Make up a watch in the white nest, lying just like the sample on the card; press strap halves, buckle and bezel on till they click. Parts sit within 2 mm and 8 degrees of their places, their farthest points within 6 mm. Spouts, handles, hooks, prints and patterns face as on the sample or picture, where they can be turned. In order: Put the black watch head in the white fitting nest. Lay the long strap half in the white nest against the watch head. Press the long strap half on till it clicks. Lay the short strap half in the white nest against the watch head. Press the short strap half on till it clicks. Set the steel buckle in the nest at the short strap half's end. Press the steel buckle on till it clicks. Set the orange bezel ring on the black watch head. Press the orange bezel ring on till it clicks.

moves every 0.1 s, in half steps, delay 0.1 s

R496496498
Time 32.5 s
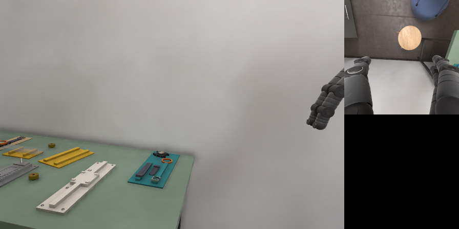C511 R598519353500600499402500519152t500408677i515590678m485590678e642378268

R496496498
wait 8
B500503501
B501509505
B502518509
B502528514
B502537518
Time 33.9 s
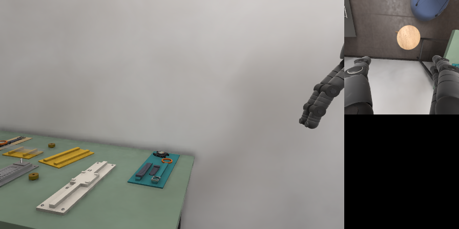C511 R595519354500600499402500519152t500408677i515590678m485590678e637378271

R494496499 B503545523
B504551526
B504559530
B504563532
B504568534
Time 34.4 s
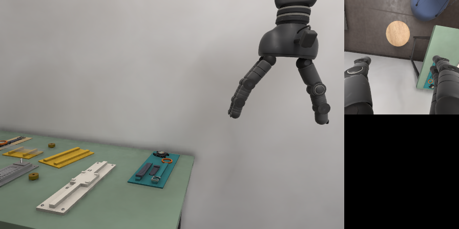C511 R557519371500600499400500510152t500408677i515590678m485590678e609378291

B504570536
B504572537
B504573537
B504570535
B504567534
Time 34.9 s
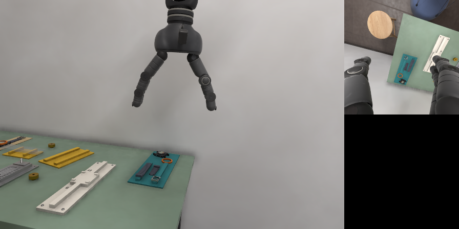C511 R500519389500600499400500497152t500408677i515590678m485590678e562378316

B504564533
B504558530
B504554527
B503546523
B503538519
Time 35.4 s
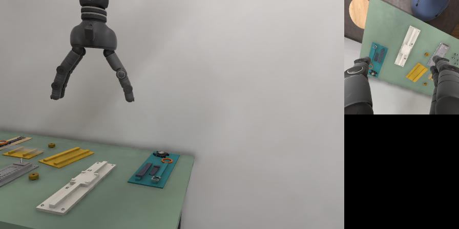C511 R449519398500600499401500485152t500408677i515590678m485590678e520378333

B502529515
B501520510
B501510505
hold
hold
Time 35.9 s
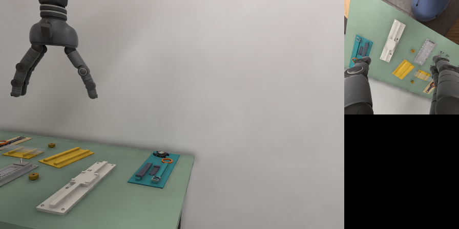C511 R427519400501600499402500480152t500408677i515590678m485590678e501379338

hold
hold
R495496497t500501500i500499500m500499500
R502500501t500509500i500491500m500491500
R510504507503504499500t500512500i500488500m500488500
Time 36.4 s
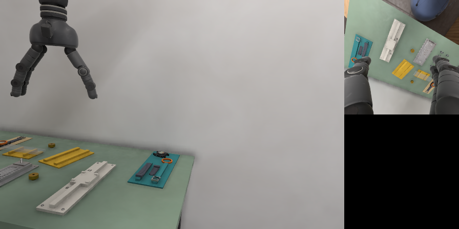C511 R428519401500600499402500480152t500408677i515590678m485590678e501378339

R521512516503506499500t500511499i500489499m500489499
R532518526502508501500t500508499i500490499m500490499
R544528537500512500500t500506500i500489500m500489500
R554536547500516500500t500506500i500488500m500488500
R565542557500518500500t500506500i500488500m500488500
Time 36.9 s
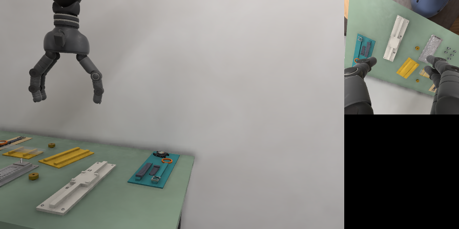C511 R433523405500600500401500485128t500423676i515573678m485573678e503382340

R575546564503520499500t500507500i500488500m500488500
R580548567503520499500t500508500i500488500m500488500
R582550568501520498500t500509500i500488500m500488500
R581550570501522498500t500509500i500488497m500488497
R579550569503522499500t500509500i500488492m500488492
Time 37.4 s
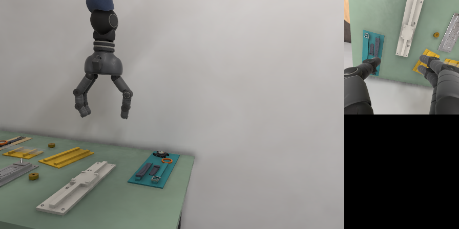C511 R455537424500600499400500504095t500436677i515553678m485553678e507393345

R580550567503522499500t500509500i500487486m500487486
R582550568503522499500t500510500i500490486m500490486
R579548569503520499500t500510497i500496493m500496493
R579550569503520499500t500512490i500498496m500498496
R579550569503522499500t500512485
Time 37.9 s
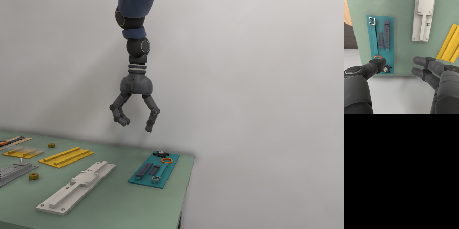C511 R476551442500600499403500524062t500450676i515535662m485535662e507404354

R576552565504522497500t500511489
R563558556504520497500t500507500i500496498m500496498
R549562544503516499500t500499500i500500499m500500499
R531558528503514499500t500500497
R516552513503512499500t500503497i500498499m500498499
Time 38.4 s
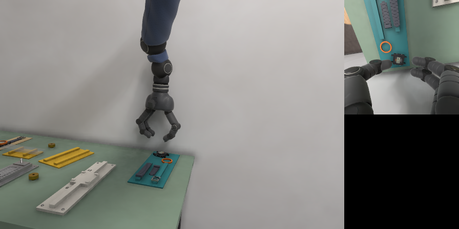C511 R495567459500600499409500541045t500465665i515532660m485532660e503419364

R503536504t500500497i500501500m500501500
R498520499t500499498
R496506498t500498498i500502501m500502501
R497500496500502500500
Rt500500499
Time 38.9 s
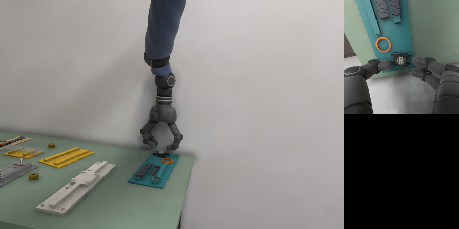C511 R498577461500600500411500546046t500465660i515533659m485533659e503426367

hold
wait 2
R497494496
R496492495
hold
hold
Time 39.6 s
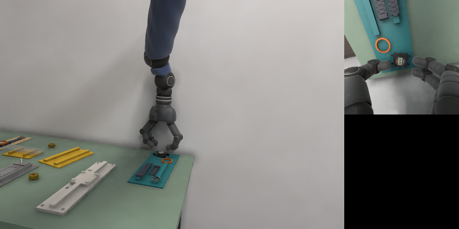C511 R497577460500600500411500546047t500464659i515534660m485534660e503425367

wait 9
R496504498501498498500
R496514498
R497520496
R499520497
R498516499
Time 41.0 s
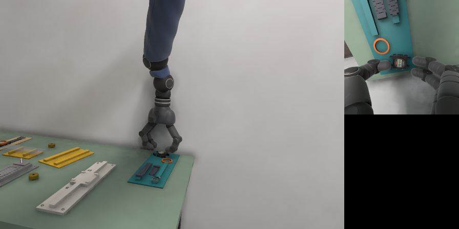C511 R497580460501600500411501546047t500464659i515534660m485534660e502427368

R499514497
R499512497
R499508497e485512515
hold
hold
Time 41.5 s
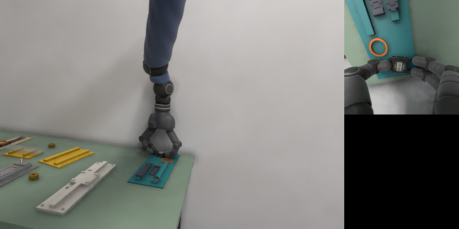C511 R497584460501600500411501546047t500464659i515534660m485534660e501429369

hold
R499490497
R497482496
hold
hold
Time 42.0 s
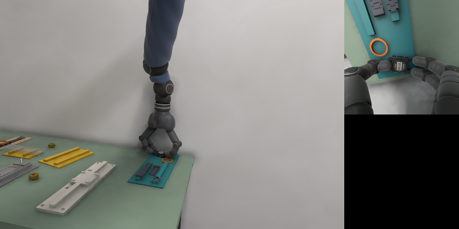C511 R497583460501600500411500546047t500464659i515534660m485534660e501428369

R499496497
hold
Rt500503500i500496500m500496500
Rt500504500i500495500m500495500
Ri500495500m500495500
Rt500506500i500495500m500495500
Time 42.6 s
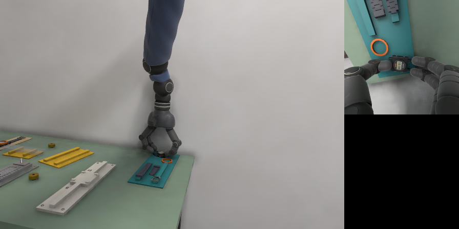C511 R497582460501600500411501546042t500467659i515531660m485531660e501428369

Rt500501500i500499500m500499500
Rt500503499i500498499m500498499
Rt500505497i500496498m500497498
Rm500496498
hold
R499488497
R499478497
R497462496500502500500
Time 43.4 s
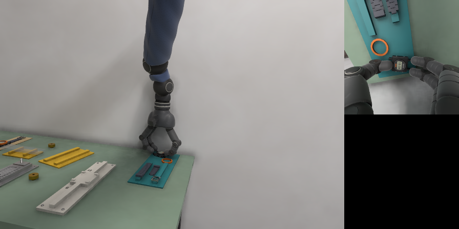C511 R497582460501600500411501546040t500467659i515530660m485530660e501427369

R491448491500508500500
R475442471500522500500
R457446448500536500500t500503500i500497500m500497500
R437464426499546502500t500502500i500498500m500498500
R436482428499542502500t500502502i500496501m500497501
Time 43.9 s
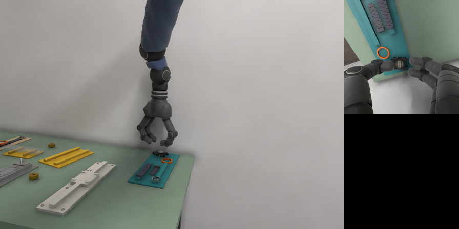C511 R492570455501600500419500558031t500472657i515526659m485526659e506420362

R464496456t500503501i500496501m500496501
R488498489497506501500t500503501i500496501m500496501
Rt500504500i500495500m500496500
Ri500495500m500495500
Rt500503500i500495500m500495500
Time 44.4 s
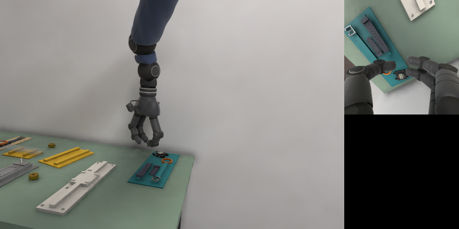C511 R484569446500600500432500573022t500476658i515521660m485521660e511419358

Rt500503500i500495500m500495500
Rt500494500i500509500m500509500
Rt500485500i500518500m500518500
hold
hold
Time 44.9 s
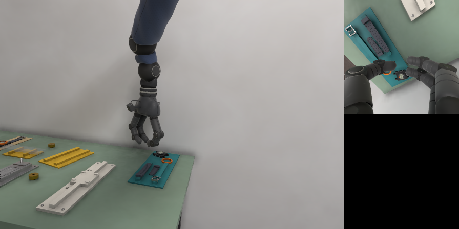C511 R484569446500600500431500573022t500476659i515520660m485521660e511419357

hold
Rm500501500
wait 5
R499496497
hold
hold
R504498502500498500500
R509500509502494501500
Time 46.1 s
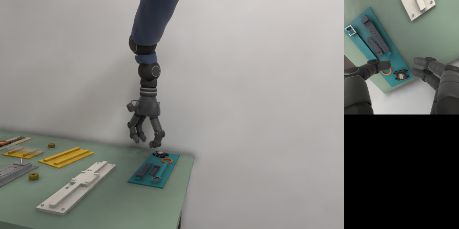C511 R484569446500600499431500573048t500464659i515534660m485534660e511419357

R517504518503490499500
R527506530501484498500
R537512542500476500500
R544518550500472500500
R540524544501472498500
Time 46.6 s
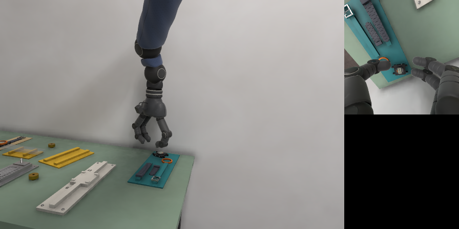C511 R490571452500600500423500564048t500464659i515534660m485534660e507421361

R529526531503478499500
R515522515503486499500
R505516503503492499500
R499506497
hold
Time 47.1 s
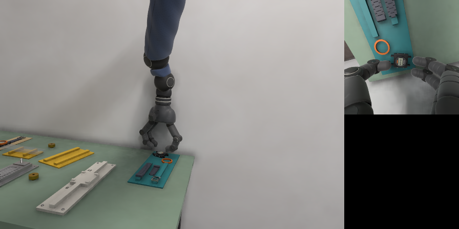C511 R497578460500600500413500550048t500464659i515534660m485534660e502425367

hold
hold
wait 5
R498504499
R498512499
R498514499
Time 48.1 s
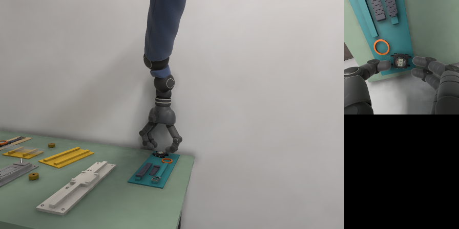C511 R497579460500600500413500549048t500464659i515534660m485534660e503426367

R498512499
R498506499
R499504497
hold
hold
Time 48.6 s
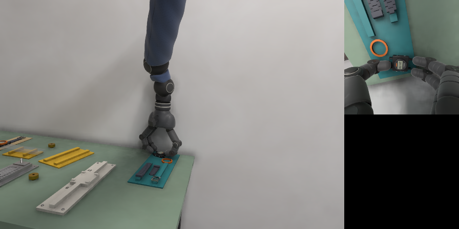C511 R497583460500600500413500549048t500464659i515534660m485534660e502428368

hold
Rt500504500i500495500m500495500
hold
Ri500495500m500495500
Rt500506500i500501500m500495500
Rt500502499i500499499m500500499
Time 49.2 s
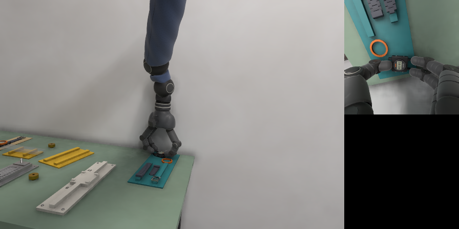C511 R497583460500600501413500549041t500467659i515530660m485530660e502428368

Rt500504498i500498499m500498499
Ri500497499
Rt500504498i500496499m500496499
Rt500505498
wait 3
R498496499
R498490499
R497480496
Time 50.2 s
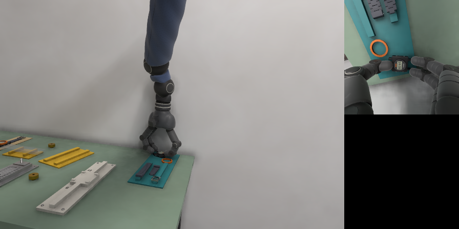C511 R497583460500600500413500549040t500468659i515530660m485530660e502428368

R496462495500504500500
R493448492500508500500
R476440472500520500500
R457444448498534499500
R435462425497546501500
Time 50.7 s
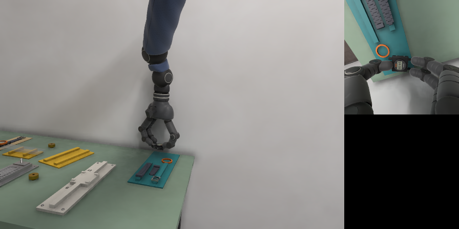C511 R495574458500600501417500555040t500468659i515530660m485530660e505422364

R423482410499552502500
R416494402499556502500
R414496402497556501500
R414498402497554501500
R414498402499554502500
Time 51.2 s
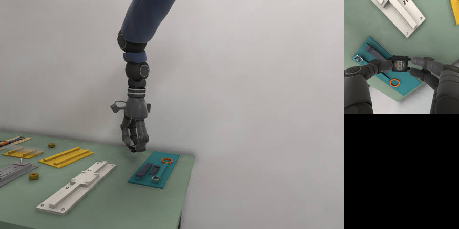C511 R473569433500600501455500589040t500468659i515530660m485530660e516420353

R415498401499556502500
R416498402497554501500
R421504409497550501500
R431510421499546502500
R448524441499538502500
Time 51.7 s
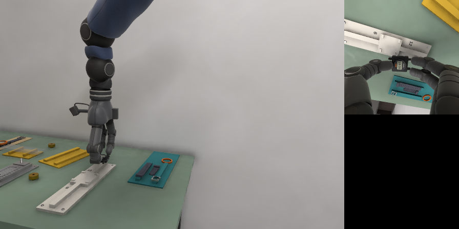C511 R452570409501600501501499600040t500468659i515530660m485530660e520422349

R464532461499528502500
R480530478499518502500
R494520490499508502500e493506510
R499508497e495502504
hold
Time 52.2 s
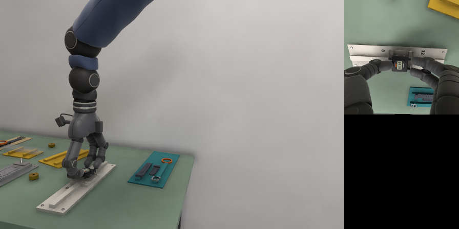C511 R446577402500600500520500598040t500468659i515530660m485530660e518425353

hold
hold
R499498497
R499498497500502500500
hold
R499496497500500500500
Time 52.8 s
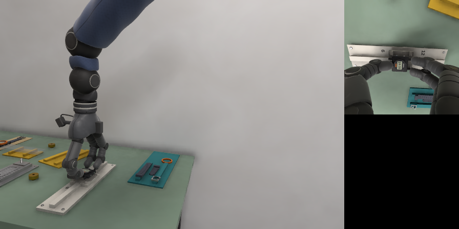C511 R446577402500600500520500598040t500468659i515530660m485530660e518425353

hold
hold
R496500500500498500500
R494502503500496500500
R495504502
R498506499
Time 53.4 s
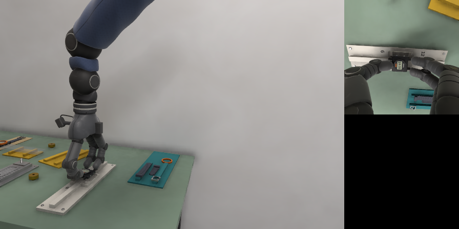C511 R446578402500600500519500598040t500468659i515530660m485530660e517425353

R499506497
R498504499
hold
R498498499
hold
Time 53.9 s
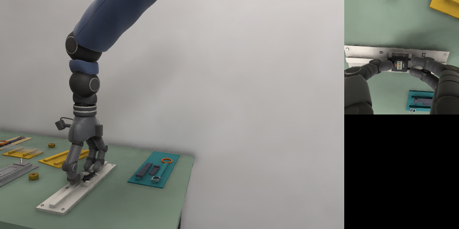C511 R446579402500600500519500598040t500468659i515530660m485530660e517426354

hold
Rt500504499i500497500m500497499
Rt500501500i500499500m500499500
Rt500499500i500501500m500501500
Rt500498500i500503500m500503500
Rt500496500i500504500m500504500
Ri500504501m500504501
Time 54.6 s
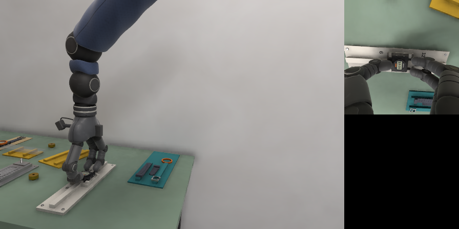C511 R446580402500600500519500598043t500466659i515532660m485532660e517426354

hold
hold
R497494496
R499484497
R499474497
R498478499
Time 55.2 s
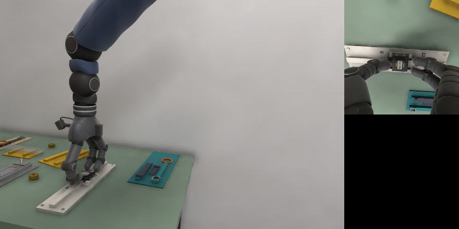C511 R446579402500600500519500598049t500464659i515535661m485535661e517425354

hold
R499496497
hold
R499494497500498500500t500504500i500496499m500496499
R508478502501488498500t500512500i500489499m500488499
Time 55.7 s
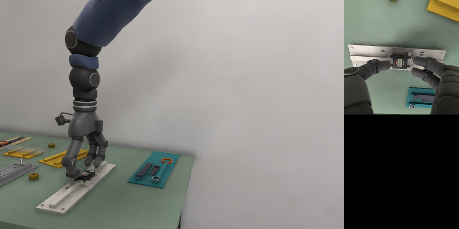C511 R446576402500600500518500598049t500464659i515535661m485535661e518424353

R520464506501474498500i500489499
R542466515500454500500t500505500i500494500m500494500
R561478526500434500500t500502500i500496500m500497500
R576492531500422500500e497460485
R578496532501418498500t500502500e465424502
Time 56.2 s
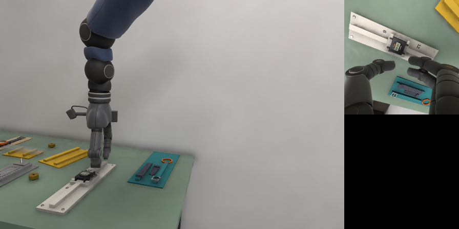C511 R456570407499600500479500598027t500474659i515524660m485524660e522421347

R581494536501416498500t500500498i500497499m500497499e463430505
R582494534501418498500t500500499i500499500m500499500e482464500
R579502530501420498500t500501500i500501500
R577512529501422498500t500501501i500501500
R559520525501432498500
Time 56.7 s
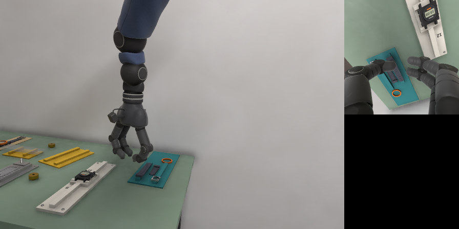C511 R478571416499600500418500557024t500476658i515522660m485522660e516407346

R539528516501444498500
R519528508501460498500
R506522501503476499500
R499510497
R500504496
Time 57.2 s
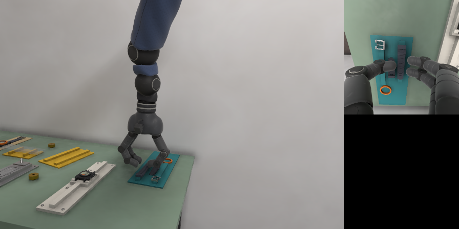C511 R486578419499600500402500522024t500476659i515522660m485522660e513408350

R499498497501500498500
hold
R496496498500500500500
hold
R499496497
hold
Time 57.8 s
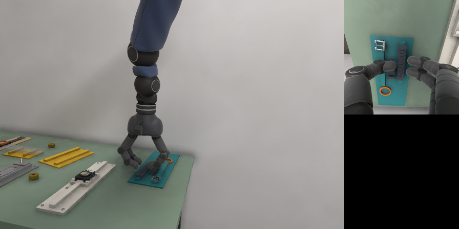C511 R486578419500600500402500522024t500476659i515522660m485522660e513409350

hold
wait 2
R498502499
R499508502
R499512502
R498510499
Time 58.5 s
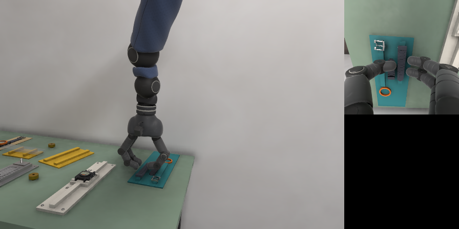C511 R486580419500600500402500522024t500476659i515522660m485522660e513410351

R499506497
R499502497
hold
hold
hold
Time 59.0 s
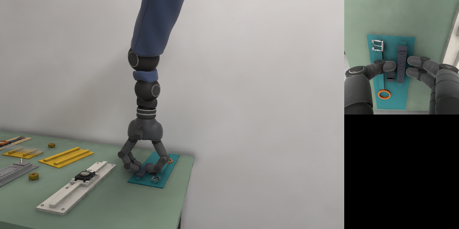C511 R486582420500600500402500522024t500476659i515522660m485522660e513411352

Rt500505500i500495500m500495500
hold
Rt500505500i500495500m500495500
Rt500503500i500495500m500495500
Rt500503500i500495500m500495500
Rt500499499i500499499m500499499
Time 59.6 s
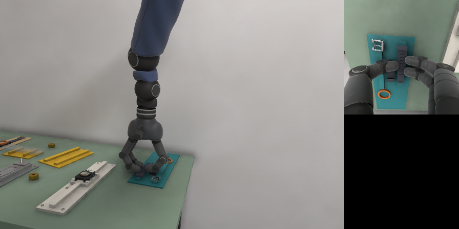C511 R486582420500600500402500522013t500481659i515517661m485517661e513411352

Rt500501497i500499498m500499498
Rt500502497i500499498m500499498
R498492499t500504498i500498499m500498499
R498486499t500503499
R497474496500496500500
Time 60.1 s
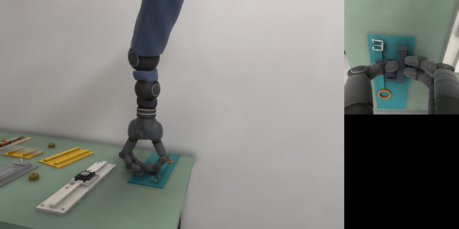C511 R486581420500600500402500522013t500481658i515517660m485516660e513411351

R497464494500490500500m500497499
R491458491500474500500
R481460485501450498500e478462500
R469466477501430498500e465456506
R460474468499416497500e460456511
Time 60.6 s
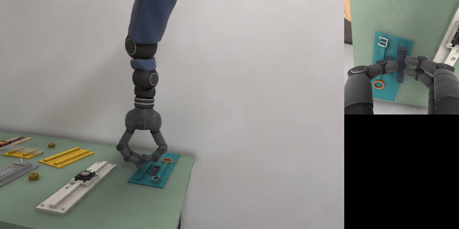C511 R483573418500600501400500495013t500481658i515517660m485516660e512404349

R454482462498410499500e462462512
R452488459500408500500e487486502
R452494459500408500500e495496502
R453498457500406500500e498502504
R452498459500408500500e500504504
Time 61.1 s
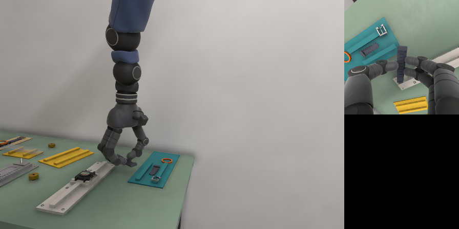C511 R471570408500600500436500423013t500481658i515517660m485516660e505395349

R452496459500408500500e506510501
R451496460500408500500e509512500
R450496458500406500500e496506507
R452496459498408499500e503514506
R451498460500408500500e497510510
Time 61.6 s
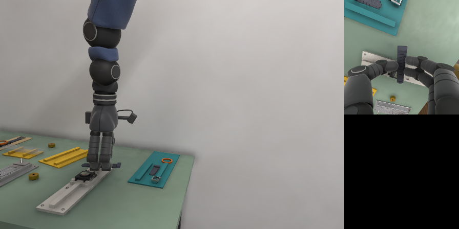C511 R459570398500600500516500401013t500481658i515517660m485516660e504395350

R451500460500408500500e492506511
R452500459500406500500e499516511
R455506461500410500500e497518514
R460512465500418500500e488514523
R467518473500430500500e506532519
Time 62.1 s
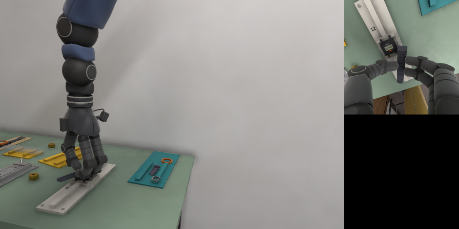C511 R447571388500600500584500446013t500481658i515517660m485516660e502397352

R479520484500444500500e516540513
R490520488499462502500
R495514493500478500500
R497508496502490501500
hold
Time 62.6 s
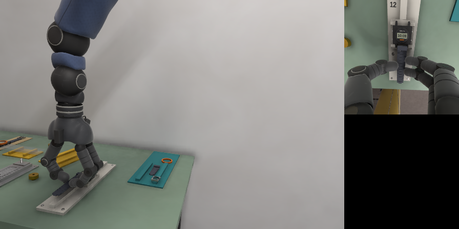C511 R443577385500600500598500481013t500481658i515517660m485516660e502402357

R499498497500500500500
hold
hold
hold
hold
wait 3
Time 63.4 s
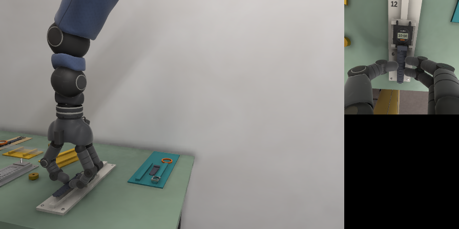C511 R443577385500600500598500482013t500481658i515517660m485516660e502402357

R496500498
R496504500500502500500
R497508501
R498510499
R499510497
R498508499
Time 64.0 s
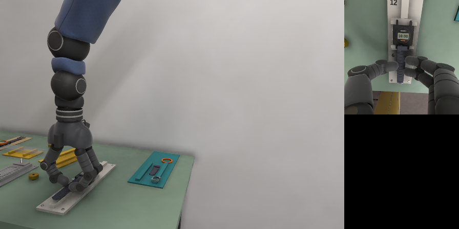C511 R443579385500600499598500481013t500481658i515517660m485516660e501404359

hold
hold
R499498497
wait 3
Rt500501500i500499500m500498500
Rt500501500i500499500m500499500
Rt500498500i500502500m500502500
Rt500497500i500503500m500504500
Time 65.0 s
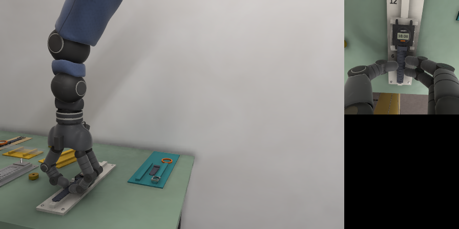C511 R443580385500600500598500481013t500481659i515517660m485516660e501405359

Rt500495500i500505500m500506500
Rt500497500i500504500m500505500
Ri500503500
hold
R499492497
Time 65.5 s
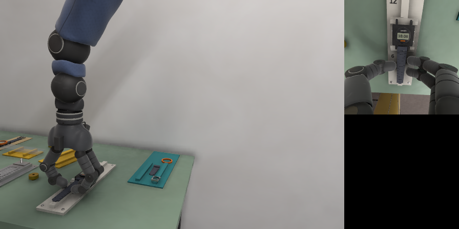C511 R443581385500600499598500481023t500476658i515522660m485522660e501405359

R499486497
R494482503
R488482514
R482486525
R479492532
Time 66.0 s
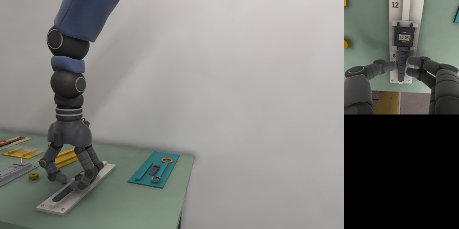C511 R442578386500600500598500481024t500476658i515522660m485522660e500403359

R482500526
R489504512
R497508501
R499512497
R499514497
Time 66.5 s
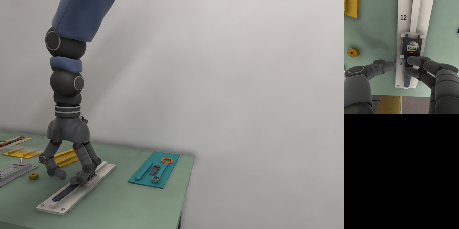C511 R439579392500600499598500481024t500476658i515522660m485522660e496403362

R497518496
R497520496i500502504
Ri500503506
Ri500503507
Ri500504508
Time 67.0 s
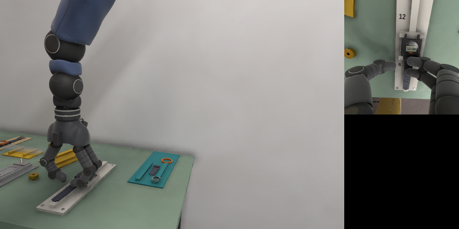C511 R439580392501600500598499481023t500476658i515521655m485522659e495405364

Ri500504509
R495506497m500501501
R495494497i500505510m500501501
R497484496i500505509
R500478496i500505507
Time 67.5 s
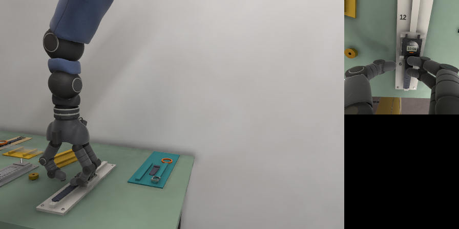C511 R439579392501600500598499481024t500476658i515522660m485523660e495404363

R504470500499506502500m500499500
R514458507499516502500i500500498
R534458525497532501500i500497495
R560472541495552502500i500497495
R579488555494568503500i500498497
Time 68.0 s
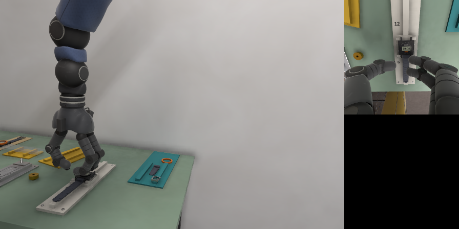C511 R442571394500600499595500469025t500476658i515525664m485522660e500399357

R593496567494578503500i500499498
R599496573495584504500
R599496570497584505500
R600496568497584505500
R600496571497586505500e551558472
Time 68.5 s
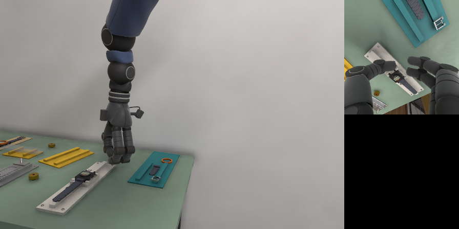C511 R466570412493600496552500415024t500476659i515522660m485522660e516408347

R595500568500580504500e543558478
R586508559500574504500e535556485
R570516548501564503500e526550493
R548530532502552501500
R526534518502536501500
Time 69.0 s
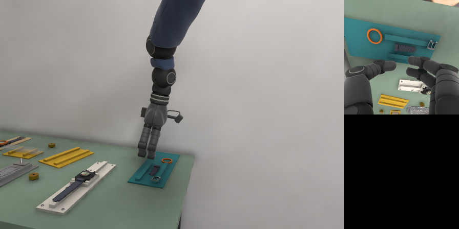C511 R490572429487599501484499401024t500476659i515522660m485522660e526421341

R509526505502518501500
R500512500503508499500
R496502498
hold
hold
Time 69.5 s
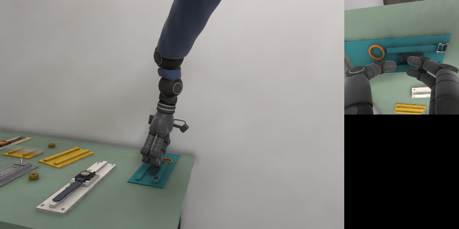C511 R494578432487599504466499406024t500476659i515522660m485522660e528426341

hold
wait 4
R496504498t500505500i500495500m500495500
R496512500
R497514501i500495500m500495500
R498512499t500499500i500499500m500499500
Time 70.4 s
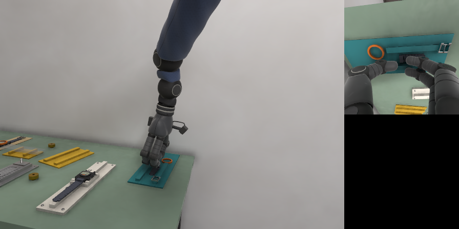C511 R494580432487599504467500406016t500480658i515518660m485518660e528427342

R499506497t500502499i500498499m500497499
R499502497t500502500i500499500m500499500
Rt500503499i500497499m500497499
Rt500506497i500494498m500494498
Rt500500501i500500501m500501500
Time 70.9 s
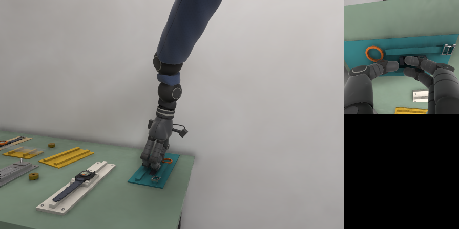C511 R494582432487599504467500406010t500483658i515515659m485515660e527428343

Rm500502501
Rt500501502i500498501m500497501
Rt500504500i500495500
Rt500505500i500495500
Rt500505500i500495500m500495500
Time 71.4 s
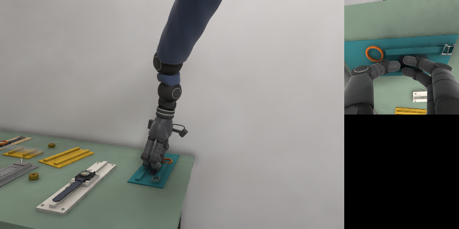C511 R494583432487599504467500406003t500486659i515512660m485511660e527428343

Rt500500499i500499499m500500499
R497498496t500502498i500498498m500499499
Rt500502497
Rt500503498i500497499m500499500
hold
Rm500499500
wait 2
R499492497
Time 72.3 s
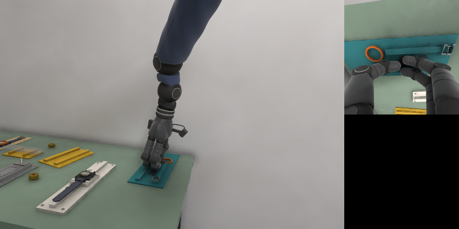C511 R494583432487599504467500406001t500486659i515512660m485508659e527428343

R499486497
R496480498
R494478499
R496484500i500496498
hold
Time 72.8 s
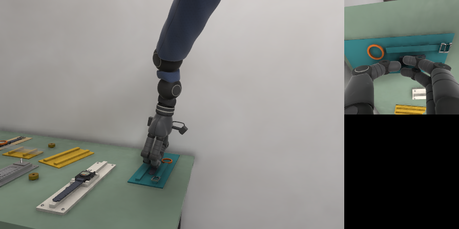C511 R493580432487599504467500406001t500487658i515512661m485508659e527426342

hold
R499496497
hold
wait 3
Rt500502499i500495497
hold
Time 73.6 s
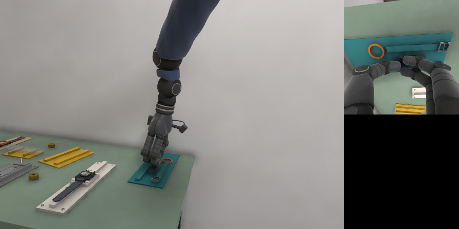C511 R493579432487599504467500406001t500487658i515512661m485508659e527426342

hold
R496490498
R492482498
R484482501
R476488503
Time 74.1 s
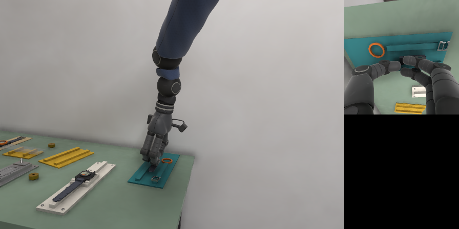C511 R493578432487599504467500406001t500487658i515512661m485508659e527425341

R471498503
R473506504
R484512501
R492512498
R496508498
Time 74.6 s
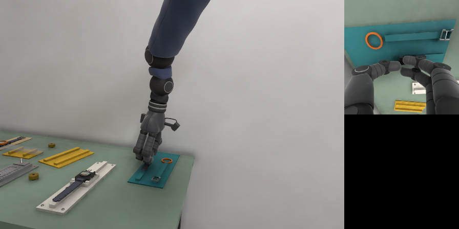C511 R487579433487599504466500406001t500487658i515512661m485508659e525425345

R498504499502500501500
hold
hold
hold
Rt500502499i500496498
Rt500501500i500499499
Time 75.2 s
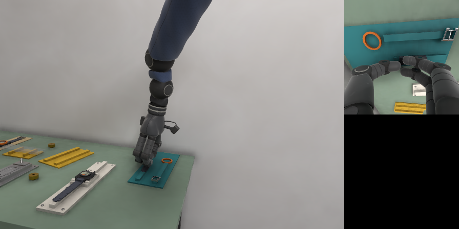C511 R487581434487599505467500406001t500486659i515512660m485508659e525426345

Rt500499500i500501500m500501500
Rt500498500i500502500m500503500
Rt500496500i500504500m500504500
Rt500490500i500510500m500513501
hold
Rm500509501
hold
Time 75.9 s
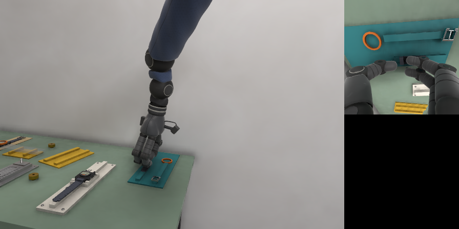C511 R487581434487599505467500406021t500477659i515521660m485520660e525426345

hold
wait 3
R499490497
R497484496500496500500
R498484495499480497500
R497490492500462496500
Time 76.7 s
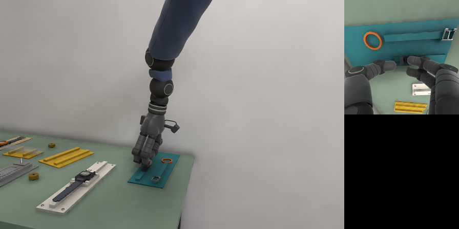C511 R487579433487599505467500405024t500476659i515522660m485522660e525425345

R497494489500442496500e469482529
R499496486499426493500e462478534
R499496484500414491500
R498496483502406492500
R497496480504402493500
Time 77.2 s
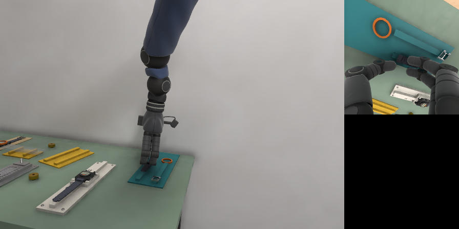C511 R487579431491600498523500403024t500476659i515522660m485522660e517418351

R497494480506404494500
R499494481506410494500
R500496482506418494500
R500498487505432496500
R499498488504448497500
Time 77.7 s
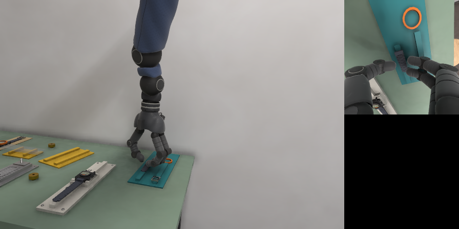C511 R487578426499600498588500452024t500476659i515522660m485522660e505406357

R499496493503466499500
R498496495503480499500
R498496495503490499500
hold
R499496497500500500500
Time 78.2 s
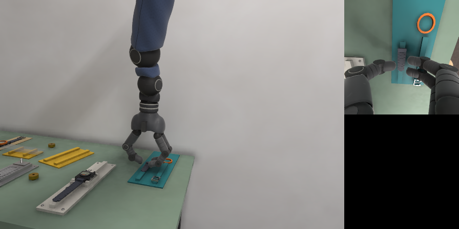C511 R487578425500600500598500480024t500476659i515522660m485522660e501403358

hold
hold
hold
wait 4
R498504499
R498510499
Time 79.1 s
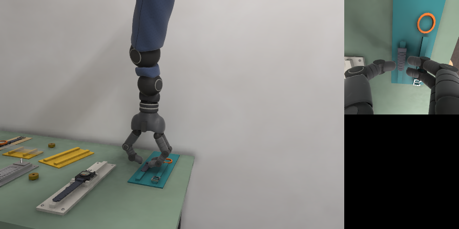C511 R487578425500600500598500480024t500476659i515522660m485522660e502403357

R499512497
R499508497
R498504499
R496502498
hold
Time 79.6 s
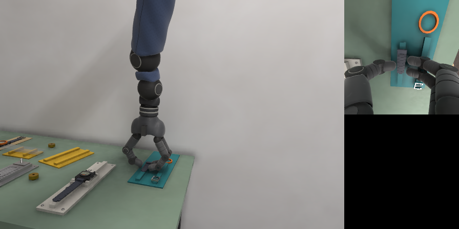C511 R487582425500600500598500480024t500476659i515522660m485522660e501405359

hold
R499496497
hold
Rt500506500i500495500m500496500
Rt500507500m500495500
Ri500495500m500495500
Rt500504500i500495500m500495500
Ri500498500m500495500
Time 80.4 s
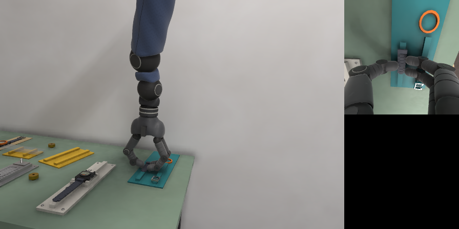C511 R487582425500600500598500480014t500482659i515518660m485518660e501405359

Rt500499499i500499499m500499499
Rt500501498i500498498m500498498
Rt500502497i500497498
Rt500503498i500497499m500498499
R499490497
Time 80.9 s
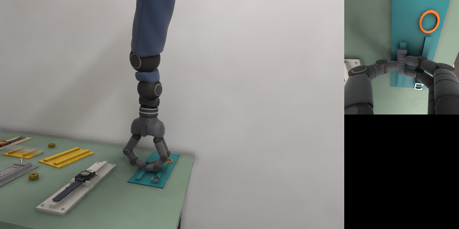C511 R487582425500600500598500480013t500481659i515517660m485516660e501405359

R499480497
R496468498500506500500
R495460497500516500500
R488462496500538500500
R480466494500558500500
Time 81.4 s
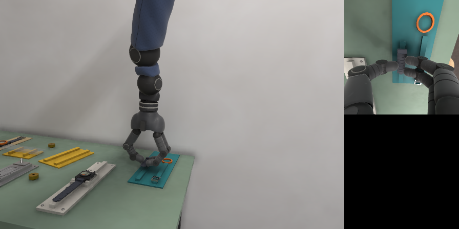C511 R487577425500600500597500475013t500481658i515517660m485516660e502402356

R471474491500576500500
R461478488499586502500
R456482488499590502500
R455486487500592500500
R455492487498592499500
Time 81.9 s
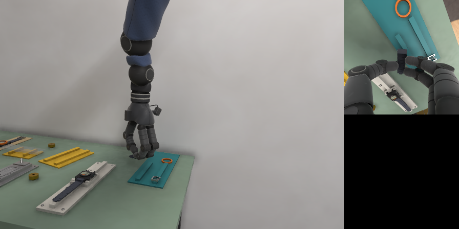C511 R479571423500600500559500419013t500481658i515517660m485516660e509404351

R453496486499592502500
R453498486499592502500e520538501
R456496486499590502500
R455496487500590500500
R453496486500592500500
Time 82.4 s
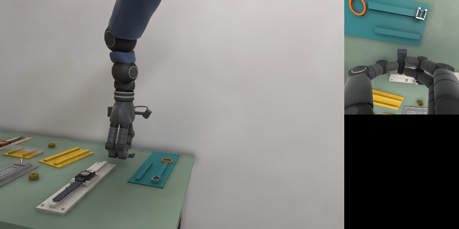C511 R467570420500600500479500402013t500481658i515517660m485516660e513411351

R453498486499592502500
R455500487499590502500
R456504486499590502500
R455506487499590502500
R461510488500584500500
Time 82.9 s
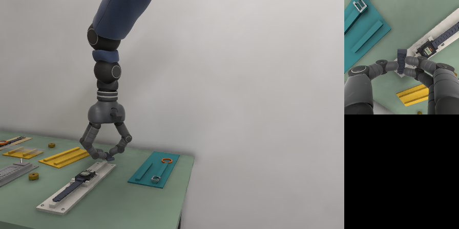C511 R455571417500600500413500450013t500481658i515517660m485516660e513416353

R466514491500576500500e481508524
R477518492499564502500e480504521
R487516495499548502500e490514515
R496514495500530500500
R497510496502516501500
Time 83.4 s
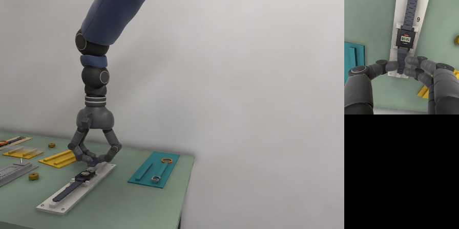C511 R448575416500600499401500511013t500481658i515517660m485516660e510418358

hold
hold
R498496499500500500500
hold
hold
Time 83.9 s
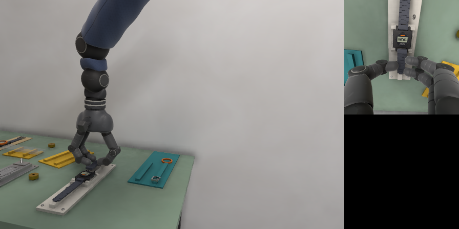C511 R448577415500600500402500518013t500481658i515517660m485516660e510420358

hold
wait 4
R499500497
R501502498
R501506498
R499508497
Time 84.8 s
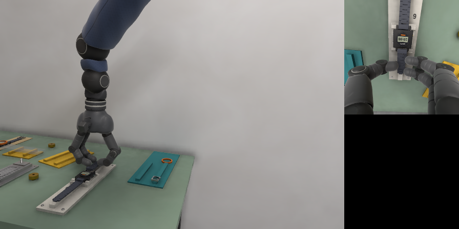C511 R448578416500600500402500518013t500481658i515517660m485516660e510420359

R497510496e490504511
R498508499e485496512
R498504499
hold
hold
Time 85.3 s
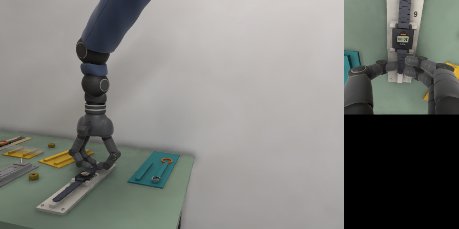C511 R448581416500600500402500518013t500481658i515517660m485516660e508420360

hold
R499496497t500502499i500498499m500499500
Rt500501500i500499500m500499500
Rt500498500i500502500m500502500
Rt500497500i500503500m500503500
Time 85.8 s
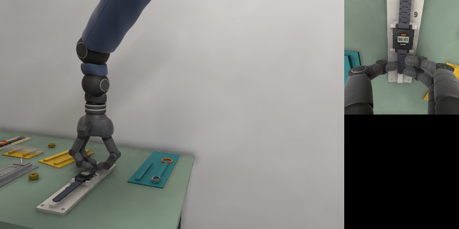C511 R448580416500600500402500518013t500481659i515517660m485516660e508420360

Rt500495500i500506500m500506500
Rm500505500
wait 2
Rm500501500
hold
R499492497
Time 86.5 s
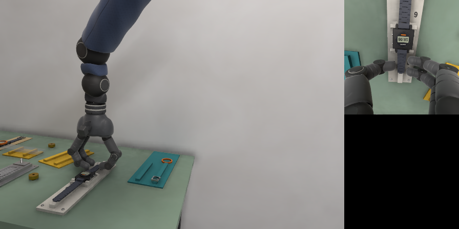C511 R448580416500600500402500518024t500476658i515523660m485522660e508420360

R499486497
R501482494
R507482488
R515488481
R520494475
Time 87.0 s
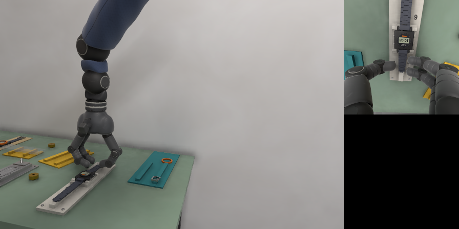C511 R449578415500600500402500518025t500476659i515523660m485522660e510418358

R518500478
R508504489
R500508496
R496512498
R498514499
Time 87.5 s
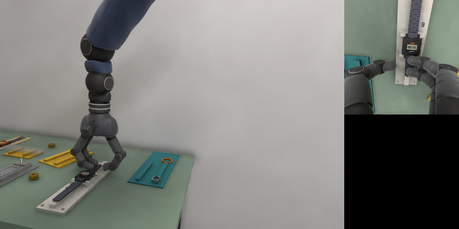C511 R453579411499600500402499518024t500476659i515522660m485522660e513419355

R501518498
R502520496
Ri500503505
hold
Ri500505508
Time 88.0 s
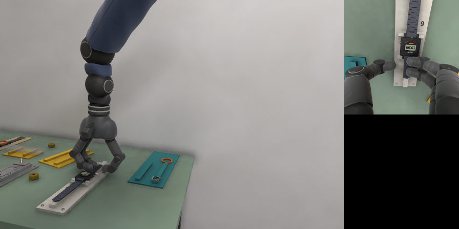C511 R452580411498600500402498518023t500476659i515520655m485522660e513420356

hold
R505506496i500506509
R505494496i500507510
R503482495i500507509
R500476496i500507507
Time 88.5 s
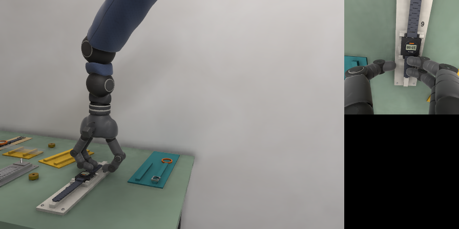C511 R452579411498600500402498518024t500476659i515521659m485522660e513420355

R502468496502494496500
R512460495501484498500i500499498
R533460493501466498500i500496495
R559472491501446498500i500496495
R577486491501430498500e519474465
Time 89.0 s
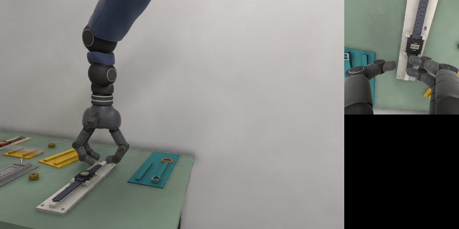C511 R456572410500600500400500506026t500476659i515525663m485522660e516415350

R587494489498424499500e493450478
R590494489499420497500e493452478
R590494489501420498500e509472471
R591500487501420498500
R587506489501422498500
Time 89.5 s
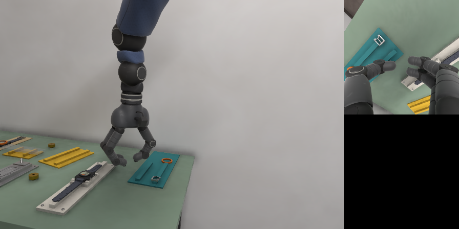C511 R478570408499600500419499441025t500476659i515523661m485522660e519405341

R574514489501428498500
R554524492501442498500
R535530494501454498500
R514524494501472498500
R504516497501486498500
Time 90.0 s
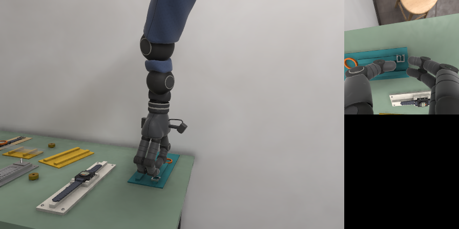C511 R496575406499600500466499406025t500476659i515523661m485522660e521404338

hold
hold
hold
hold
hold
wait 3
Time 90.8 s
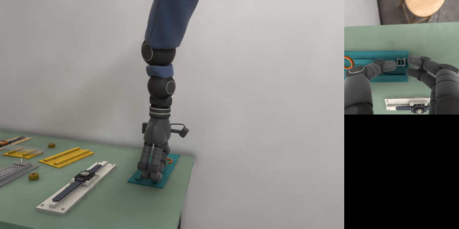C511 R497578406500600500471500404025t500476659i515523661m485522660e520405339

R496502498
R496508500
R497512501
R498510499
R499506497
R500502496
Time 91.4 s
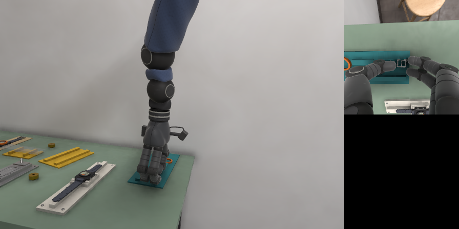C511 R496581406500600500471500404025t500476659i515523661m485522660e520407341

R499500497
hold
hold
hold
Rt500504500i500494499m500495500
hold
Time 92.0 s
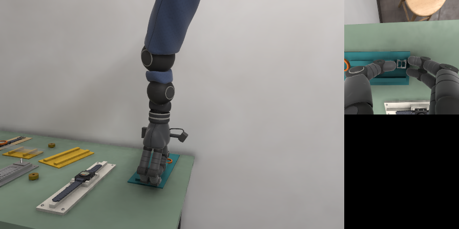C511 R496581406500600500471500404025t500476659i515523661m485522660e520408341

Rt500504500m500495500
Rt500503500i500495500m500495500
Rt500498500i500499500m500499500
Rt500500499m500499499
Rt500502498i500499499m500498499
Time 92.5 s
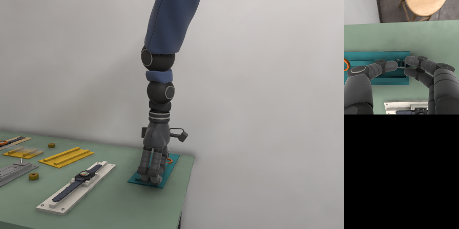C511 R496581406500600500471500404016t500479659i515517660m485517660e520408341

Rt500504499i500497499m500497499
R497492496
R497486496
R499486497
R499490497
hold
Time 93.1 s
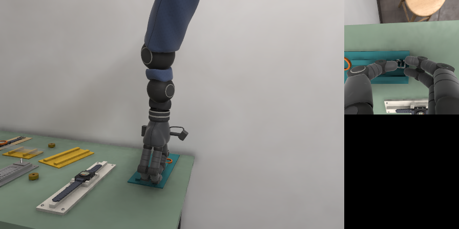C511 R497580406500600500471500404016t500479659i515517660m485517660e520407340

hold
hold
R496478500
R490458502500504500500
R467450512500524500500
R438456524500544500500e481492519
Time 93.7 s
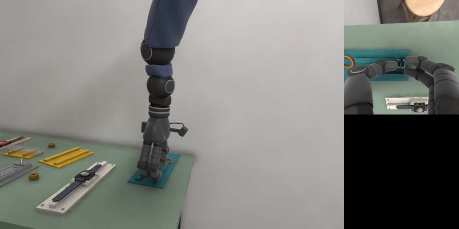C511 R496576406500600500470500405016t500479659i515517660m485517660e520404339

R407472535500560500500
R386486544500568500500
R380494547499572502500
R380496547499574502500
R388500540499570502500
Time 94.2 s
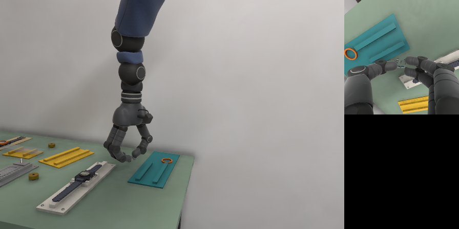C511 R472570416500600500426500433016t500479659i515517660m485517660e511405349

R400508535502562501500
R424520528502550501500
R450530517501538503500
R476528508501524503500
R492520503502512501500
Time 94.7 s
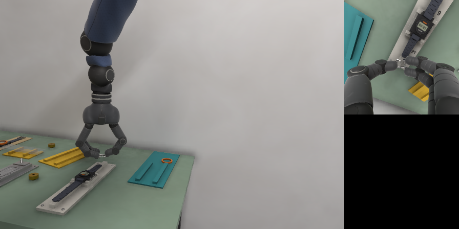C511 R449575425500600500402500478016t500479659i515517660m485517660e499411364

R499508497
R499500497
hold
R498496499500500500500
hold
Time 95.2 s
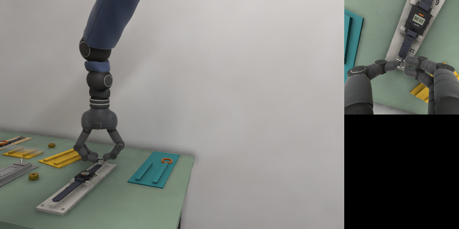C511 R448578426500600500401500483016t500479659i515517660m485517660e499414365

hold
hold
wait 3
R499500497500498500500
R499504497500496500500
R499506497
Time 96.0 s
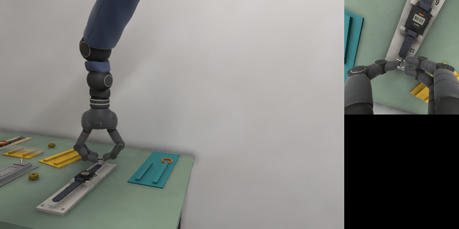C511 R448578426500600500401500483016t500479659i515517660m485517660e499414366

R499504497
R499500497500504500500
R502498496500510500500
R505496496500524500500
R505496496500538500500
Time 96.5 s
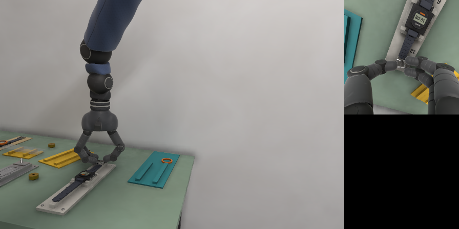C511 R449580426500600500401500485016t500479659i515517660m485517660e499415366

R503496495500542500500
R501498494500538500500
R500498496500524500500
R499500497
hold
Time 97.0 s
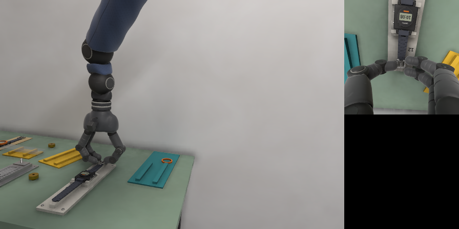C511 R450580425500600500401500515016t500479659i515517660m485517660e502417364

hold
hold
Rt500503498i500498499m500498499
Rt500501500i500499500m500499500
Rt500499500i500501500m500501500
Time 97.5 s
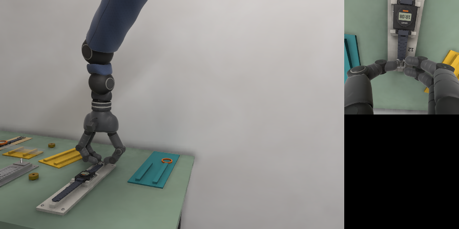C511 R450580425500600500401500516016t500479659i515517660m485517660e502417364

Rt500497500i500502500m500502500
Rt500496500i500504500m500504500
Rt500498500i500505500m500505500
hold
Ri500502500
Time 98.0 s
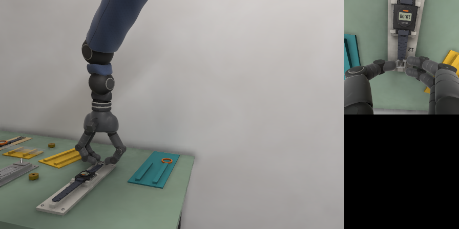C511 R450580425500600500401500516023t500476659i515521660m485521661e502418364

R499494497
R499488497
R499480497
R496484498
hold
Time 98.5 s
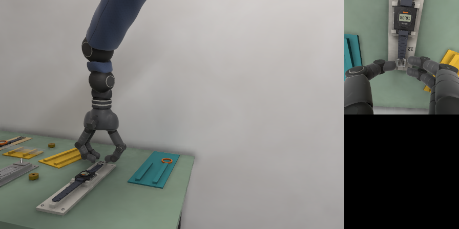C511 R450578425500600500401500516024t500476659i515522660m485522661e503416364

hold
hold
R503494495500530500500t500506500i500495500m500494500
R504492493502560501500
R505496491502576501500i500495500m500494500
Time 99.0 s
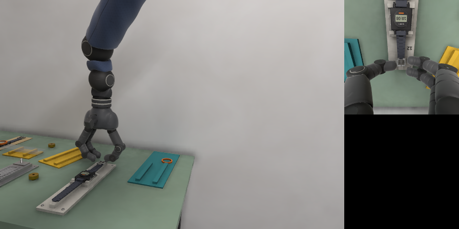C511 R450577425500600500403500524022t500477659i515521660m485521661e503417363

R505500491500572500500t500504500i500495500m500495500
R503506495500550500500i500496500
R499510497500524500500t500499499i500499499m500499499
R496512498500508500500t500504497i500496498m500495498
R498514499t500502500i500499500m500499500e484502514
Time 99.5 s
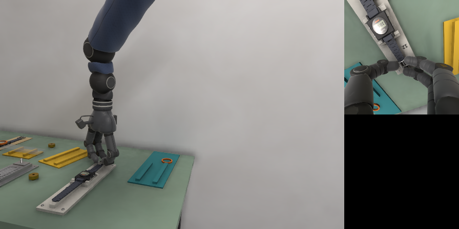C511 R451579424500600500427500569009t500483659i515514660m485514660e508421361

R499514497t500504499i500496499m500496499e478494516
R500518496t500507497i500493498m500494497e480498517
R500524496t500510495i500491497m500491496
R499528497i500493498m500494498
Rt500503500i500497500m500499500
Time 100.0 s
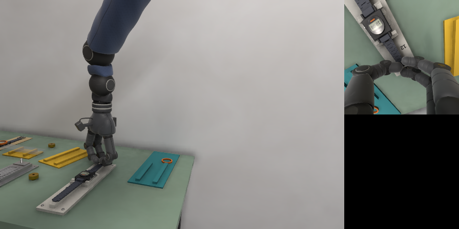C511 R450581424499600501427499569000t500490654i515509656m485508656e504419364

Rt500498503i500502503m500503503
Rt500497504i500503504m500504504
Rt500495505i500504505m500505505
R507518490t500494505i500504505m500506505
R507502490t500493506i500505506m500506506
R505486491
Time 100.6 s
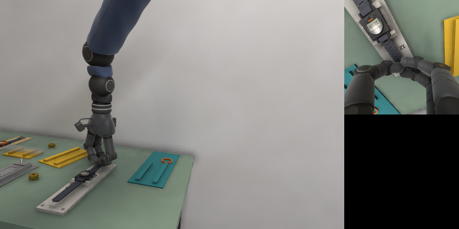C511 R450581425499600501427499569000t500493652i515508654m485506654e504420364

R504476493m500505504
R500470496
R497476496t500498501i500502501m500502501
hold
hold
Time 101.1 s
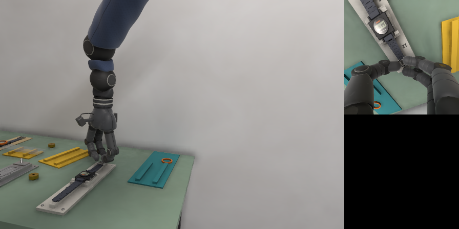C511 R451577424500600500427499569004t500486658i515512660m485512660e505417361

hold
hold
R499496497
hold
hold
hold
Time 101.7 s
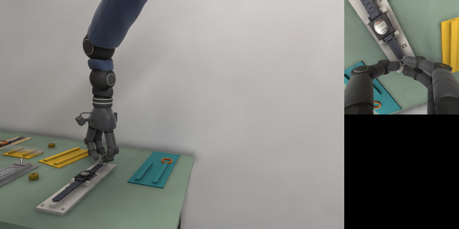C511 R451577424500600500427500569005t500485658i515513660m485513660e505417361

R510476503t500492500i500508500m500508500
R527458510500502500500t500483501i500516500m500517500
R557462521t500483502i500517500m500517500
R582478532
R605492542498502499500
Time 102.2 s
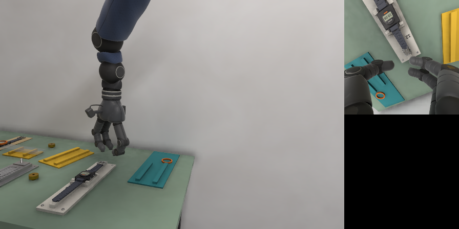C511 R460570427499600500428499569037t500469660i515528660m485529660e509414357

R613496546t500499499
R620498547501504498500t500500498
R617496548
R610502544
R595508539501502498500
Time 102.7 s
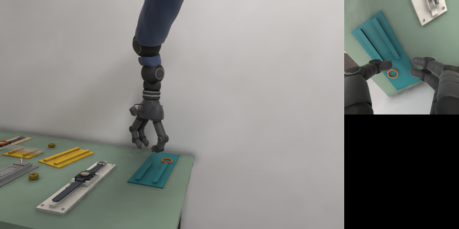C511 R490570440499600500429500571042t500467658i515532660m485532660e514417353

R569524527501504498500
R545534517
R523532508
R506520501
R497508496
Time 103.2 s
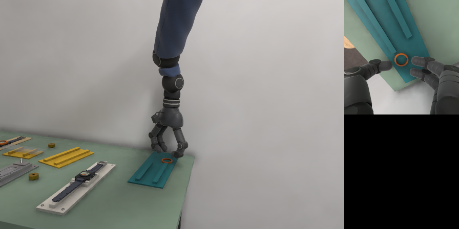C511 R504578446499600499431500572042t500467658i515532660m485532660e514423356

hold
hold
R499496497
hold
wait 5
R498504499
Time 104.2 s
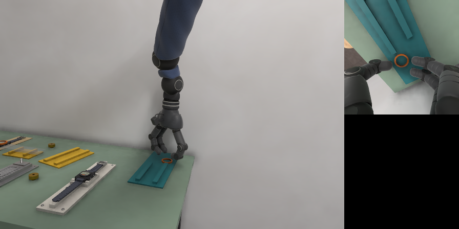C511 R504579446500600500431500572042t500467658i515532660m485532660e514424356

R496514498
R496518498
R498514499
R499510497
R497504496
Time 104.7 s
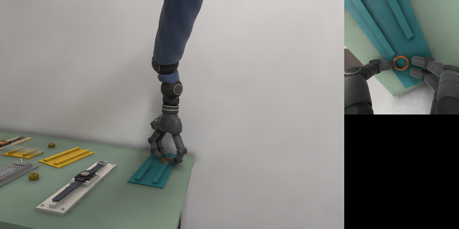C511 R504583446500600500431500572042t500467658i515532660m485532660e513426358

R497500496
hold
R499496497
hold
Rt500505500i500495500m500496500
Rm500495500
Rt500505500i500495500m500495500
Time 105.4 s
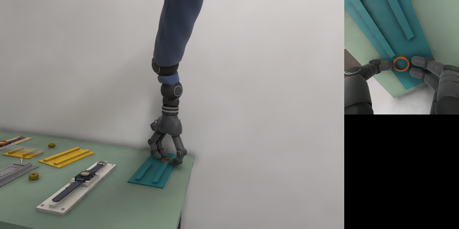C511 R504584446500600500431500572042t500467658i515532660m485531660e513427358

Rt500503500i500495500m500495500
Ri500495500m500495500
Rt500497500i500495500m500499500
Rt500499499i500499499m500499499
Rt500502498i500499498m500498498
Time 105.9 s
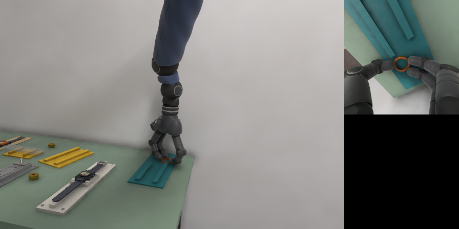C511 R504584446500600500431500572031t500471659i515523661m485525661e513427358

Rt500503499i500499499m500497499
R499488497m500498500
R499480497i500497500
R497464496
R492452494m500498499
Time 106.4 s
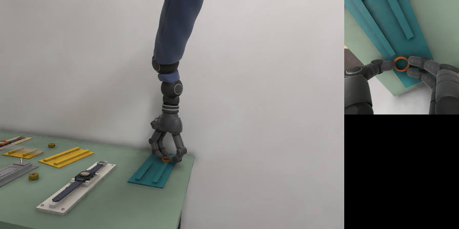C511 R504581446500600500431500572030t500471658i515524660m485524660e514426357

R475444480
R453448461
R427462446
R413480434500498500500t500503499m500498499
R407492428
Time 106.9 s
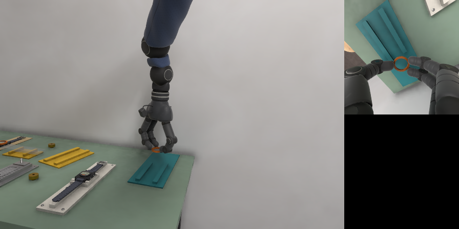C511 R492570437500600501431500572030t500471658i515524661m485524660e517418351

R406496425
R404498425498498499500i500497498
R403498426t500504499m500497499
R403496426t500503499m500498499
R405496427i500498499
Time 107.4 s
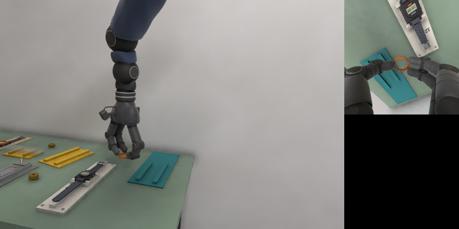C511 R468570418501600501429500571030t500471659i515524660m485524660e518414348

R412500431499498502500
R422504438
R438512451
R455520465
R475522480
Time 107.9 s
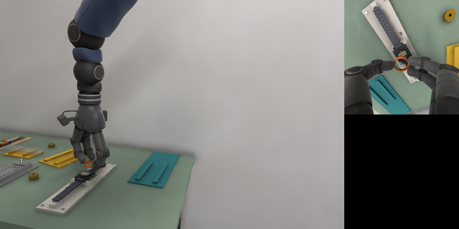C511 R448572403501600501429500570030t500471659i515524660m485524660e513413352

R490516493
R497508496
hold
hold
hold
hold
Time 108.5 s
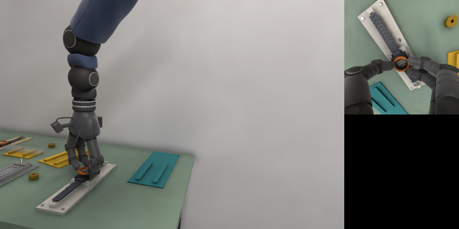C511 R446576401500600500429500570030t500471659i515524660m485524660e511415355

hold
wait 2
R497498496500512500500
R497498496500524500500
R497500496500518500500
R499500497
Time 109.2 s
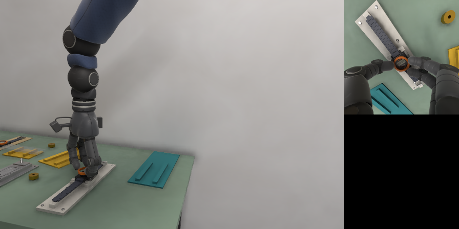C511 R446576401500600500435500576030t500471659i515524660m485524660e512416355

R499504497500502500500
R499506497
R499504497
R498502499
hold
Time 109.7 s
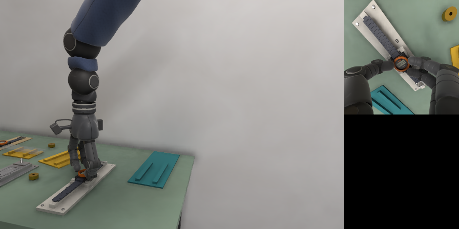C511 R446577401500600500438500578030t500471659i515524660m485524660e512417356

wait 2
Rt500502499i500499500m500499500
Rt500501500
Rt500499500i500501500m500501500
Rt500497500i500502500m500502500
Rt500496500i500504500m500504500
Rt500498500i500505500m500505500
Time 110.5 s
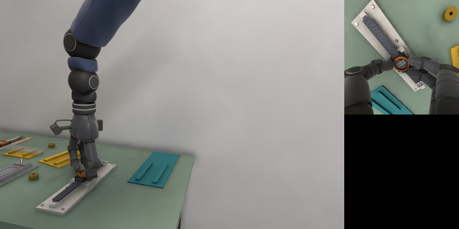C511 R446578401500600500437500578031t500471659i515524660m485525660e511417356

hold
Rm500502500
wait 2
R497496496
R497488496
R499482497
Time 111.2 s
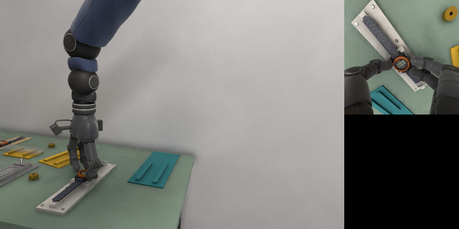C511 R445578401500600500437500578039t500468659i515529660m485530660e511417356

R499484497
hold
hold
hold
Rt500510500i500491500m500491500
R501494498t500504499i500498499m500498499
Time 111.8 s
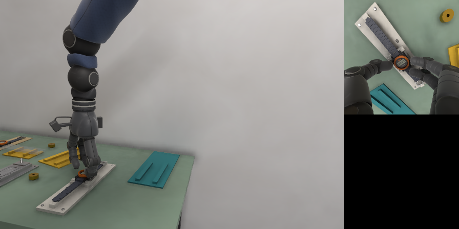C511 R445576401500600500437500578039t500468659i515529660m485530660e512416355

R502496496t500510496i500492497m500492497
Rt500502500i500495500m500495500
R499504497i500496501m500496501
R498510499t500500502i500497501m500497501
R498512499t500502501m500497500
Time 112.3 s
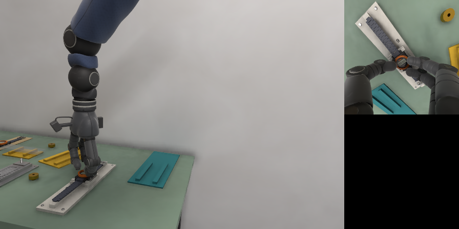C511 R446576401500600500437500578022t500477658i515521660m485521660e512416355

R499512497t500504500i500498500
R500516496t500508496i500493497m500493497
R500520496t500516491i500486494m500487494
R498524499t500519489i500483492m500484492
R500524496t500512494i500489496m500489496
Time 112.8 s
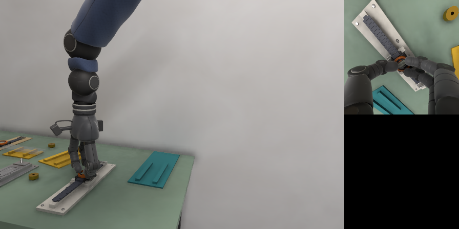C511 R446578401500600500437500578006t500485654i515513656m485514656e512417356

R504518493t500488508i500512509m500512509
Ri500516511m500516511
Rt500487509i500519512m500518512
R497500501500500500500t500488509i500520512m500519512
Rt500487509i500520512m500519512
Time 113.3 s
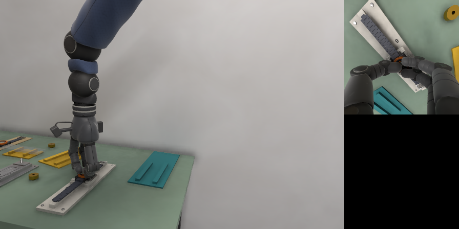C511 R446579401500600501437499578000t500488652i515510654m485510654e512418356

Rt500489507i500518509m500517509
Rt500491506i500515508
Rt500491505m500514507
R501514494t500492505i500512507m500512507
R503514490i500511507m500500501
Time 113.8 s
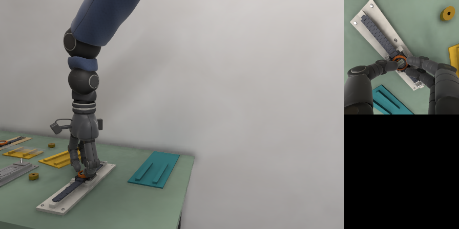C511 R445577402500600501437499578017t500480658i515520660m485520661e511417356

R505510487498500499500m500491496
R504500488m500489495
R503486490i500508506m500493496
R501466494t500497503m500495497
R498452495t500502499i500503502
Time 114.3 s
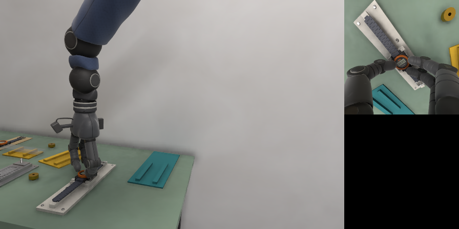C511 R446576401500600500437500578026t500475662i515525664m485521662e512416355

R497464496t500506496i500493496
Rt500506496i500490494
hold
Ri500495497
Ri500498499
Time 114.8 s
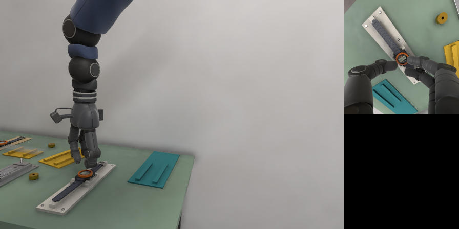C511 R446570401500600500437500578017t500480659i515520661m485518660e513413352

Rt500498500i500502500m500503500
R497482496t500489500i500511500m500511500
R497460496t500483502i500519504m500519504
R499444497t500482510i500524517m500525517
R499436497t500475517i500520515m500521515
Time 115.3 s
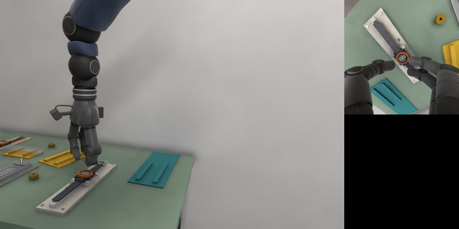C511 R446567401500600500437500578035t500471660i515528662m485528661e514411350

R498440499t500474514i500522510m500522510
R498448499t500473507i500526504m500526504
R498462499t500474502i500530502m500530502
R498472499t500471500i500527500m500524501
R499484497t500478499i500520499m500517500
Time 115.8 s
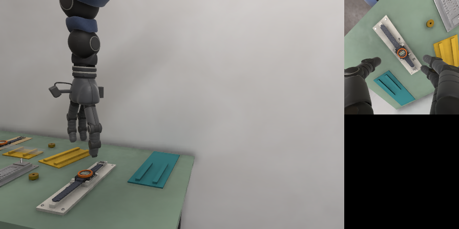C511 R446553401500600500437500578116t500431677i515569679m485569679e516404344

R497492496i500513499m500513499
Rt500495499
hold
Rt500499500
hold
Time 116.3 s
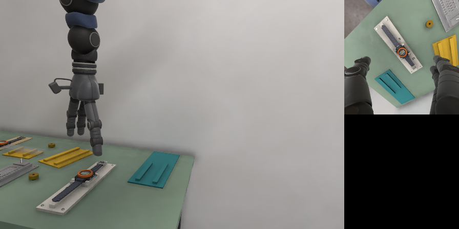C511 R446551401500600500437500578152t500408676i515591678m485590678e516403343

hold
hold
hold
hold
hold
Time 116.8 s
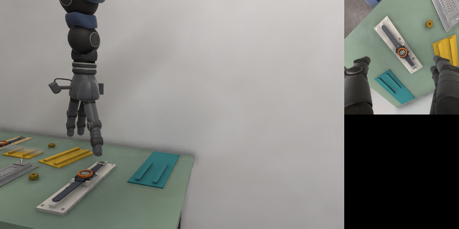C511 R446551401500600500437500578152t500407676i515591678m485590678e516403343

hold
hold
hold
hold
hold
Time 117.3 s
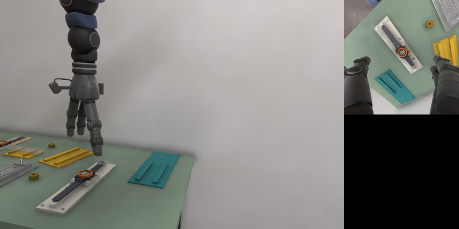C511 R446551401500600500437500578152t500407676i515591678m485590678e516403343

done
